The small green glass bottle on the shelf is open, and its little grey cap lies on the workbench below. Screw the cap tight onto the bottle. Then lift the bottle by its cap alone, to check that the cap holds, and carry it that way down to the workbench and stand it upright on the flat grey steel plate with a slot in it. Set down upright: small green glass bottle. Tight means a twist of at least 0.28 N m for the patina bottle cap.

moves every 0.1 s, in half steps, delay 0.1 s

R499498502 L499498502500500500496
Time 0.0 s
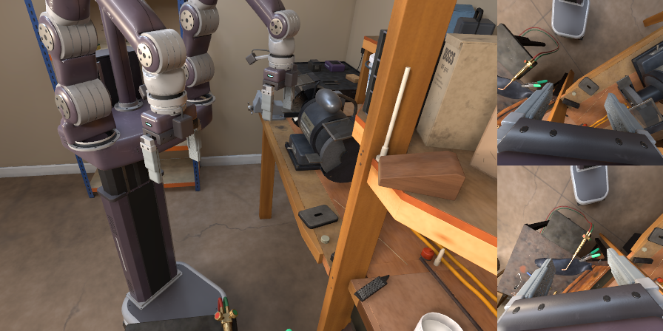C533 R463590386499600500561500579094e416498423 L521591460499600500562500579094e475497497

L501514496500494500500
L505540486501486498492
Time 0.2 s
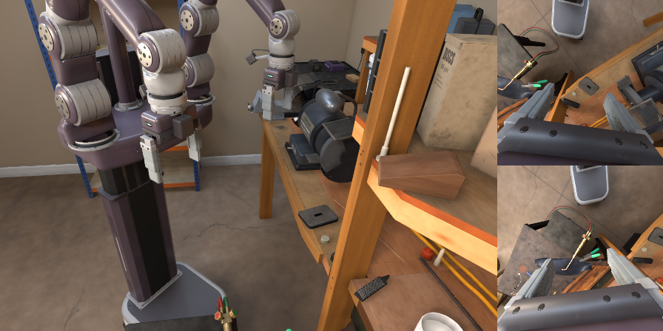C533 R463590386499600501561500579094e416498422 L521591460499600500561500579090e475497497

L511568474501478498500
L516590464500470500493
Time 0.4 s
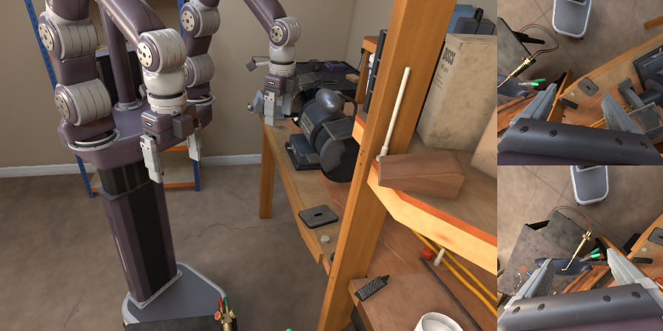C533 R463590386499600500561500579094e417498422 L522596458500600501556500583082e477498494

R497500500 L519602460498466499500
L519604460498464499493
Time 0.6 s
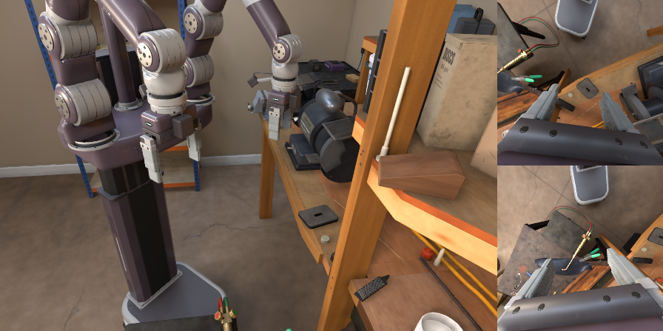C533 R463590386499600500561500579094e417498422 L524607454499600501546499589075e483502489

L516602460497464498500
L516604460497464498493
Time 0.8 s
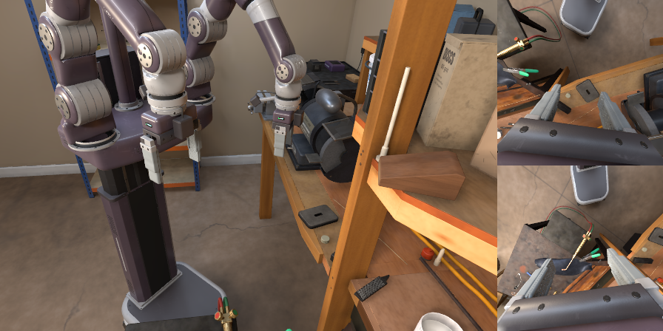C533 R463590386499600501561500579094e416498422 L526615450499600501537499593068e490507482

L518602461498464499500
L522604459498464499492
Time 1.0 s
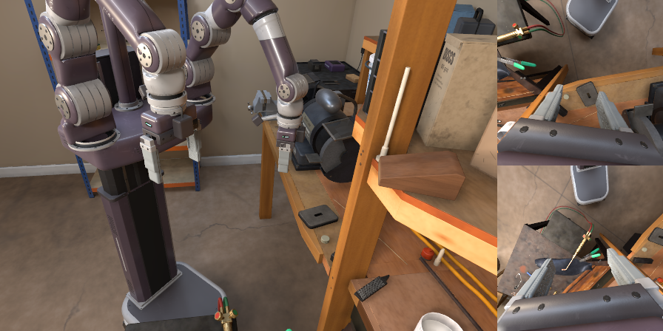C533 R463590386499600501561500579094e416498423 L528629445499600501522499598061e495514476

L531600461497464498500
L541598460497462498495
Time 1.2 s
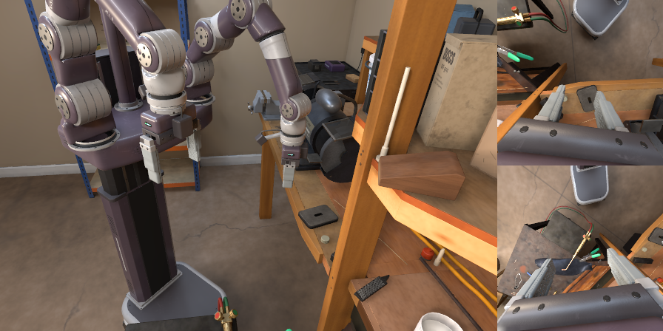C533 R463590386499600501561500579094e416498423 L530640441499600501509499600053e501523470

L554592463498466499500
L566584466500472497494
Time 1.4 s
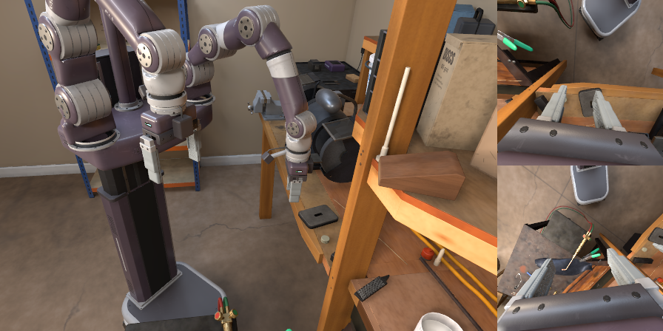C533 R463590386499600501561500579094e416498423 L535650437499600501495499600048e505533465

L578574470498476496500
L589564473497478498500
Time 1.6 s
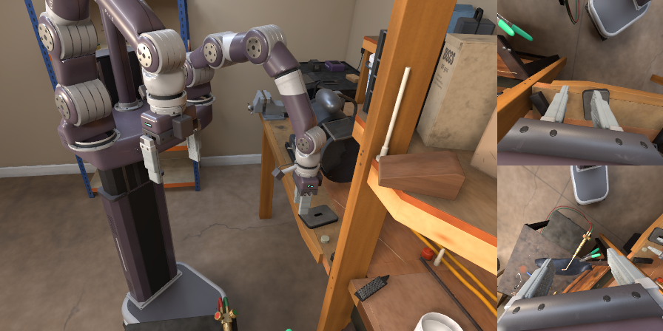C533 R463590386499600501561500579094e416498423 L543659433499600501486499599042e510543462

L582550478497482498500
L566536483500486497500
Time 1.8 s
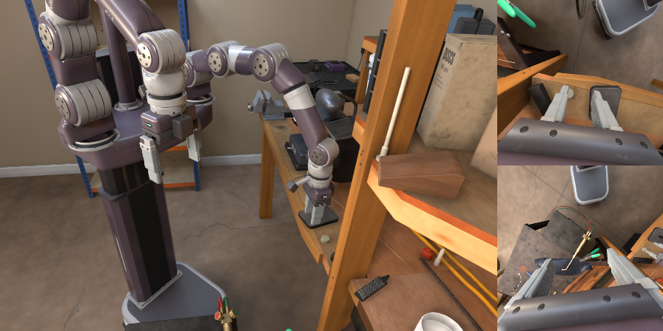C533 R463590386499600501561500579094e416498423 L552665430499600501478499598042e515554462

L540520492500492497500
L517506497
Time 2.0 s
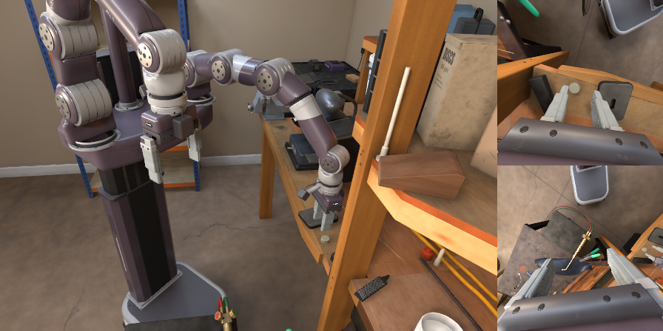C533 R464590386499600501561500579094e416498423 L558669428499600501474499597042e517564462

hold
hold
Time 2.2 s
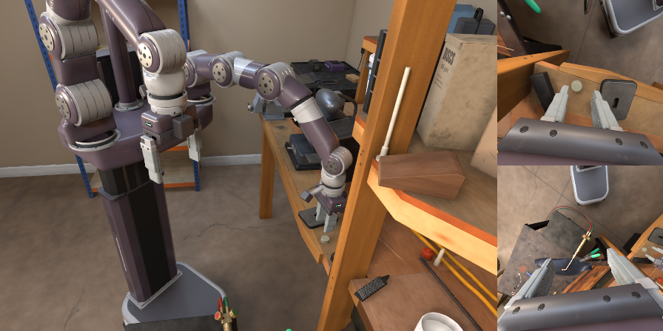C533 R463590386499600501561500579094e416498423 L559669428500600501473499596042e518567462

hold
hold
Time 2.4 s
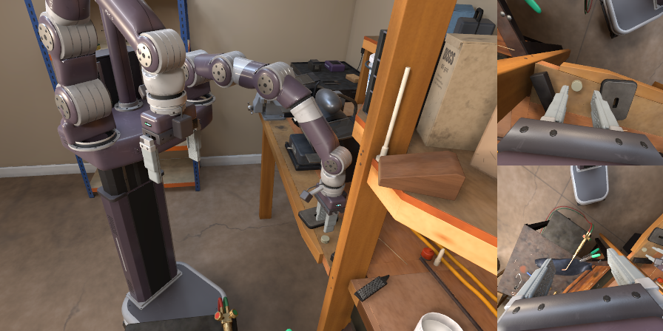C533 R463590386499600501561500579094e416498423 L559669428500600500474500596042e518567462

hold
L498496503
hold
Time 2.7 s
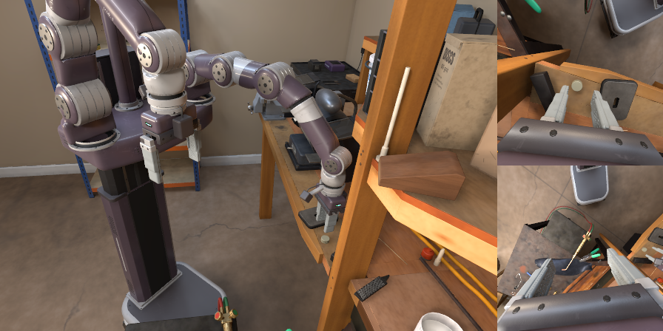C533 R463590386499600501561500579094e416498423 L559669428500600500474500596042e518567462

hold
hold
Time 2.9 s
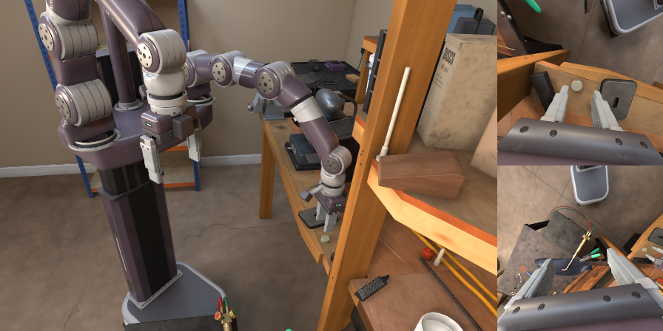C533 R463590386499600501561500579094e416498423 L559669428500600500474500596042e518566462

L500504500500498500497
R499498502 L506528499
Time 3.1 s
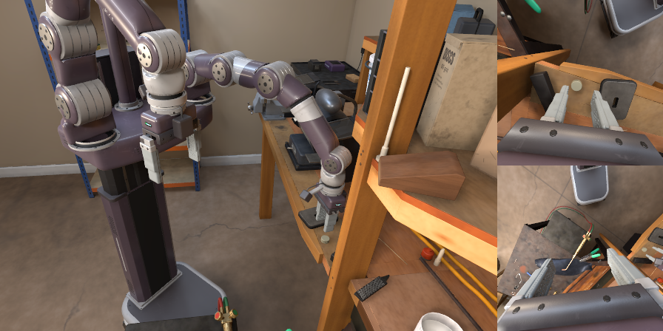C533 R463590386499600501561500579094e416498423 L559669428500600500473500596042e518566462

L511552495
L512560497
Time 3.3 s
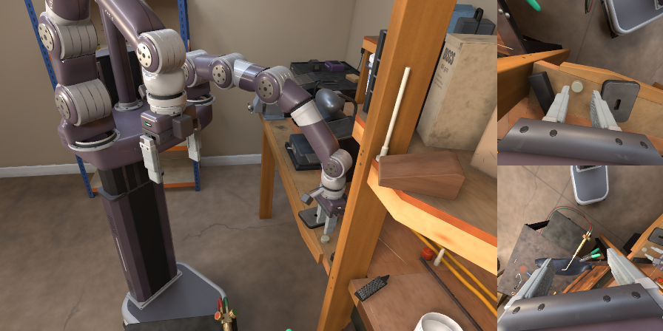C533 R463590386499600501561500579094e416498423 L560673428500600501473499596039e518569462

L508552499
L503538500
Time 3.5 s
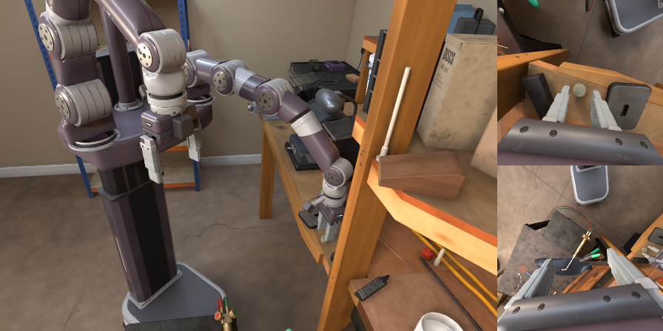C533 R463590386499600501561500579094e416498423 L561679428499600501473499596039e518578462

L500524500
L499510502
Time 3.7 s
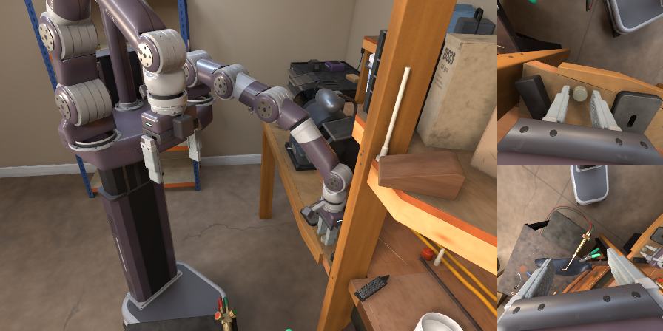C533 R464590386499600501561500579094e416498423 L562683427500600501473499596039e518584463

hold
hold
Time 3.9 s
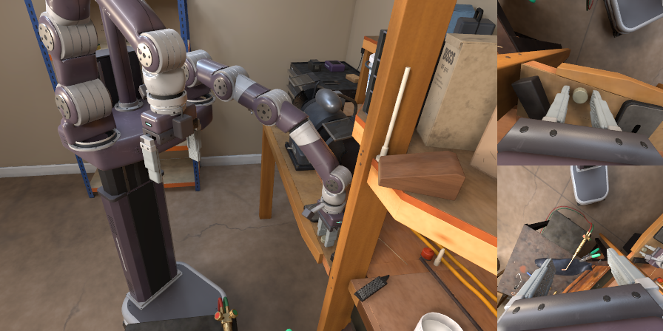C533 R463590386499600501561500579094e416498423 L562684427500600500473499596039e518586463

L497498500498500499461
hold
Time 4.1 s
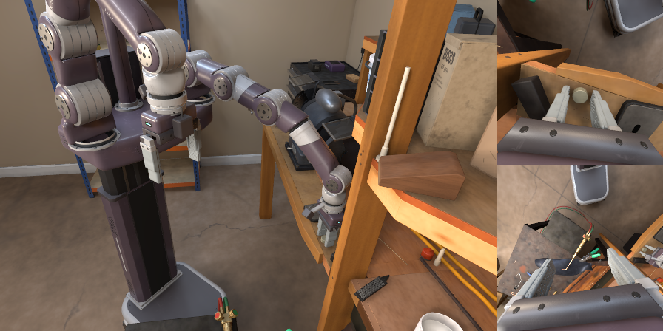C533 R463590386499600501561500579094e416498423 L562684427500600500473500596039e518586463

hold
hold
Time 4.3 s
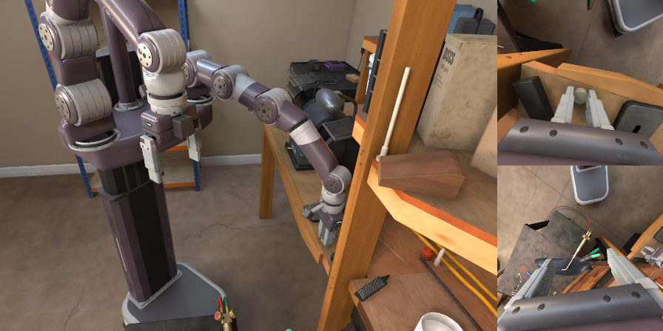C533 R463590386499600501561500579094e416498423 L562684427500600500473500596025e518585463

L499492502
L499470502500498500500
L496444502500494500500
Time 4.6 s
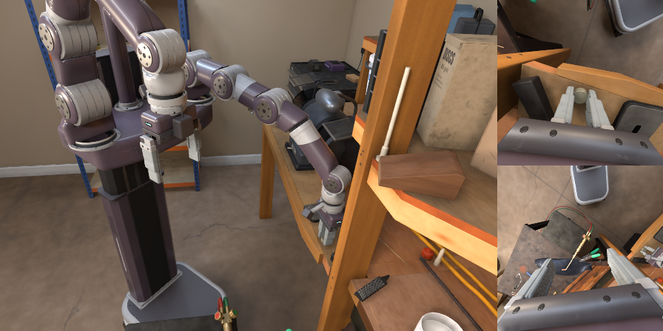C533 R463590386499600501561500579094e416498423 L562684427500600500473500596025e518585463

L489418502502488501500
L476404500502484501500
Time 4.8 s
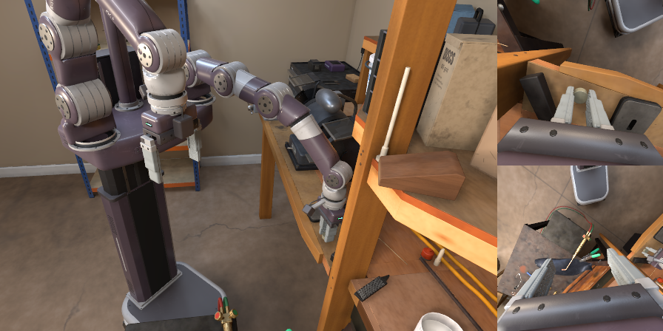C533 R463590386499600501561500579094e416498423 L562679427501600500471501596025e518579463

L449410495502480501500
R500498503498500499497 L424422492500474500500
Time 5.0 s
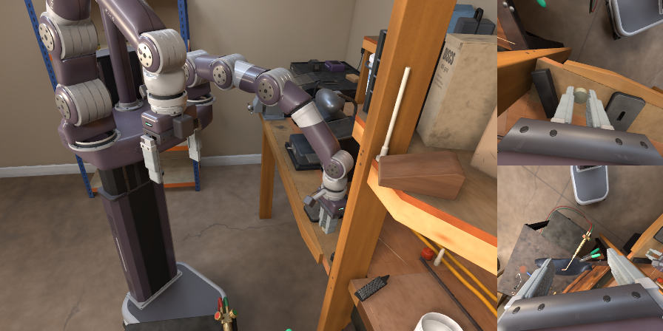C533 R463590386499600501561500579094e416498423 L560669427501600500466500594025e518568462

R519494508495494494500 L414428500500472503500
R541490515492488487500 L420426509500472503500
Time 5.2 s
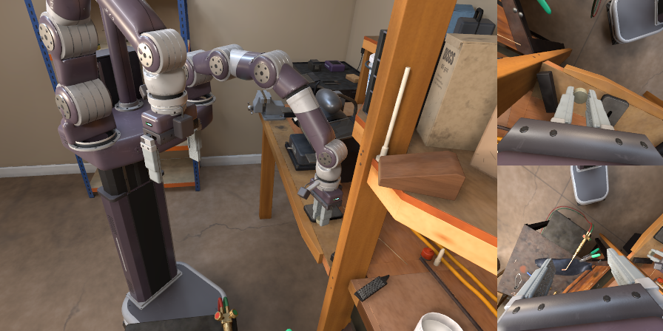C533 R464590386499600500561500579094e416498423 L553661426501600500457501590025e514556461

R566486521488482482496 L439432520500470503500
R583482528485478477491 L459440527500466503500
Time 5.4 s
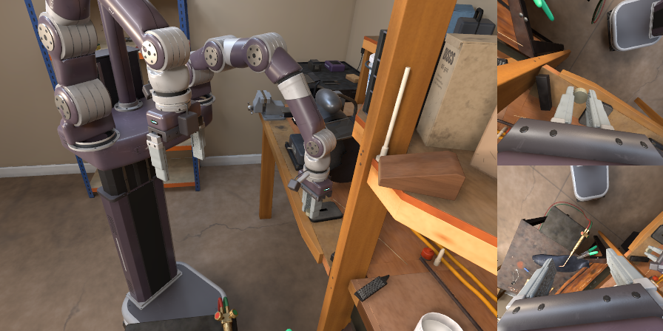C533 R466590387502600498559500581091e416498424 L546655427501600500451501587025e510545461

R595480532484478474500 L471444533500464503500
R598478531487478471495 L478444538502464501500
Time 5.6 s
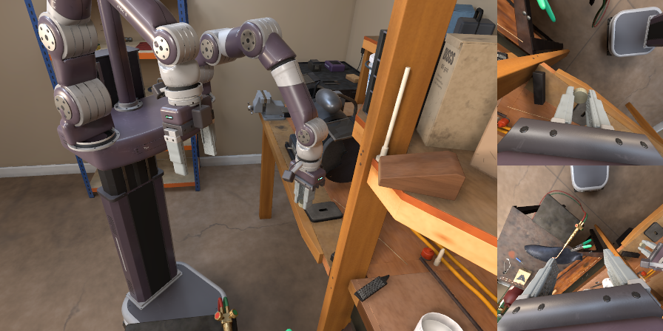C533 R476588390511599493551500586082e417498425 L540647429501600500439501579025e507538463

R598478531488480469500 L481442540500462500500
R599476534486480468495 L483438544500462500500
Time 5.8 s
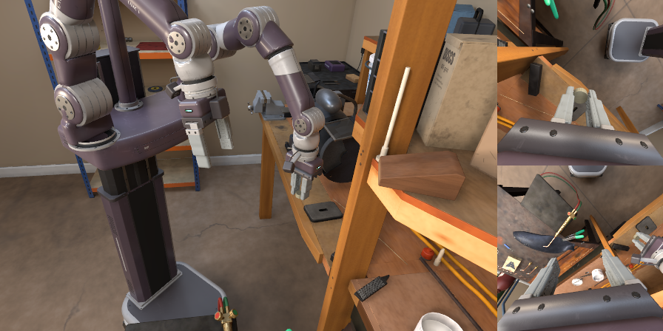C533 R486586393521597489545500589077e419498427 L538642433500600500429500570025e504531465

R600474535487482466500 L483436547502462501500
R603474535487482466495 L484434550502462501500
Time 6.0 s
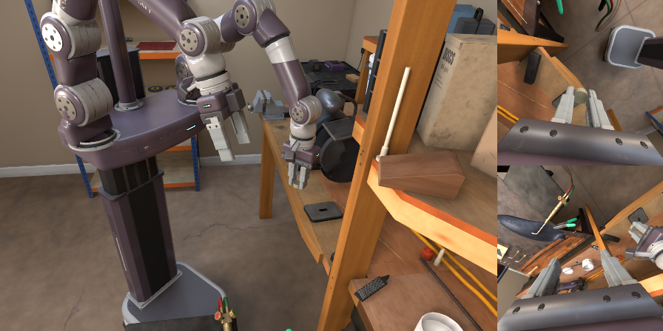C533 R494585395529595487540500592072e421498428 L536637436501600499422501562025e502525469

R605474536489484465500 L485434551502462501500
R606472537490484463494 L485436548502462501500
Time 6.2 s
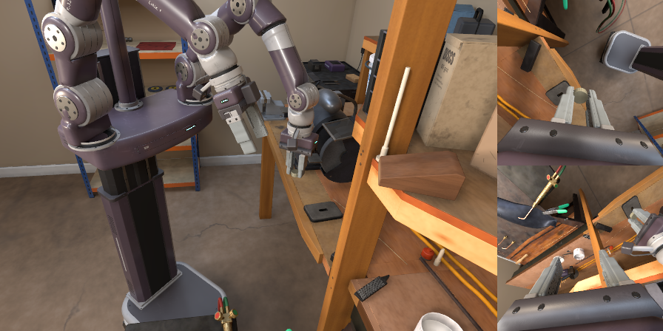C533 R508582400543589485532500595067e424499428 L534629442501600500413501549025e499519474

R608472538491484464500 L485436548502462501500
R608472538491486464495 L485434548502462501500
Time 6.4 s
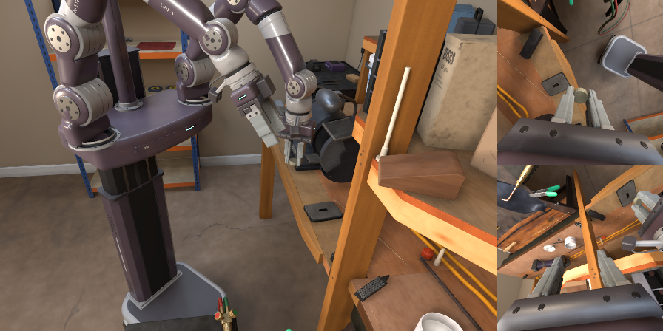C533 R519579403555582484527500596061e427501429 L533622447500600500407500536025e496514479

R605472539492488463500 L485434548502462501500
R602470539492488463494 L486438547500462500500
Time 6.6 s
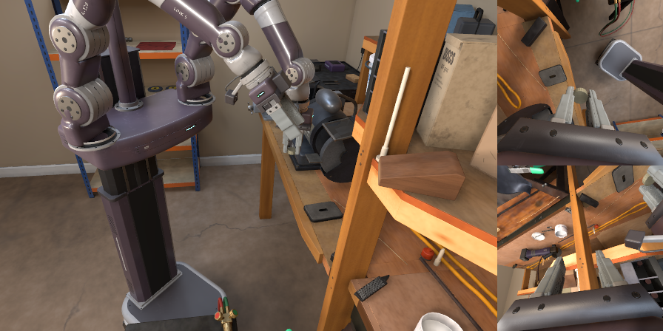C533 R531577407565575485522500597056e432503430 L532615452500600500403500523025e492509483

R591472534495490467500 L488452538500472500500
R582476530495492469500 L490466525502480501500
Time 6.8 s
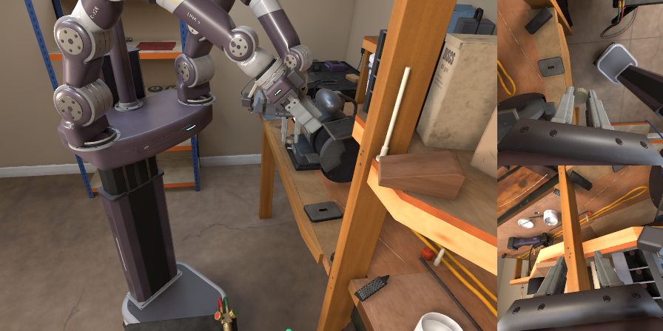C533 R541574411574566486518500598050e437505430 L531609457500600500401501510025e488505488

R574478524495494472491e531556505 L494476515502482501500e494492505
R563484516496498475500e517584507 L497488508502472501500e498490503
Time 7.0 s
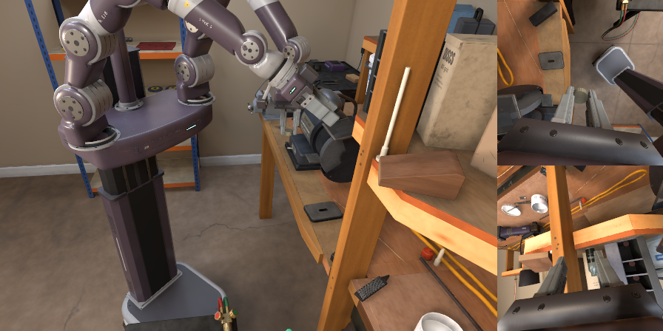C533 R550572414581557487515500599050e441508431 L530605460500600500400500503025e486503491

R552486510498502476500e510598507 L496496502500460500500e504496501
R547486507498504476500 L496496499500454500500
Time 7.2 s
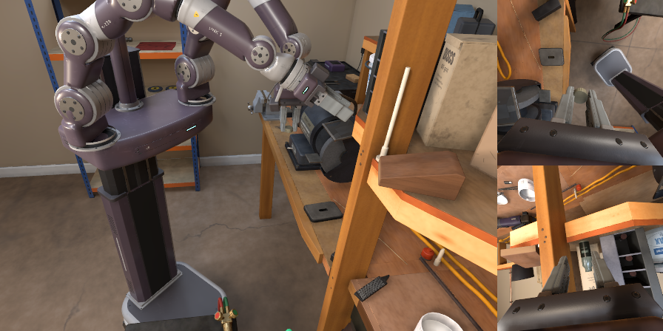C533 R558570416586550488514500599041e444517431 L530604461500600500400500493025e485502491

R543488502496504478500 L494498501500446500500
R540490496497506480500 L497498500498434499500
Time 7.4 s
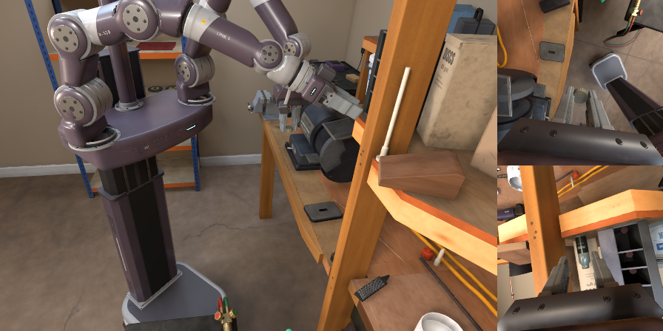C533 R562569416588545487515500599041e445526432 L530604461500600500402500481025e486502491

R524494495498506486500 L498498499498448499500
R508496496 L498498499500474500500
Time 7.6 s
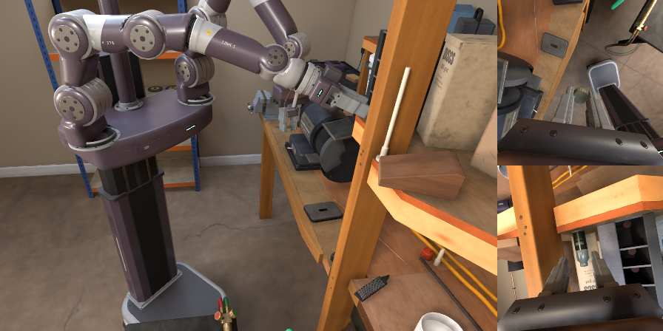C533 R568568416591537484517500599041e447535432 L530604461500600500411500455025e486502491

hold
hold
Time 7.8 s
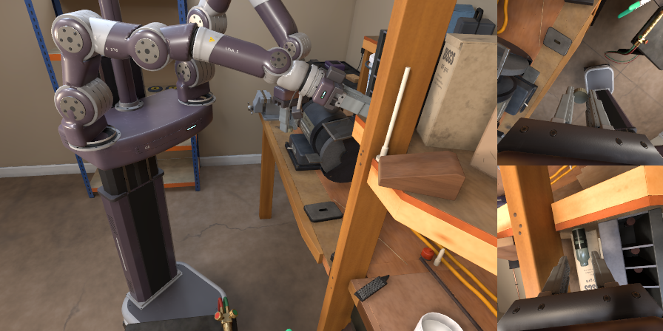C533 R570568416592535483518500598041e447539433 L530604461500600500416500445025e486502491

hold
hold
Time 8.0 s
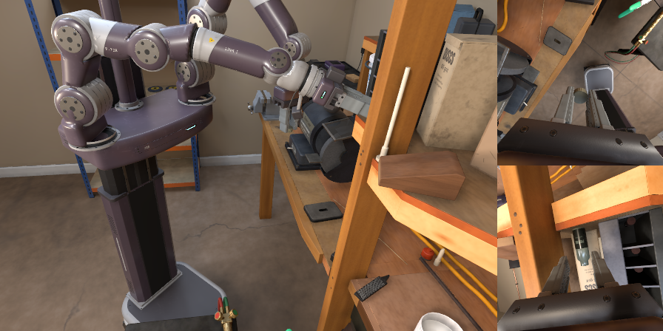C533 R569568416592534483518500598041e447539433 L530604461499600500416500445025e486502491

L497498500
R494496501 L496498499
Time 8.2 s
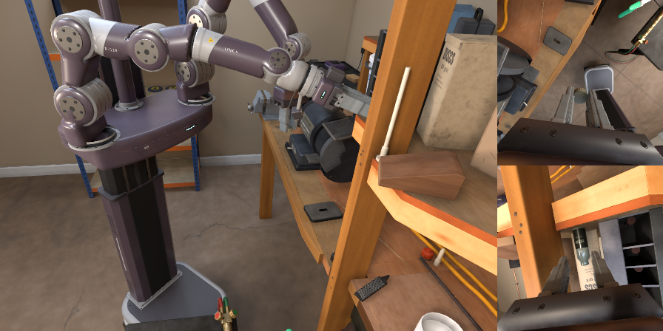C533 R569568416592534483518500598041e447539432 L530604461500600500416500445025e486502491

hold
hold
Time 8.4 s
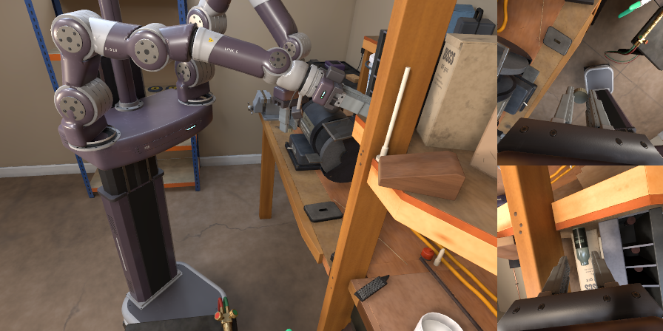C533 R569568416592534483518500598041e447539432 L530604461499600500416500445025e486502491

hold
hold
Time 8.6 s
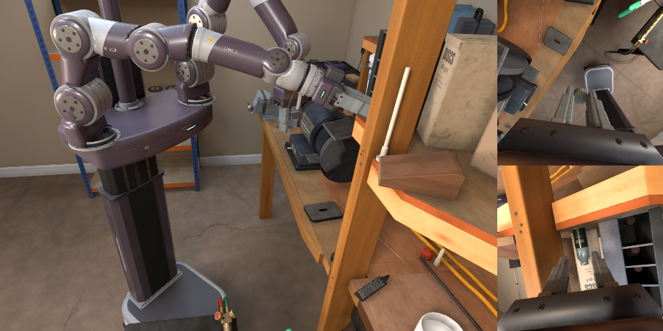C533 R569568416592534483518500598041e447539433 L529604461500600500416500445025e485502491

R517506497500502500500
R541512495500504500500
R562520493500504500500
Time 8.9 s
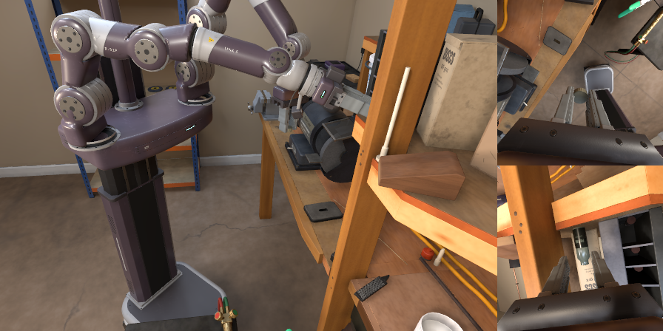C533 R569568416592534483518500598041e448540432 L529604461500600500416500445025e486502491

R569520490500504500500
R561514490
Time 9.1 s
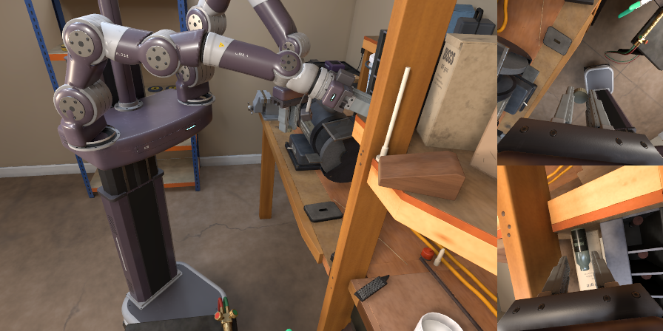C533 R577570415592535481520500598041e455544432 L529604461500600500416500445025e486502491

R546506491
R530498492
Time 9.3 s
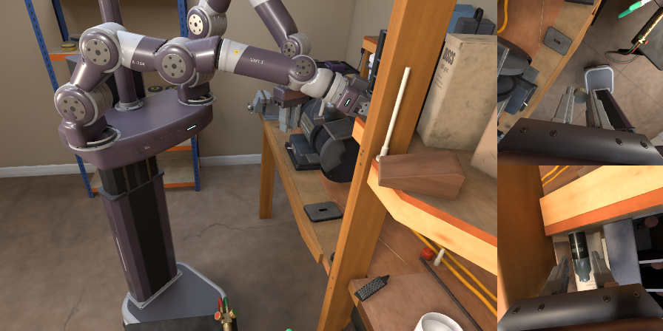C533 R584572414591535480521500598041e462547432 L530604461500600500416500445025e485502491

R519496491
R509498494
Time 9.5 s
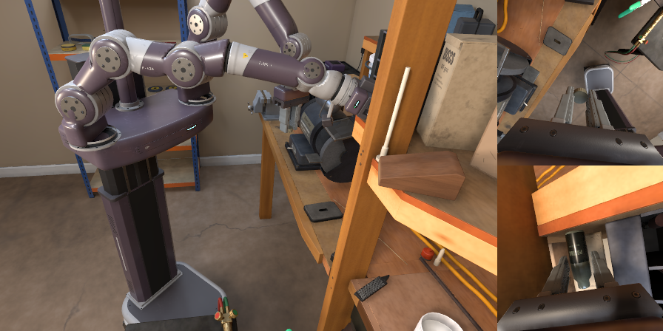C533 R588573413592535480521500598041e466548431 L530604461499600500416500445025e485501491

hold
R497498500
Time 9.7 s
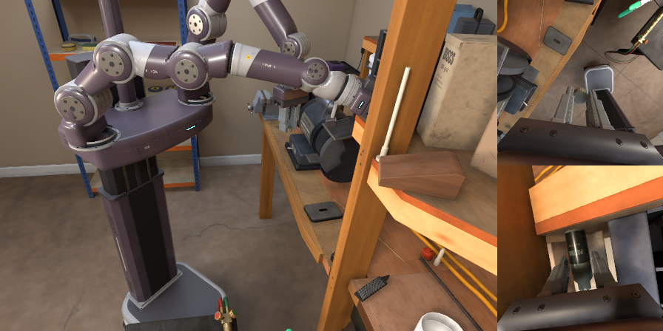C533 R590573413592535480521500598041e467549431 L529604461500600500416500445025e485501491

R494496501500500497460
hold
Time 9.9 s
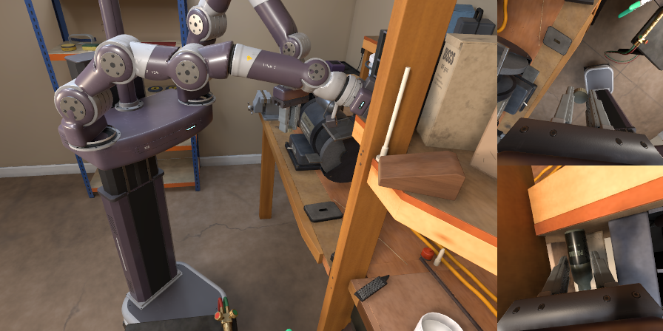C533 R590573413592535480521500598041e468549431 L530604461499600500416500445025e485502491

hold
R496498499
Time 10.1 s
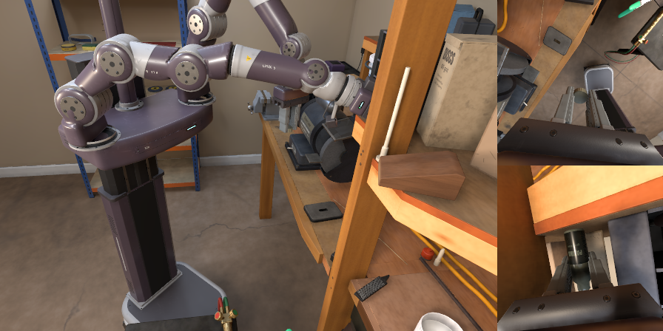C533 R590573413592534480521500598031e467550431 L530604461499600500416500445025e485502491

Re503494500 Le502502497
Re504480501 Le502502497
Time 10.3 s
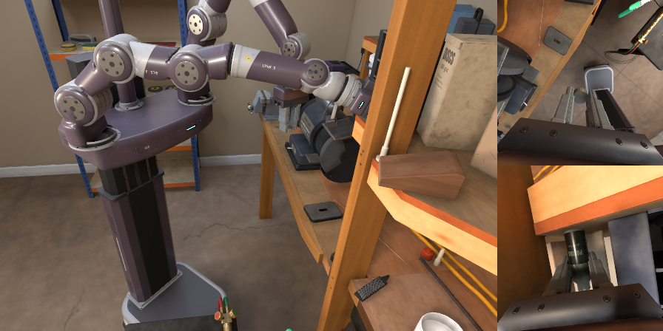C533 R590573413592534480521500598032e467550431 L529604461499600500416500445025e485502491

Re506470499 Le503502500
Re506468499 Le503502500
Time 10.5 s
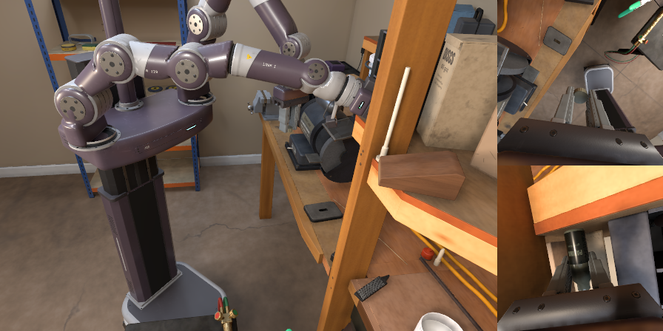C533 R590573413592534480521500598032e467548431 L530604461499600500416500445025e485502491

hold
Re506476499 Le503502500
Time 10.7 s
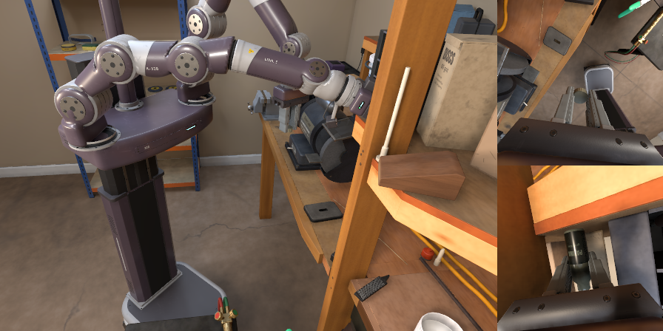C533 R590573413592534480521500598032e468545431 L530604461499600500416500445025e485502491

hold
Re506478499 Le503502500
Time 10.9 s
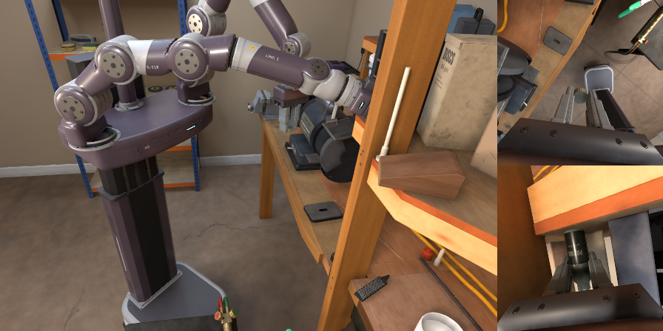C533 R590572413592534480521500598032e468543431 L530604461499600500416500445025e485502491

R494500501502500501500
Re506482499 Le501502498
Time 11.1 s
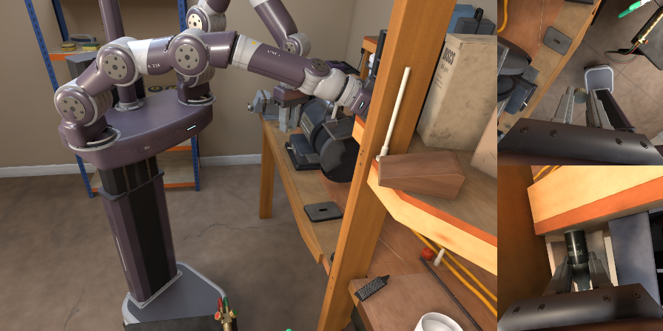C533 R590572413592533480521500598032e468541431 L529604461499600500416500445025e485502491

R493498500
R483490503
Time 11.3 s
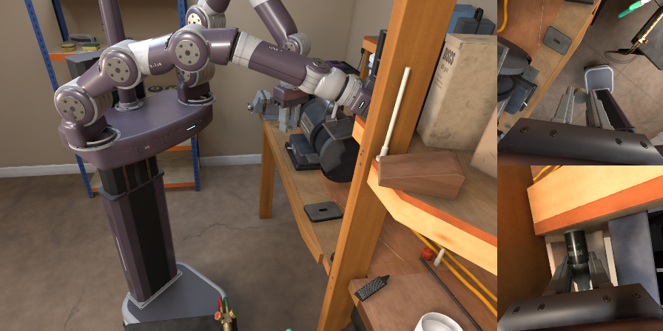C533 R590572413592534480522500598032e469539431 L529604461499600500416500445025e485502491

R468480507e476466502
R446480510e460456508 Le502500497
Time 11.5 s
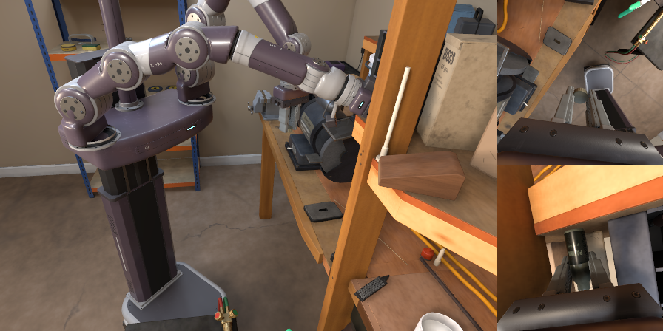C533 R589572413592534480521500598032e468537431 L530604461499600500416500445025e485502492

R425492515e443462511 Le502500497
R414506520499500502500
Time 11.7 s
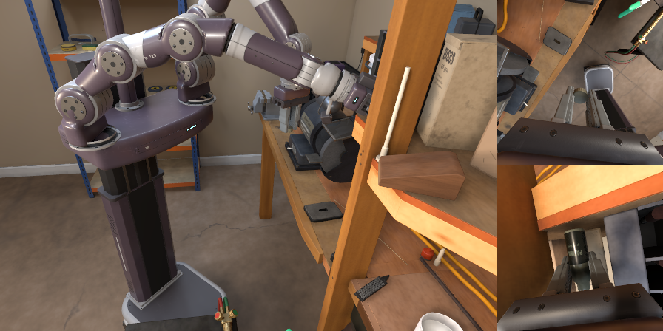C533 R585570414592534480521500598032e464533432 L530604461499600500416499445025e485502491

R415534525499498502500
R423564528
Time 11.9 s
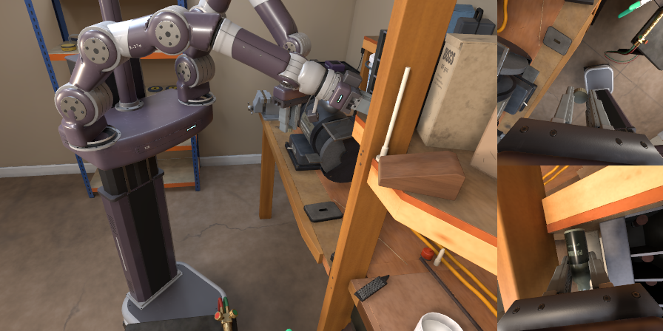C533 R577570416592534480521500598032e457530433 L529604461499600500416499445025e485502491

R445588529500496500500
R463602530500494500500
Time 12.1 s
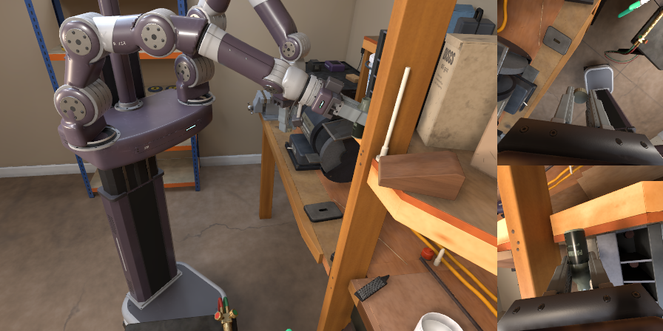C533 R570574418592534481521500598032e450534434 L529604461499600500416499445025e486502491

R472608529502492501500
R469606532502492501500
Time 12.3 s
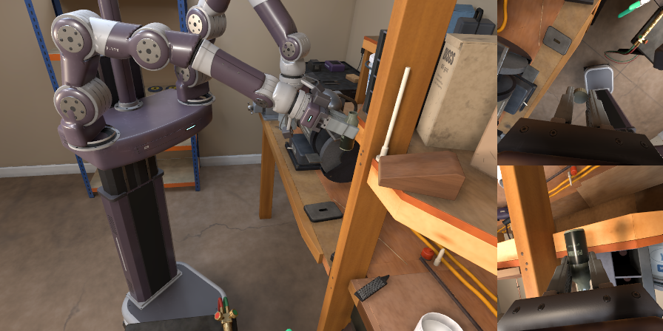C533 R565587422592534482518500598032e447542435 L529604461499600500416500445025e486502491

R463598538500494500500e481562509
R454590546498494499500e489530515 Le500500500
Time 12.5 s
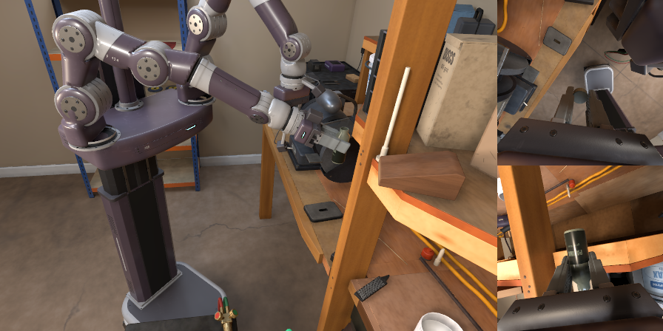C533 R562598425593535485516500599032e444552436 L530604461499600500416499445025e486502491

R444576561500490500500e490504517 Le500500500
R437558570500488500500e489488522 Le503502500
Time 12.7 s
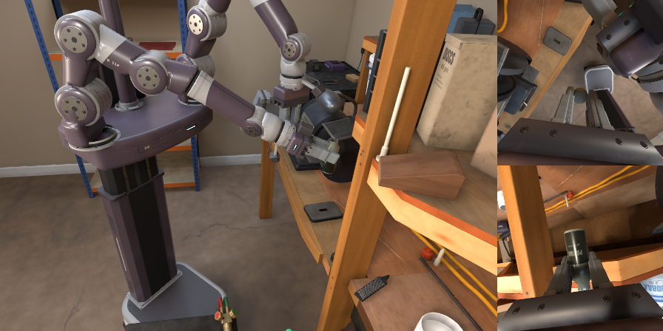C533 R558609430593534487514500599032e443555437 L530604461499600500416500445025e485502491

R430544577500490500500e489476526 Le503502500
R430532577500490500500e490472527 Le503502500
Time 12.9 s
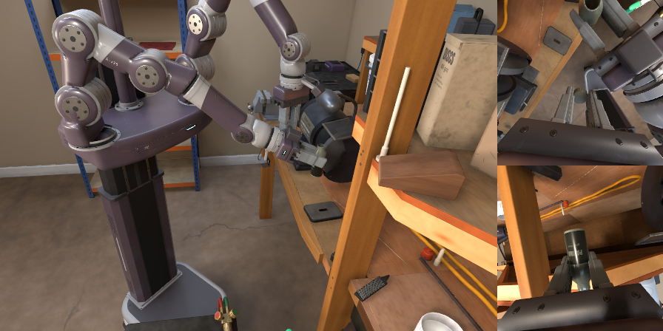C533 R551615437594534491509500600032e441554440 L529604461499600500416500445025e485502491

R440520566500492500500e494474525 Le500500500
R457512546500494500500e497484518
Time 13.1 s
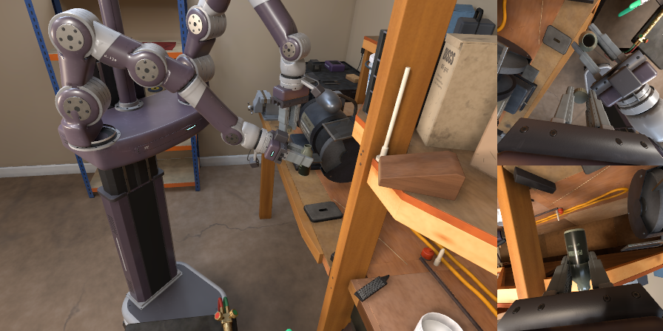C533 R546618443594534493507500600032e440551443 L529604461499600500416499445025e485502491

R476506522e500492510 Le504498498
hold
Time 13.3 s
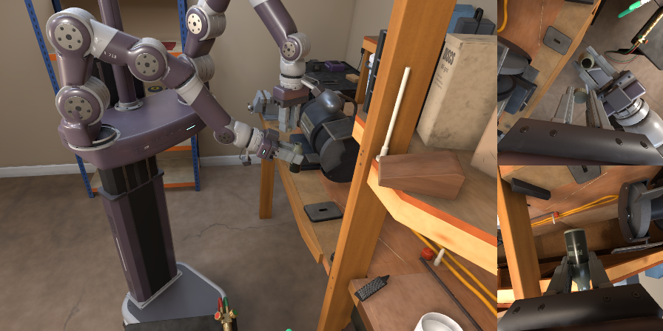C533 R539621451594534497504500600032e439549445 L529604461499600500416500445025e486502491

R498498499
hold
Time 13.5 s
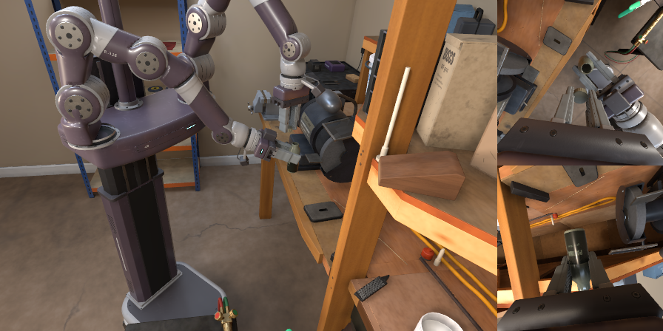C533 R538621452594534497503500600032e439549445 L530604461499600500416500445025e486501491

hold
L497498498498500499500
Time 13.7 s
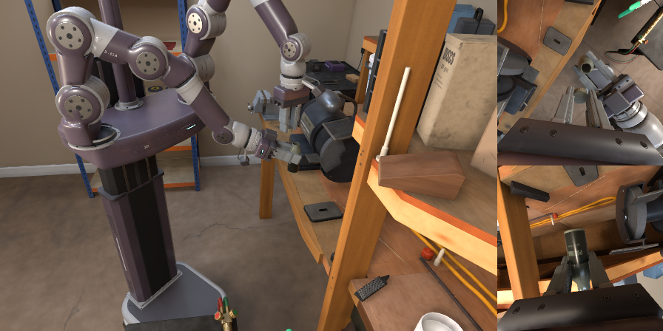C533 R539621451594534497503500600032e440549445 L530604461499600500416500445025e486501491

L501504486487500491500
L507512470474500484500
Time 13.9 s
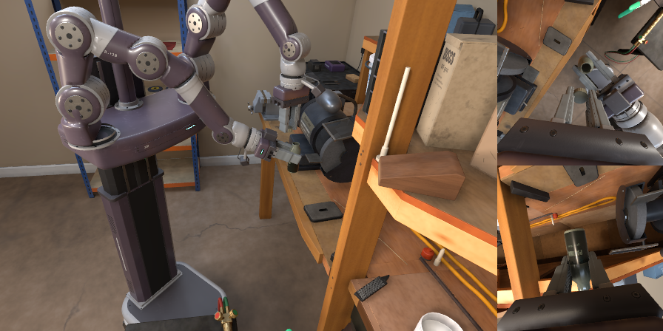C533 R539621452594534497503500600032e440549445 L530604461500600500416500445025e486501491

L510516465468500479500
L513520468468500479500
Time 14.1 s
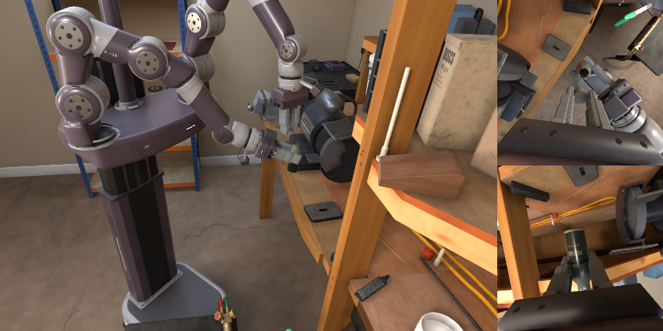C533 R539621452594534497503500600032e440549445 L530605458505600491416499445025e485501492

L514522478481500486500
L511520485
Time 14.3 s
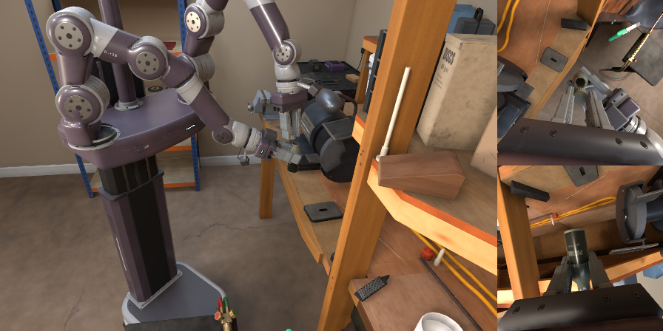C533 R539621452594534497503500600032e440549445 L532608454512597480416499445025e485501492

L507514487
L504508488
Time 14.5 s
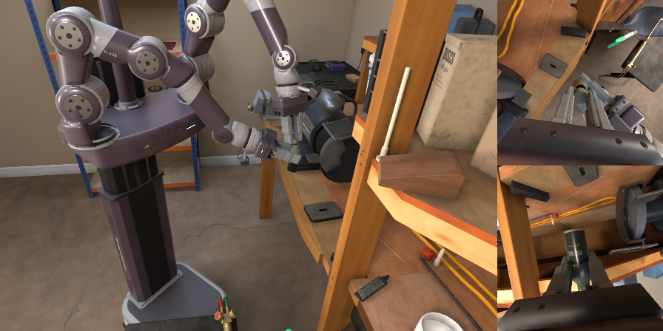C533 R539621451594535497503500600032e440549445 L534610453514596477416500445025e487502491

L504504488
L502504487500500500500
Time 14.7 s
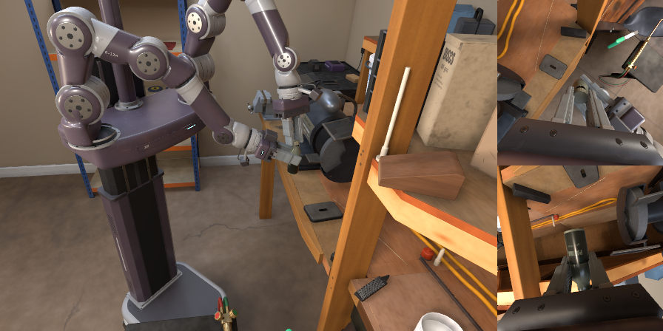C533 R539622451593536496504500600032e440549445 L534611452514596478416500445025e487503491

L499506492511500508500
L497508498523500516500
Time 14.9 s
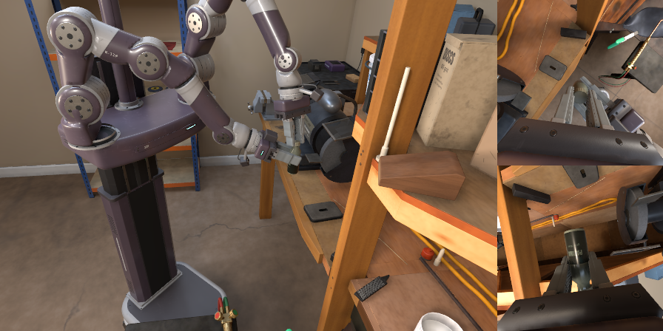C533 R539622451593536497504500600032e440549445 L535611451514596478416500445025e488503490

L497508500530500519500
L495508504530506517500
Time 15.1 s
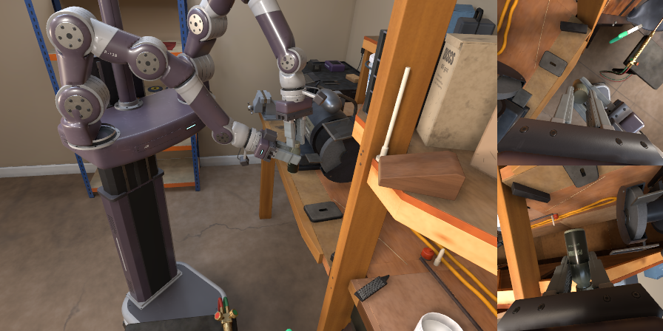C533 R538622451594535497504500600032e440549445 L535611451508599486416499445025e490505487

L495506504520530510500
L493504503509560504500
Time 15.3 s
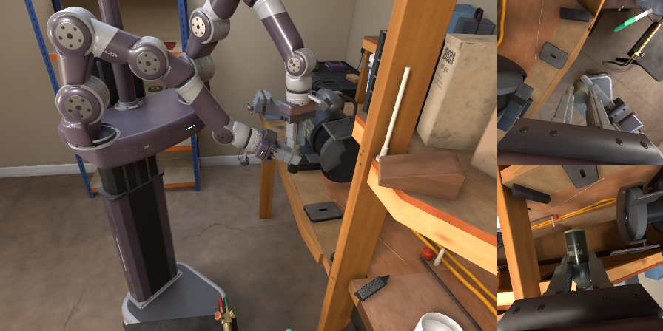C533 R539622451593536497504500600032e440549445 L535612451502600496416500446025e492507484

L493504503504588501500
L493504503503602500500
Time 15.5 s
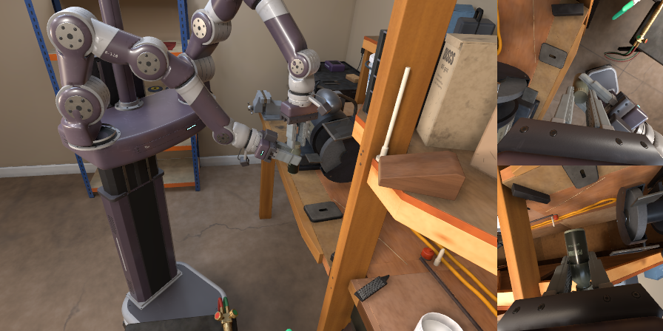C533 R539622451593535497503500600032e440549445 L535612451500600499407500464025e493508483

L496506502502608501500
L496506502502612501500
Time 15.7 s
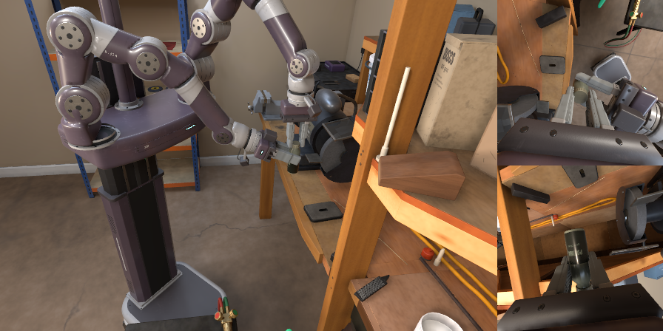C533 R539622451594535497503500600032e440549445 L534612451500600500400500499025e493508483

L494506501503612500500
L494506501503612500500
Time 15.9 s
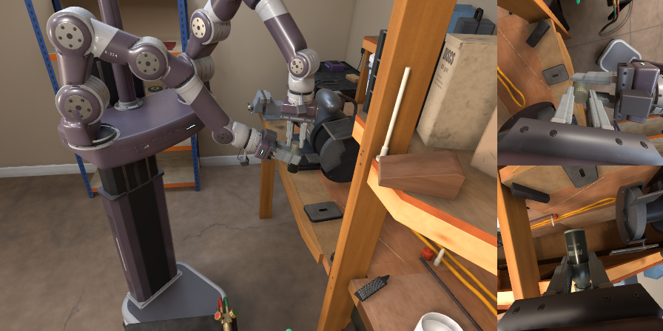C533 R539622451594535497503500600032e440549445 L535612451500600499407500538025e493508483

L493506503503610500500
L493506503502612501500
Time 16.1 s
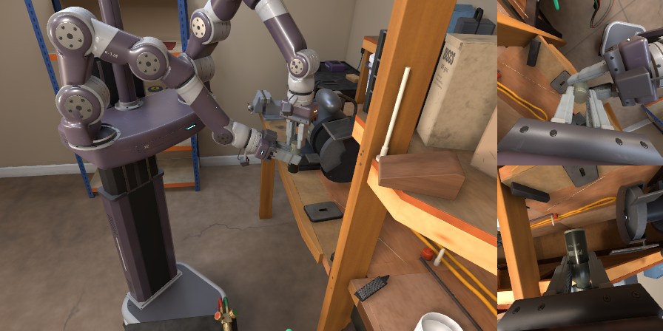C533 R539622451594534497503500600032e440549445 L535612451500600500429500571025e493508483

L493506503502610501500
L494508501503612500500
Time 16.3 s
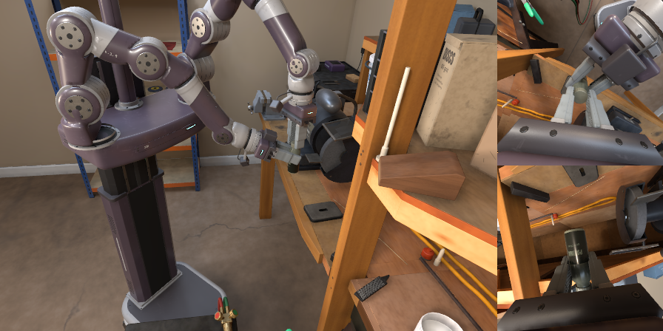C533 R539622451594534497503500600032e440549445 L534612451500600500462500593025e493508483

L496508502503612500500
L496506502502610501500
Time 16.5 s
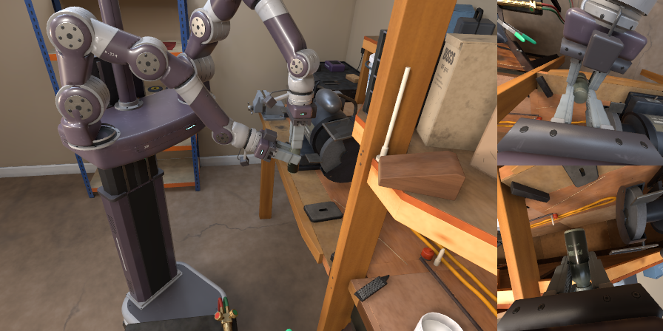C533 R539622451594534497503500600032e440549445 L534612451500600500501500600025e493508483

L495506504502610501500
L493506503501610498500
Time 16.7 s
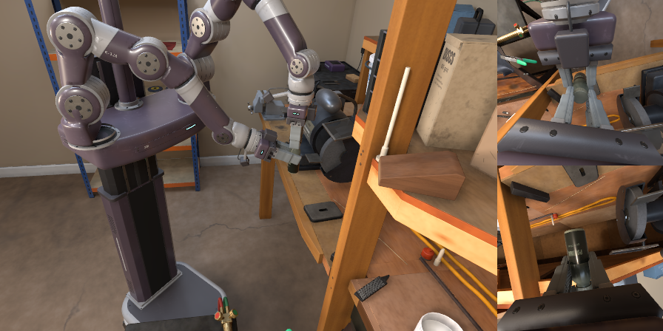C533 R539622451594534497503500600032e440549445 L535612451500600500531500595025e493508483

L493506503501612498500
L494506501503610500500
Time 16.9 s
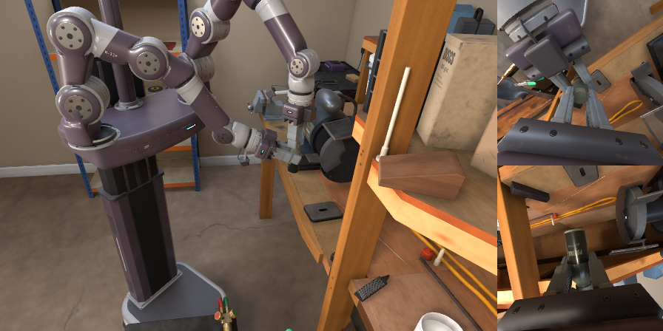C533 R539622452594534497503500600032e440549445 L535612451500600499572500569025e493508484

L496506502503610500500
L496506502502612501500
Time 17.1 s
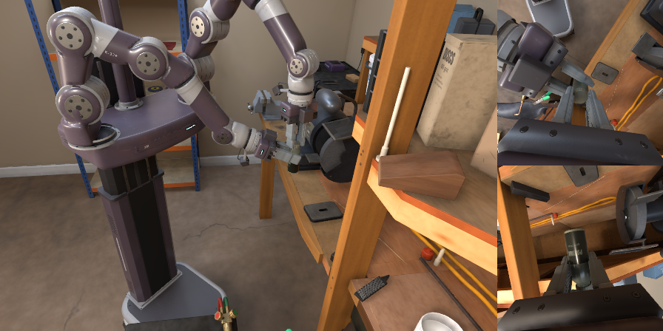C533 R539621452594534497503500600032e440549445 L534612451500600499589500545025e493508483

L496506502500612500500
L496506502501610498500
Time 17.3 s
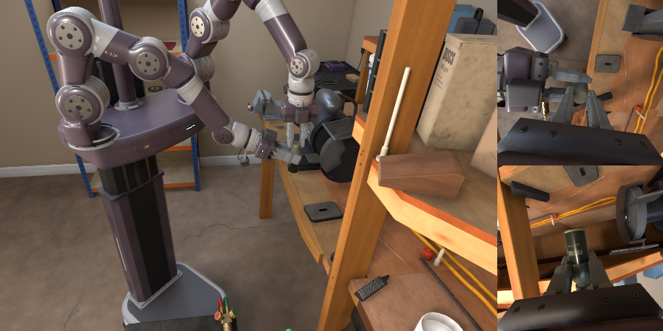C533 R539621451594534497503500600032e440549445 L535612451500600500600500497025e493508483

L496506502501610498500
L494506501501610498500
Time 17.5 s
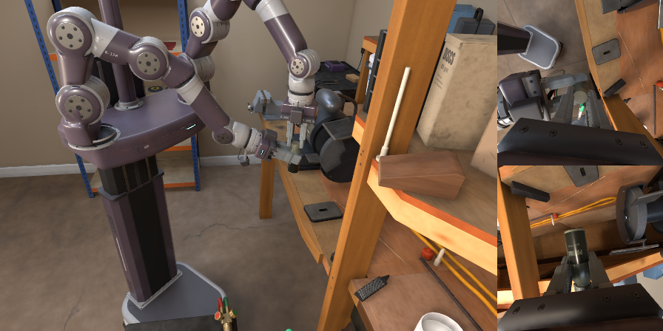C533 R539621451594534497503501600032e440549445 L535612451500600500591500459025e493508483

L496506502500612500500
L496506502502608501500
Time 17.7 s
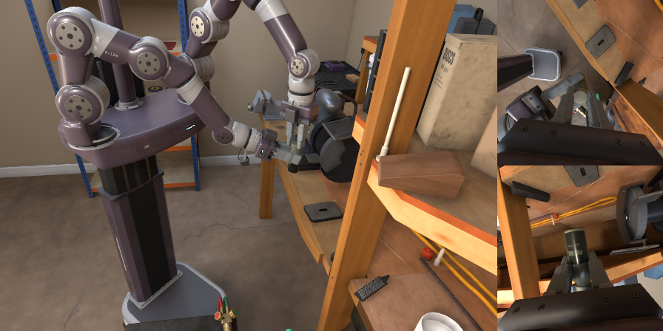C533 R539621451594534496504501600032e440549445 L535612451500600500569500427025e493508483

L496506502503592500500
L494506501501568498500
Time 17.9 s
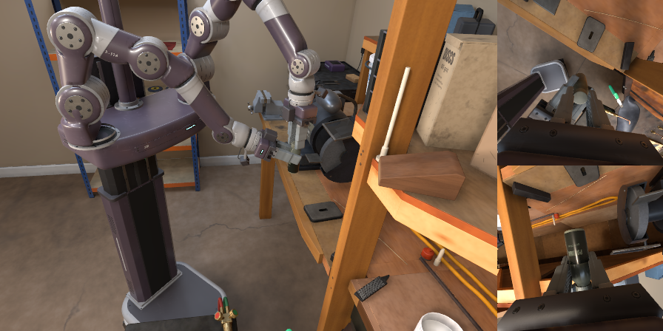C533 R539621451594535495505500600032e440549445 L535612451500600499537500407026e493509483

L494504501500540500500
hold
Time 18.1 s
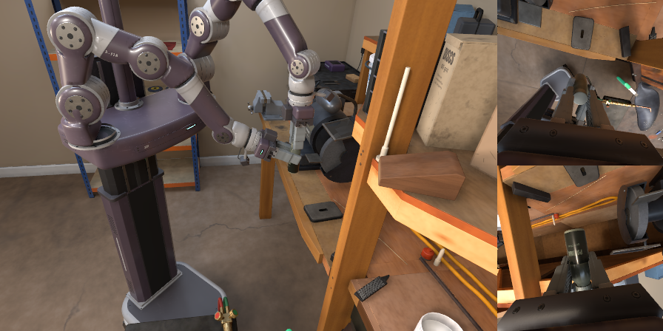C533 R539621451594535495505500600032e440549445 L535612451500600500514500401025e493509483

hold
hold
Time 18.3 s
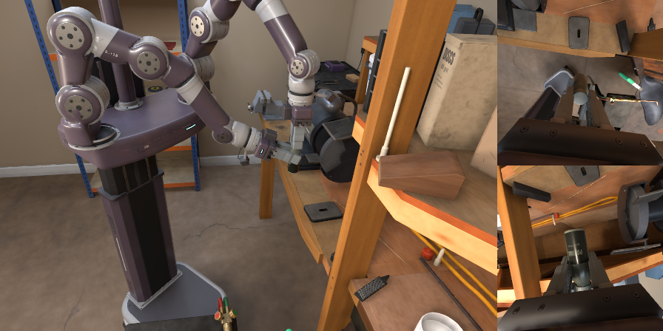C533 R539621451594535495505500600032e440549446 L535612451500600500508499400025e493509483

L494504501502504501517
hold
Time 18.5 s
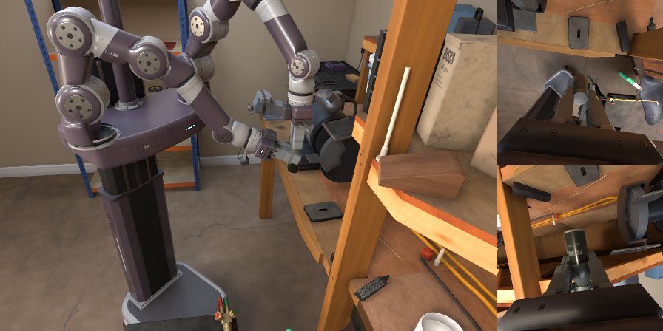C533 R539621451594535495505500600032e440549445 L535612451500600499507499400025e493509483

hold
hold
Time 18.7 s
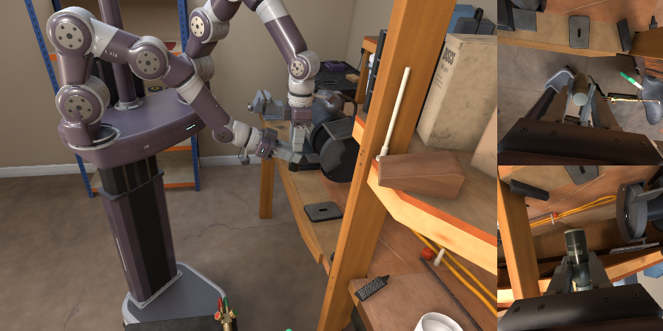C533 R539621452594534497503500600032e440549445 L535613451499600500507500400042e494509483

L496482502
L498456506
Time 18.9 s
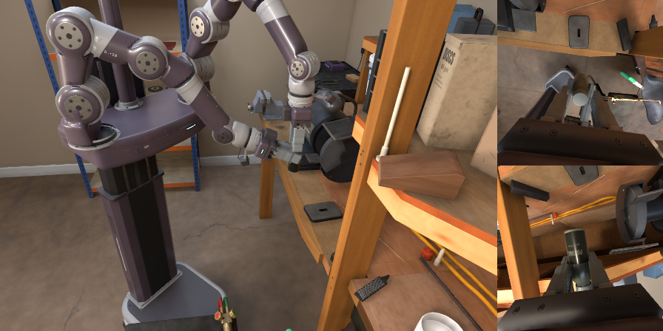C533 R539621451594534497503500600032e439549445 L535613451499600500506500400042e494509483

L499448519498492499500
L502462538498476499500
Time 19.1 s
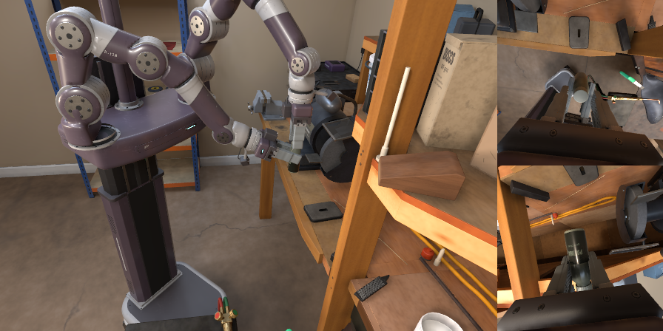C533 R539621451594534497503500600032e439549445 L535609452499600500506500400042e492507484

R502486494500502500500 L505482555500464500500
R517466480500504500500e512476494 L507494562502462501500e500496517
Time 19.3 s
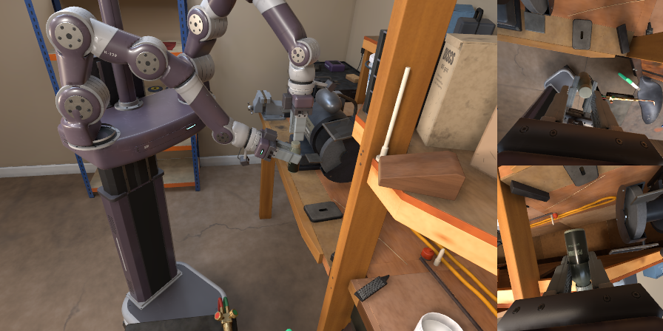C533 R539621451594534497503500600032e439549445 L535605455500600499513499401042e490505488

R530444465500506500500e512464487 L508498565502460501500e502500514
R541428450500508500500e504466481 L508498567500460500500e498494530
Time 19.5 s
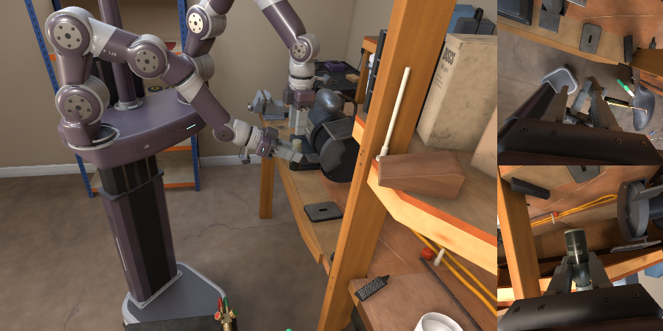C533 R540618450594534496504500600032e440547445 L536604462500600499527499404042e490504491

R545414444500510500500e500472480 L507496566501460498500e497492532
R546410442500510500500e497480480 L504496567501460498500e498494530
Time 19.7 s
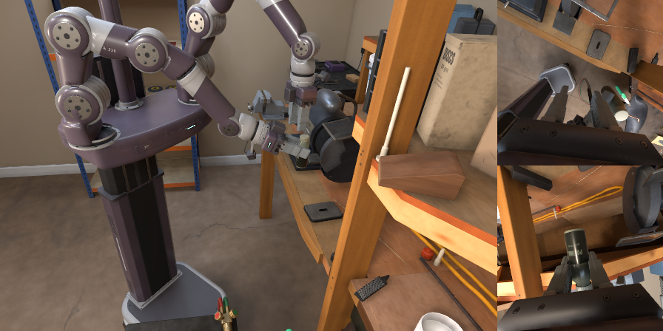C533 R545611445594534494507500600032e441543443 L538605469499600499541499409042e490503494

R544412443501510498500e498488482 L505498558501464498500e501496526
R545412444500510497500e504492484 L504498545502472501500e503498520
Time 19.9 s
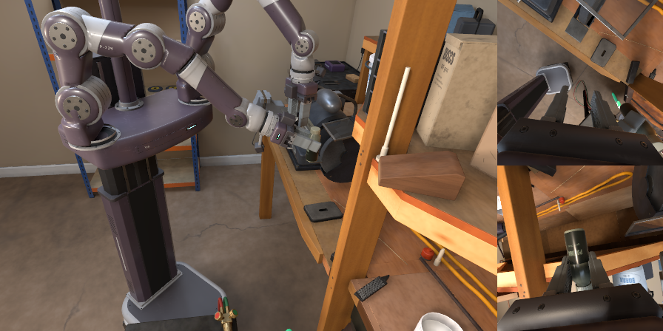C533 R550602439593535490510500599032e440540440 L538604476500600499554499416042e489502498

R545412444498510499500e513486485 L502498528502484501500e502498511
R546412442500510500500e526472484 Le501500506
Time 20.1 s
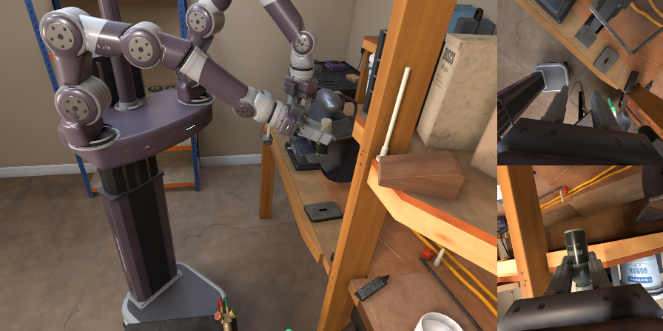C533 R555593433593534487514500599032e441540439 L539604481500600499563499422042e489502500

R550416445500510500500 L496498502501498498500
R554418445500512500500
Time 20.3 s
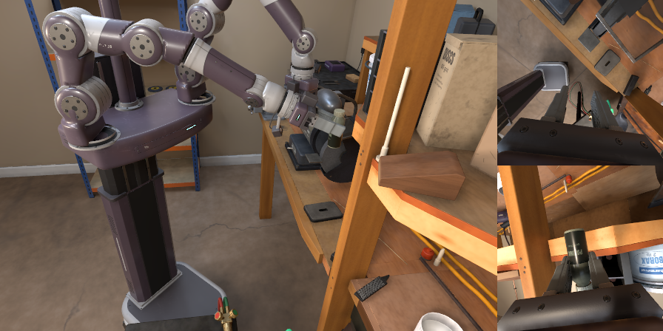C533 R560587429593534484517500599032e443537437 L540604482499600499565500424042e489502500

R563434450
R579456458500504497500 L497498500
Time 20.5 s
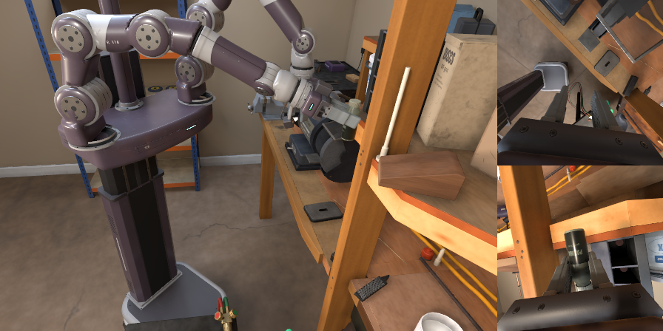C533 R567576421592535480521500598032e449531435 L539604482500600500565500424042e489502500

R585478468500502497500
R578494477
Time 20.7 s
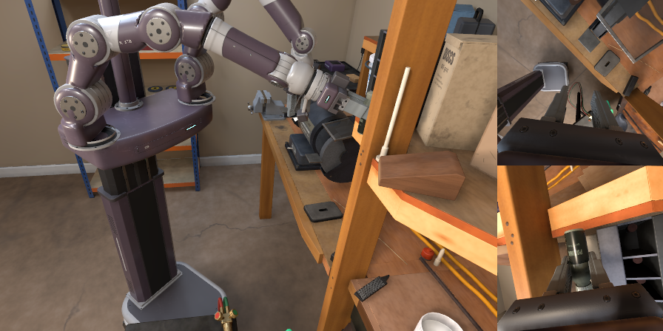C533 R575571417591535479523500597032e456530433 L539604482500600500565500424042e489502500

R563504484
R537510490
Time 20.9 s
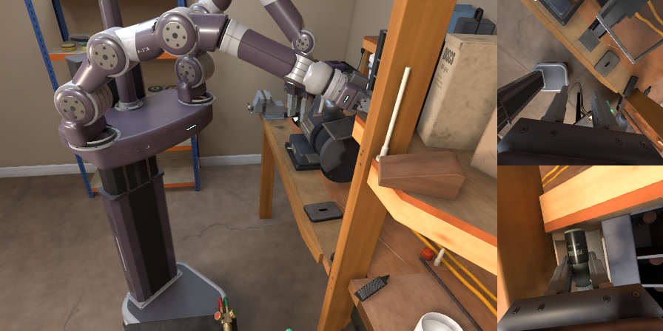C533 R584570414591535478523500597032e464532432 L540604482500600500565500424042e489502500

R514510495
R498506499
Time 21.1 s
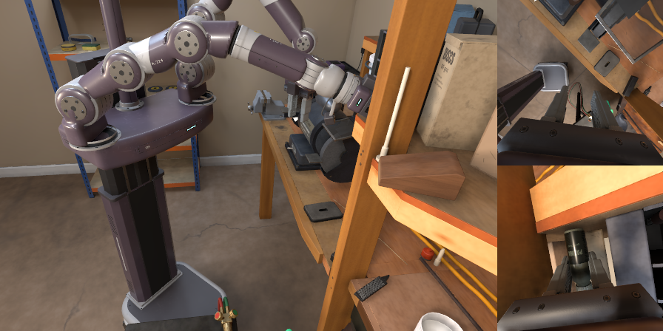C533 R590572413591535478523500597032e468536431 L540604482500600500565500424042e489502500

R494502501
hold
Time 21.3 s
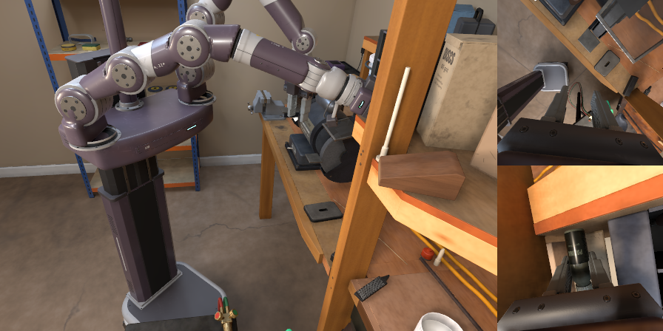C533 R590572412591534478523500597032e469537431 L539604482500600500565500424042e489502500

hold
hold
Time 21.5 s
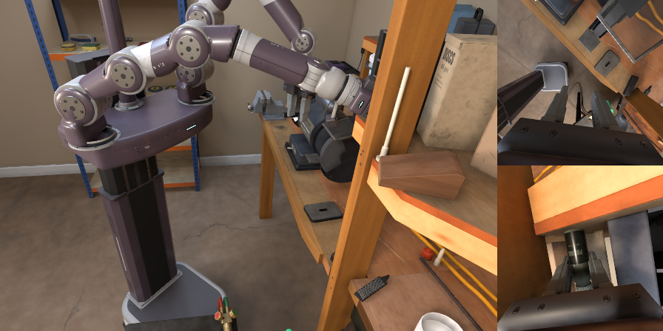C533 R590572413591534478523500597032e469537431 L539604482500600500565500424042e489502500

hold
R496502499500500500510
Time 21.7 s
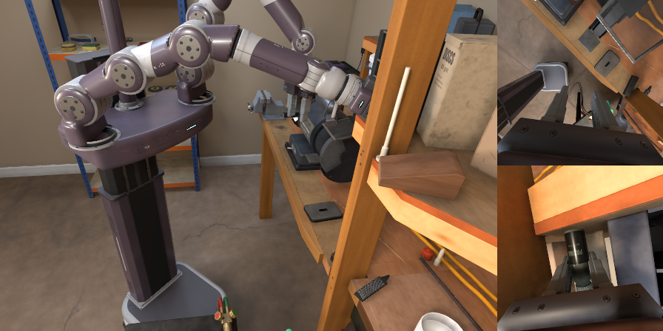C533 R590572413591534478523500597032e469537431 L539604482500600500565500424042e489502500

R496502499500500500507
hold
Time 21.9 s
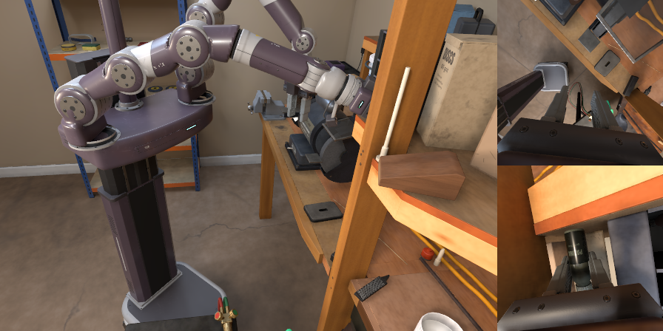C533 R590572413591534478523500597032e469537431 L539604482500600500565500424042e489502500

hold
hold
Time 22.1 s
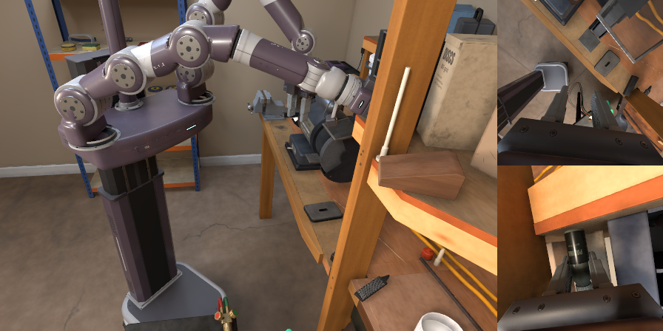C533 R590572413591534478523500597032e469537431 L539604482500600500565500424042e489502500

hold
R494488501
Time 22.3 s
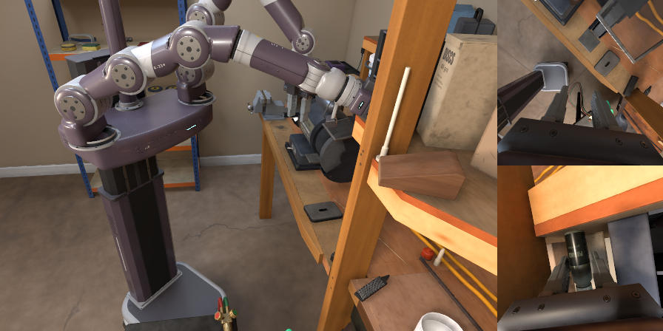C533 R590573413591534478523500597039e469537431 L540604482500600500565500424042e489502500

R493468500
R493454500
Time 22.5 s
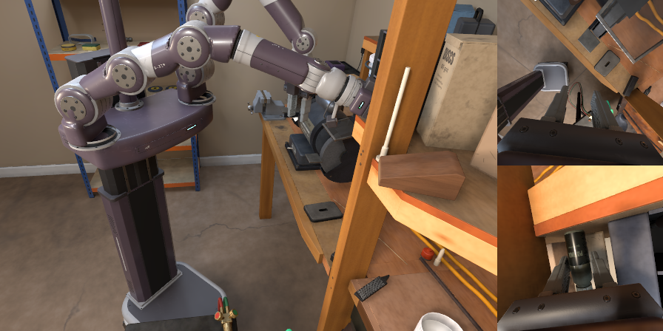C533 R590573413591534478523500597039e469537431 L540604482500600500565500424042e489502500

R494450498
R496456499
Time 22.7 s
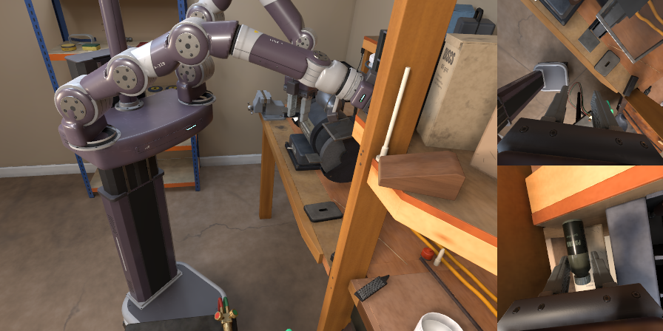C533 R590568413591534478523500597039e468535431 L539604482500600500565500424042e489502500

R496470499
R494484501
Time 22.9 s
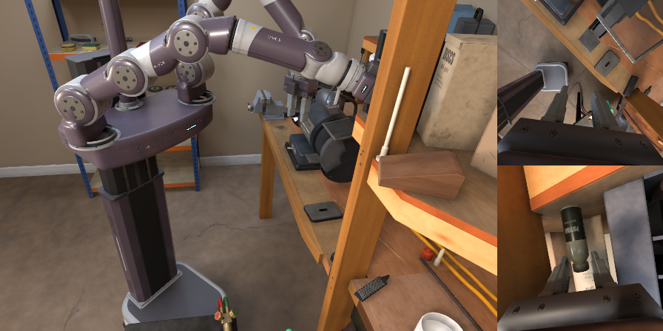C533 R590563412591534478523500597039e468535431 L539604482500600500565500424042e489502500

R494492501
hold
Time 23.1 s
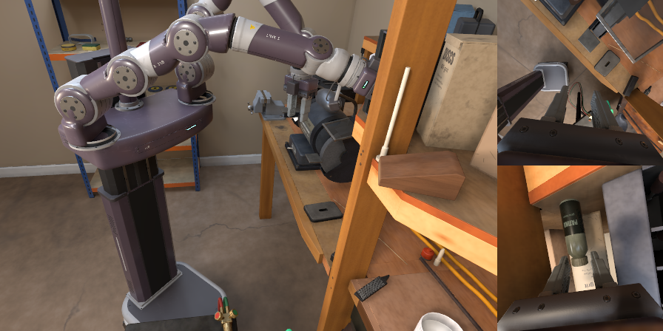C533 R590562413591534478523500597039e468534431 L540604482500600500565500424042e489502500

hold
R496498499500500500461
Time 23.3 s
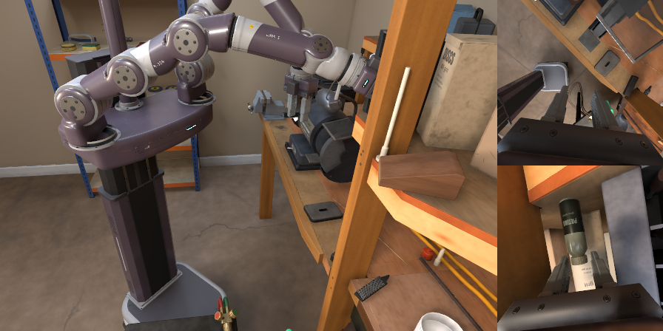C533 R590561413591534478523500597039e468534431 L540604482500600500565500424042e489502500

hold
hold
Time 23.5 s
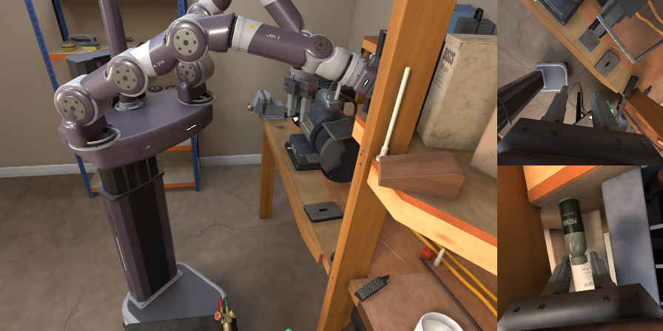C533 R590561413591535478523500597025e468534431 L539604482500600500565500424042e489502500

hold
R496484499
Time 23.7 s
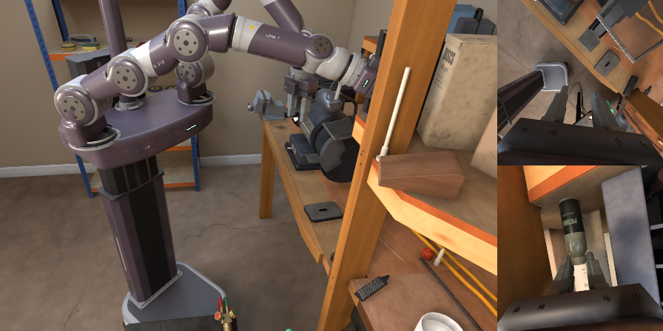C533 R590561413591535478523500597025e468534431 L539604482500600500565500424042e489502500

R494456498
R494432498
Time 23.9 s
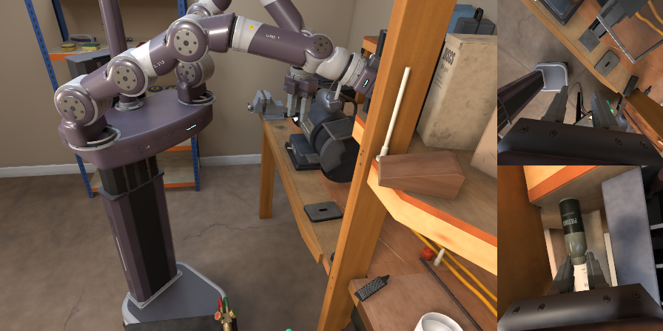C533 R590561413591535478523500597025e468534431 L540604482500600500565500424042e489502500

R493424500500500497500
R494438501
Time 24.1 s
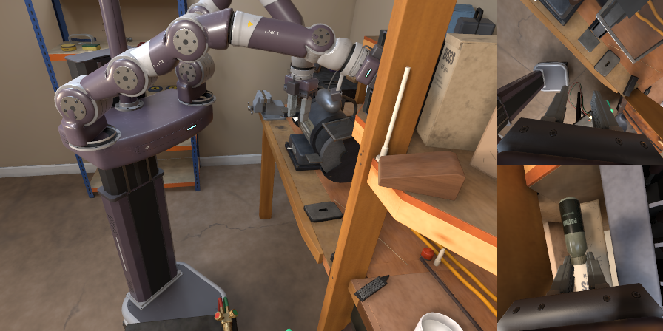C533 R590554412591535478523500597025e468534431 L540604482500600500565500424042e489502500

R494466501
hold
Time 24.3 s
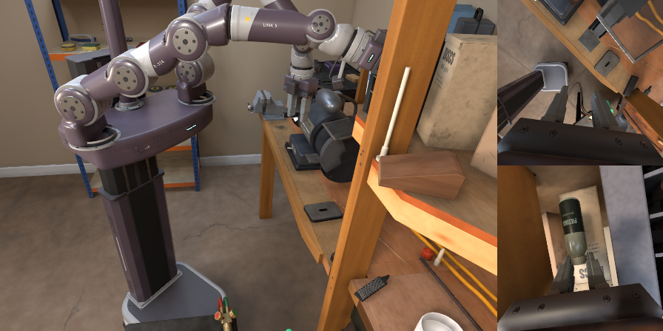C533 R590547413591534478523500597025e468534431 L539604482500600500565500424042e489502500

hold
hold
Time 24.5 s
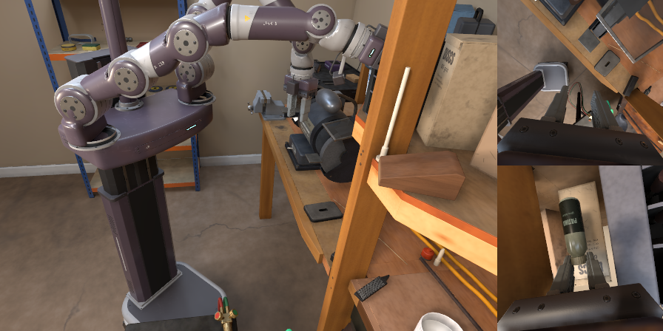C533 R590546413591534478523500597025e468534431 L539604482500600500565500424042e489502500

hold
hold
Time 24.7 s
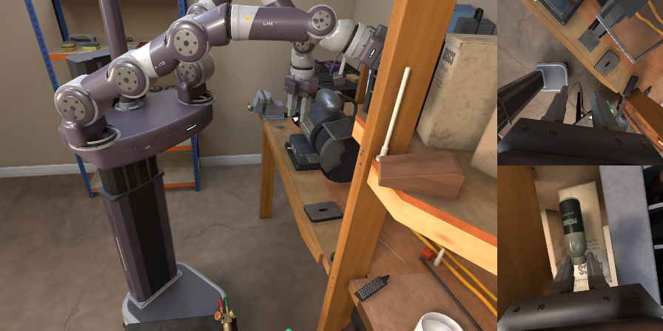C533 R590546413591534478523500597025e468534431 L540604482500600500565500424042e489502500

R492498501
hold
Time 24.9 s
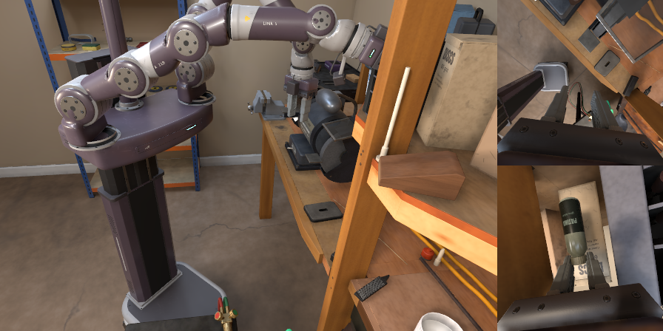C533 R590546413591534478523500597025e468534431 L540604482500600500565500424042e489502500

hold
hold
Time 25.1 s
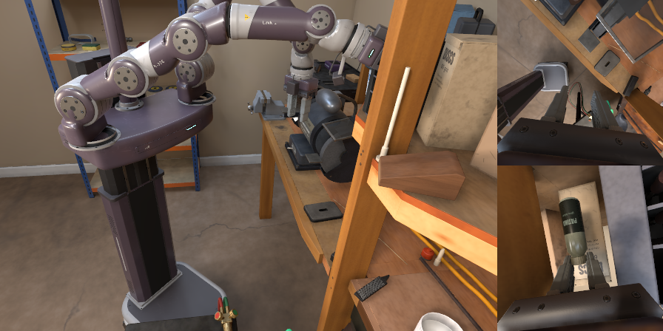C533 R590546413592534478523500597025e467534431 L539604482500600500565500424042e489502500

R468500504
R443504511
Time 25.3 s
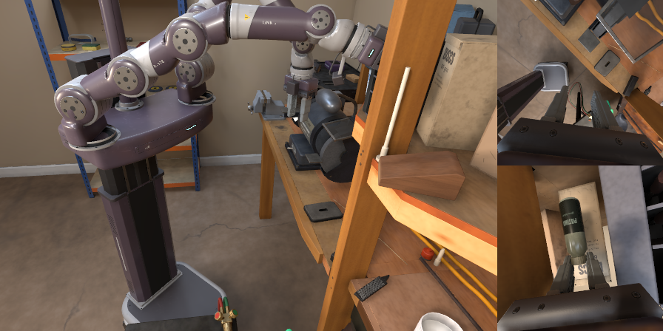C533 R590546413591534478523500597025e468534431 L539604482500600500565500424042e489502500

R429510520
R434524524
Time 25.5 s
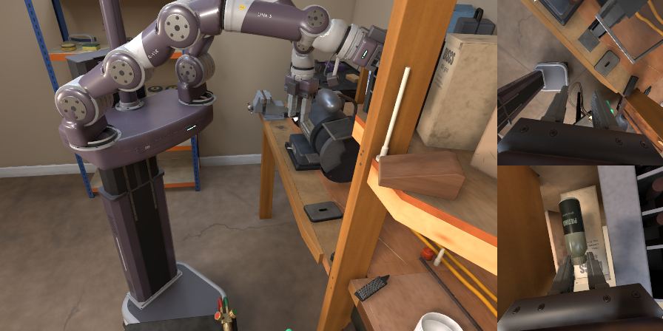C533 R585547413592533478523500597025e462525432 L540604482500600500565500424042e489502500

R441532524500500503500
R449538523
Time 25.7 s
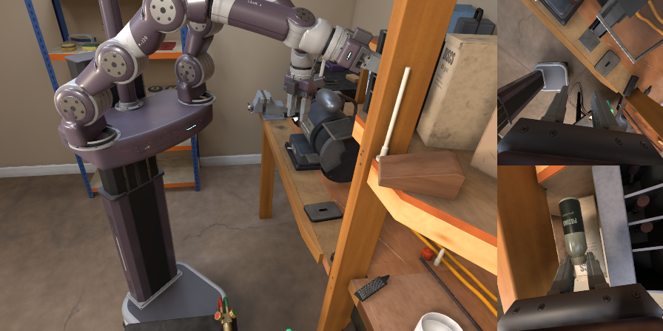C533 R578549416592533478523500597025e456518433 L539604482500600500565500424042e489502500

R458552521502498501500
R465560524502496501500
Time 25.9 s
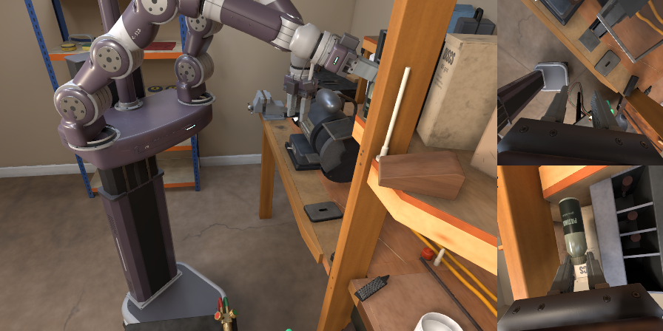C533 R573552418591534478523501597025e453515434 L539604482500600500565500424042e489502500

R470568528500494500500
R471584533500494500500
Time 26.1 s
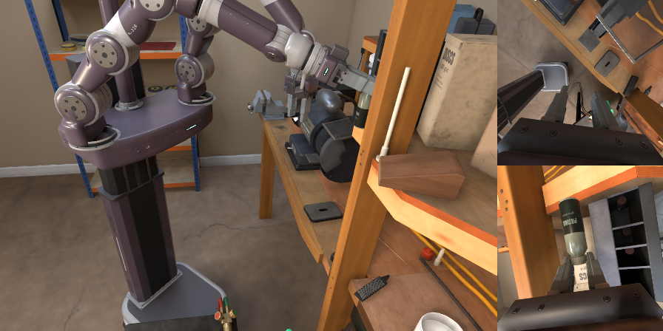C533 R571557420592534479522500597025e452514435 L540604482500600500565500424042e489502500

R474598540500492500500e523518512 Le501502498
R475604541500492500500
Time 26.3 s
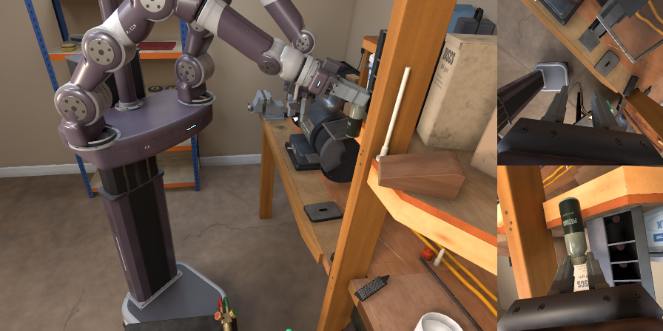C533 R567567424592534481520500598025e452515436 L539604482500600500565500424042e489502500

R478604541500492500500
R476606540500494500500
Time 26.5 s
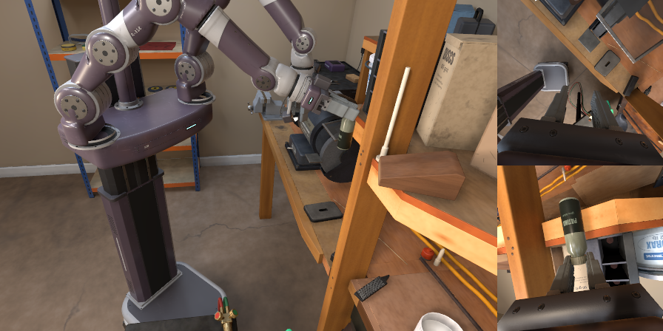C533 R565578428593534484517500599025e455517438 L539604482500600500565500424042e489502500

R479594536500494500500
R481574530500494500500e518548513 Le500500500
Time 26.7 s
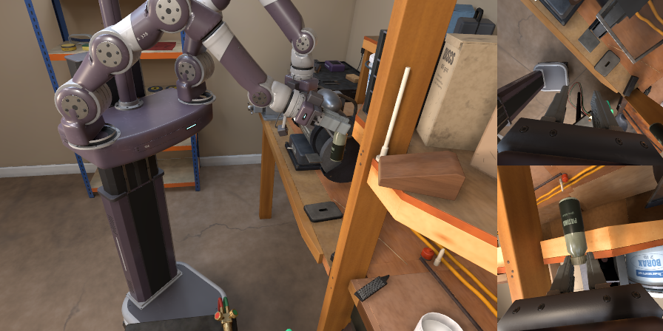C533 R563590433593534486514500599025e459522439 L540604482500600500565500424042e489502500

R485556521e500550507 Le500498500
R484548518500496500500e491550506 Le503498500
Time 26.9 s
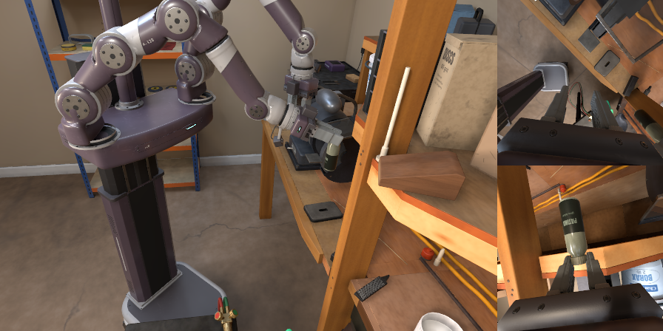C533 R561599436593534488512501599025e461527441 L540604482500600500565500424042e489502500

R484548518e491550506 Le504498498
R481568526502496501500e490568510 Le505500496
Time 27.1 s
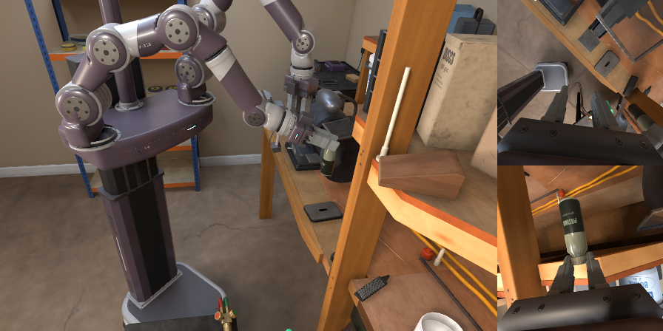C533 R560604438593534489511501599025e460532441 L540604482500600500565500424042e489502500

R478590534502494501500e489588512 Le502500497
R481604540500492500500e494598515 Le501500498
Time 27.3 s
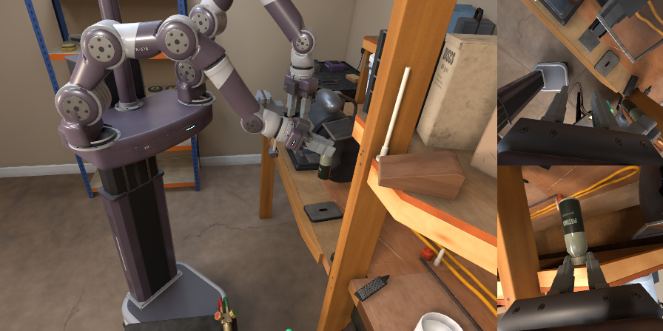C533 R559610441593534491510500599025e459538443 L539604482500600500565500424042e489501500

R486608544500492500500e502602518 Le501500498
R497608545e511604523 Le502500501
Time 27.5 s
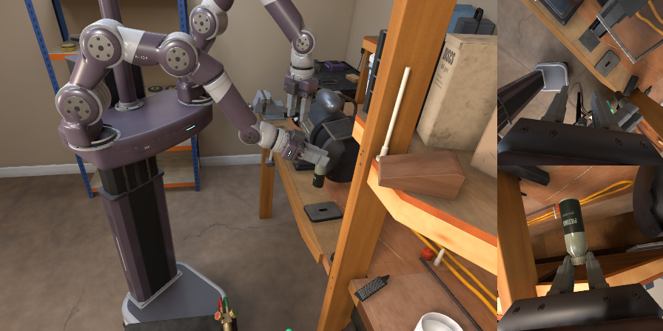C533 R557621445594534493507500600025e458548444 L539604482500600500565500424042e489501500

R508604543e519604526 Le502500501
R519604546e519614526 Le502500501
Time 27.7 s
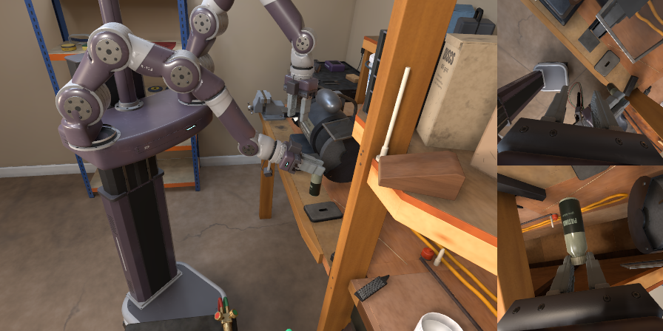C533 R557632450594534495506500600025e459559446 L540604482500600500565500424042e489501500

R523600544e516614526 Le502500501
R517578532e508594516 Le502500501
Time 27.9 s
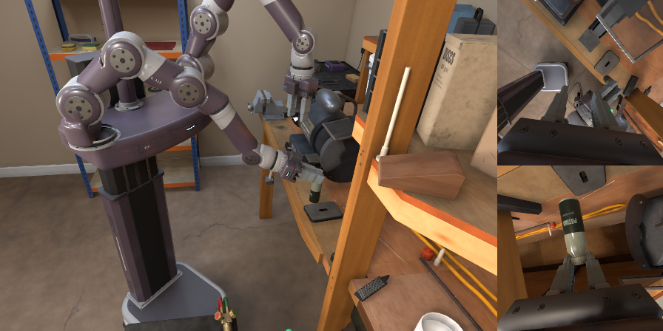C533 R560644454594534495506500600025e461571449 L540604482500600500565500424042e489501500

R506554516e498568506 Le502500501
R498530506
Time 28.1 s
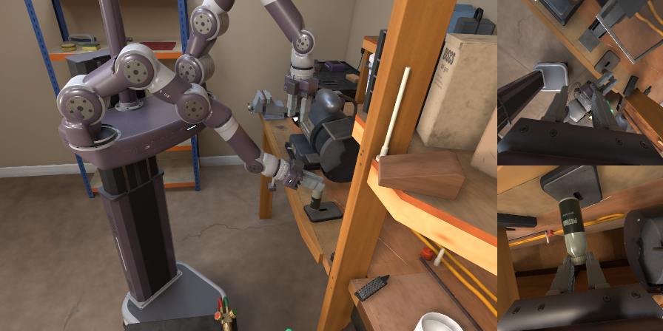C533 R562653458594534495506500600025e462581451 L540604483500600500565500424042e489501500

R496520502
hold
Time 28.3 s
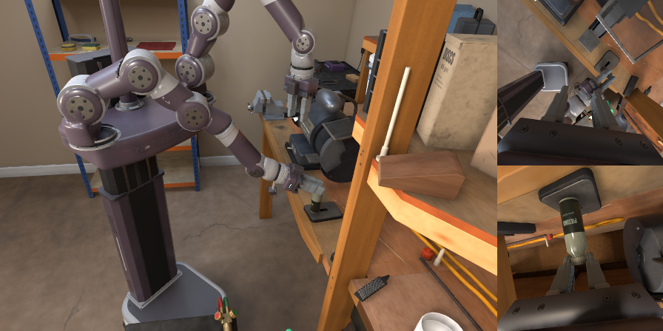C533 R562657459594534495505500600025e461586451 L540604482500600500565500424042e489501500

R498502499
hold
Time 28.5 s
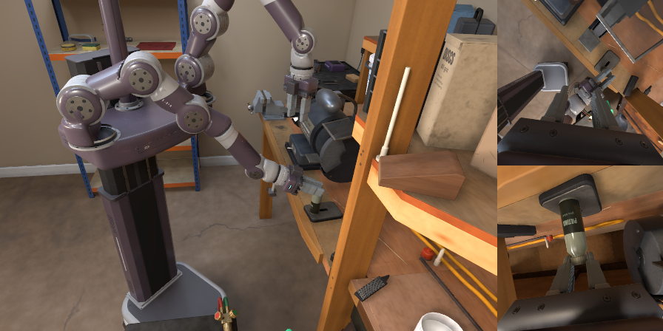C533 R562658459594534495505500600025e462587452 L539604482500600500565500424042e489501500

hold
R496500499500500500521
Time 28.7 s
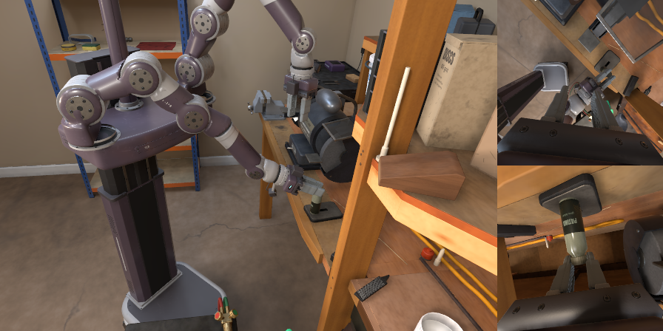C533 R563658459594534495505500600025e462587451 L539604482500600500565500424042e489501500

hold
hold
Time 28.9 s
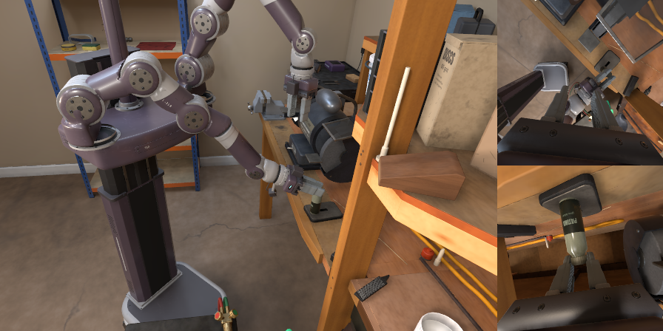C533 R563658459594534495505500600026e462587451 L539604482500600500565500424042e489501500

hold
R496496499500500500504
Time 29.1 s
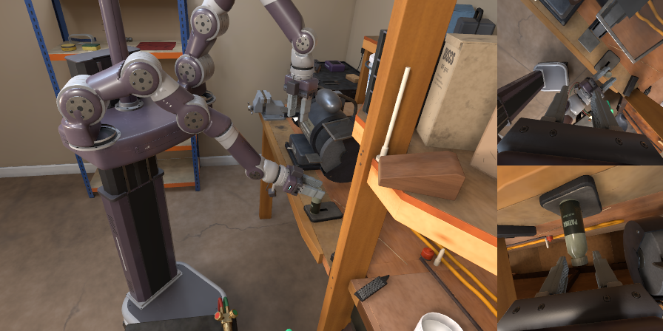C533 R562658459594534495505500600046e462587451 L540604482500600500565500424042e489501500

R480492500
R462484502500500500506e474482499 Le503502500
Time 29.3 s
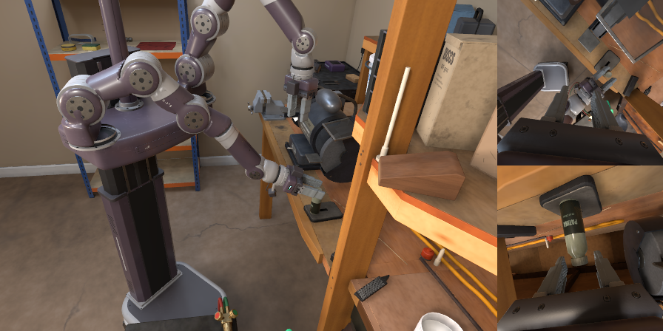C533 R562658459594534495505500600050e462587451 L540604482500600500565500424042e489501500

R446476503e461472499 Le503502500
R434466502e451462499 Le503502500
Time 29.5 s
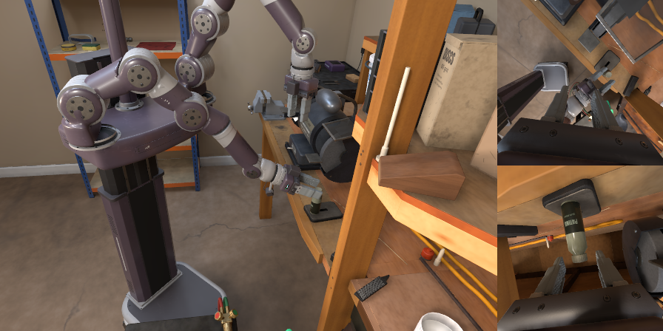C533 R559657459594535495505500600056e459585451 L540604482500600500565500424042e489501500

R432458503
R436452503
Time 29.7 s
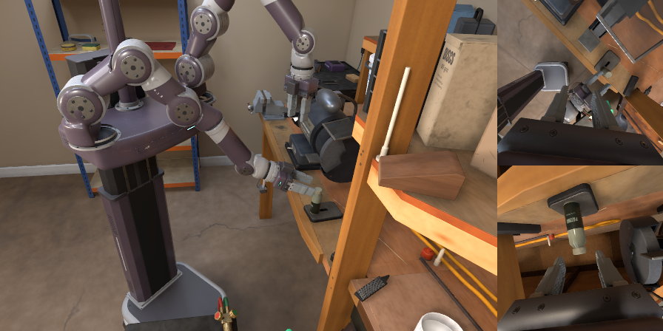C533 R553654459594535495505500600056e454581451 L540604482500600500565500424042e489501500

R450456504
R466466500e483460503 Le500500500
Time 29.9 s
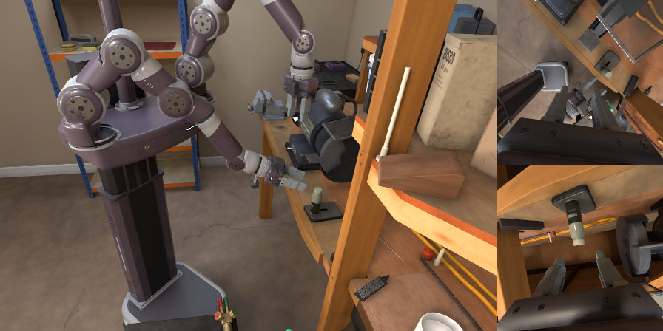C533 R546649460594535495505500600056e449574451 L539604482500600500565500424042e489501500

R481478499
hold
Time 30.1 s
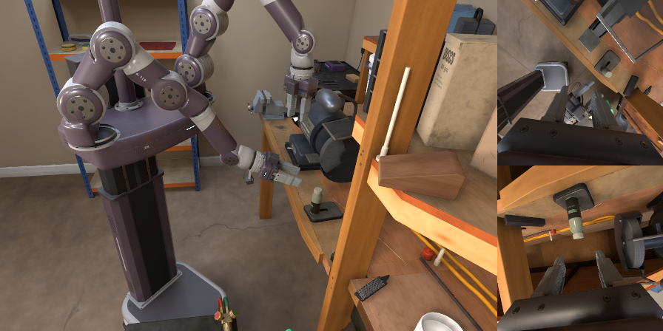C533 R542645460594535495505500600056e447570451 L539604482500600500565500424042e489501500

hold
R497498500
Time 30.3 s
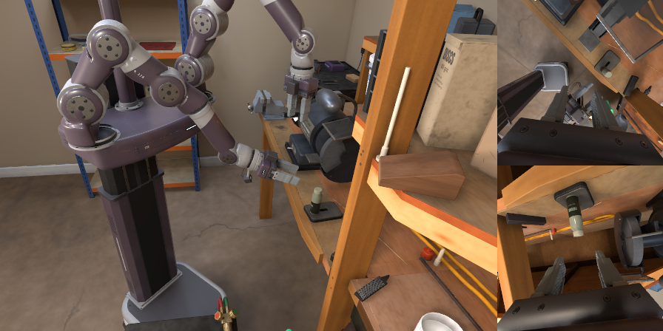C533 R541644460594535495505500600056e447569451 L539604482500600500565500424042e489501500

hold
hold
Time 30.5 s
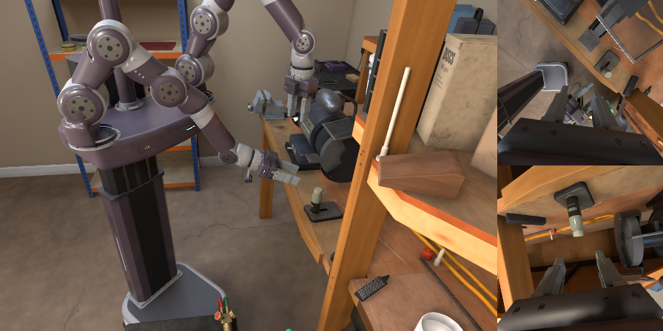C533 R541644460594535495505500600056e447569451 L540604482500600500565500424042e489501500

hold
R500498500
hold
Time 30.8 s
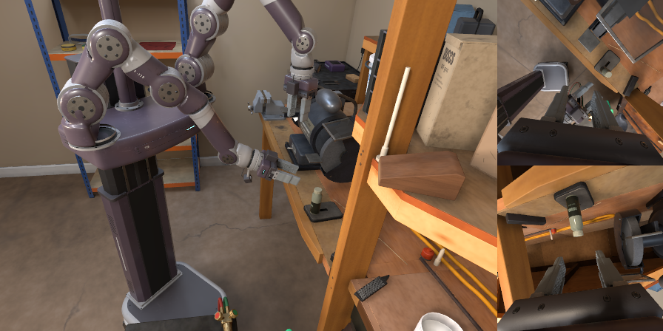C533 R541644460594535495505500600056e447569451 L539604482500600500565500424042e489501500

hold
hold
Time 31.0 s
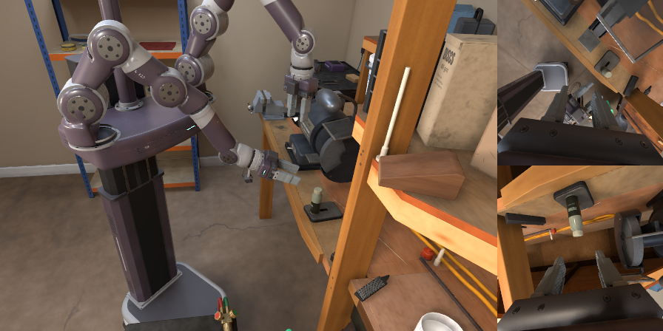C533 R542644460594535495505500600056e447569451 L540604482500600500565500424042e489501500

hold
hold
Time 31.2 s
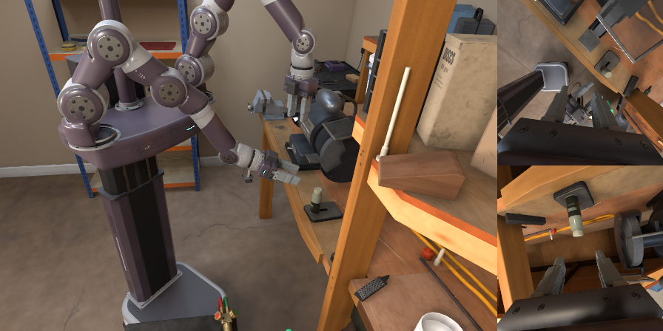C533 R542644460594535495505500600056e447569451 L540604482500600500565500424042e489501500

hold
hold
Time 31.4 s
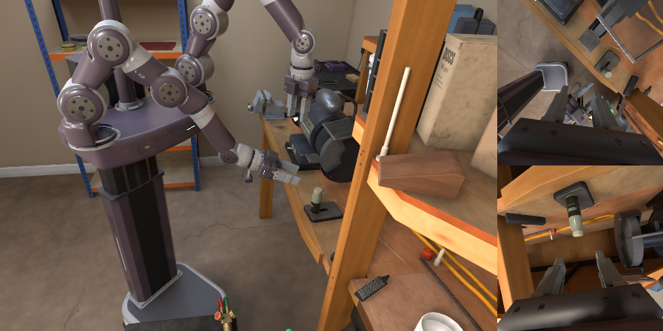C533 R542644460594535495505500600056e447569451 L539604482500600500565500424042e489501500

hold
hold
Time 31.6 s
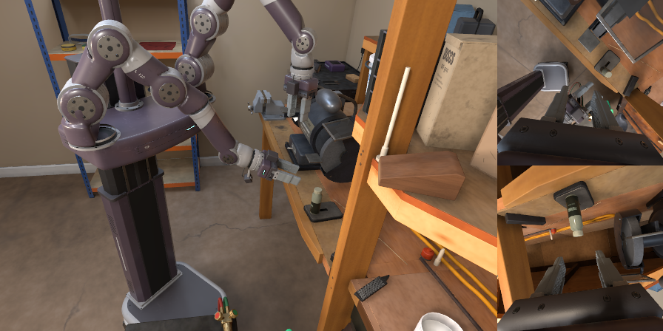C533 R542644460594535495505500600056e447569451 L539604482500600500565500424042e489501500

done
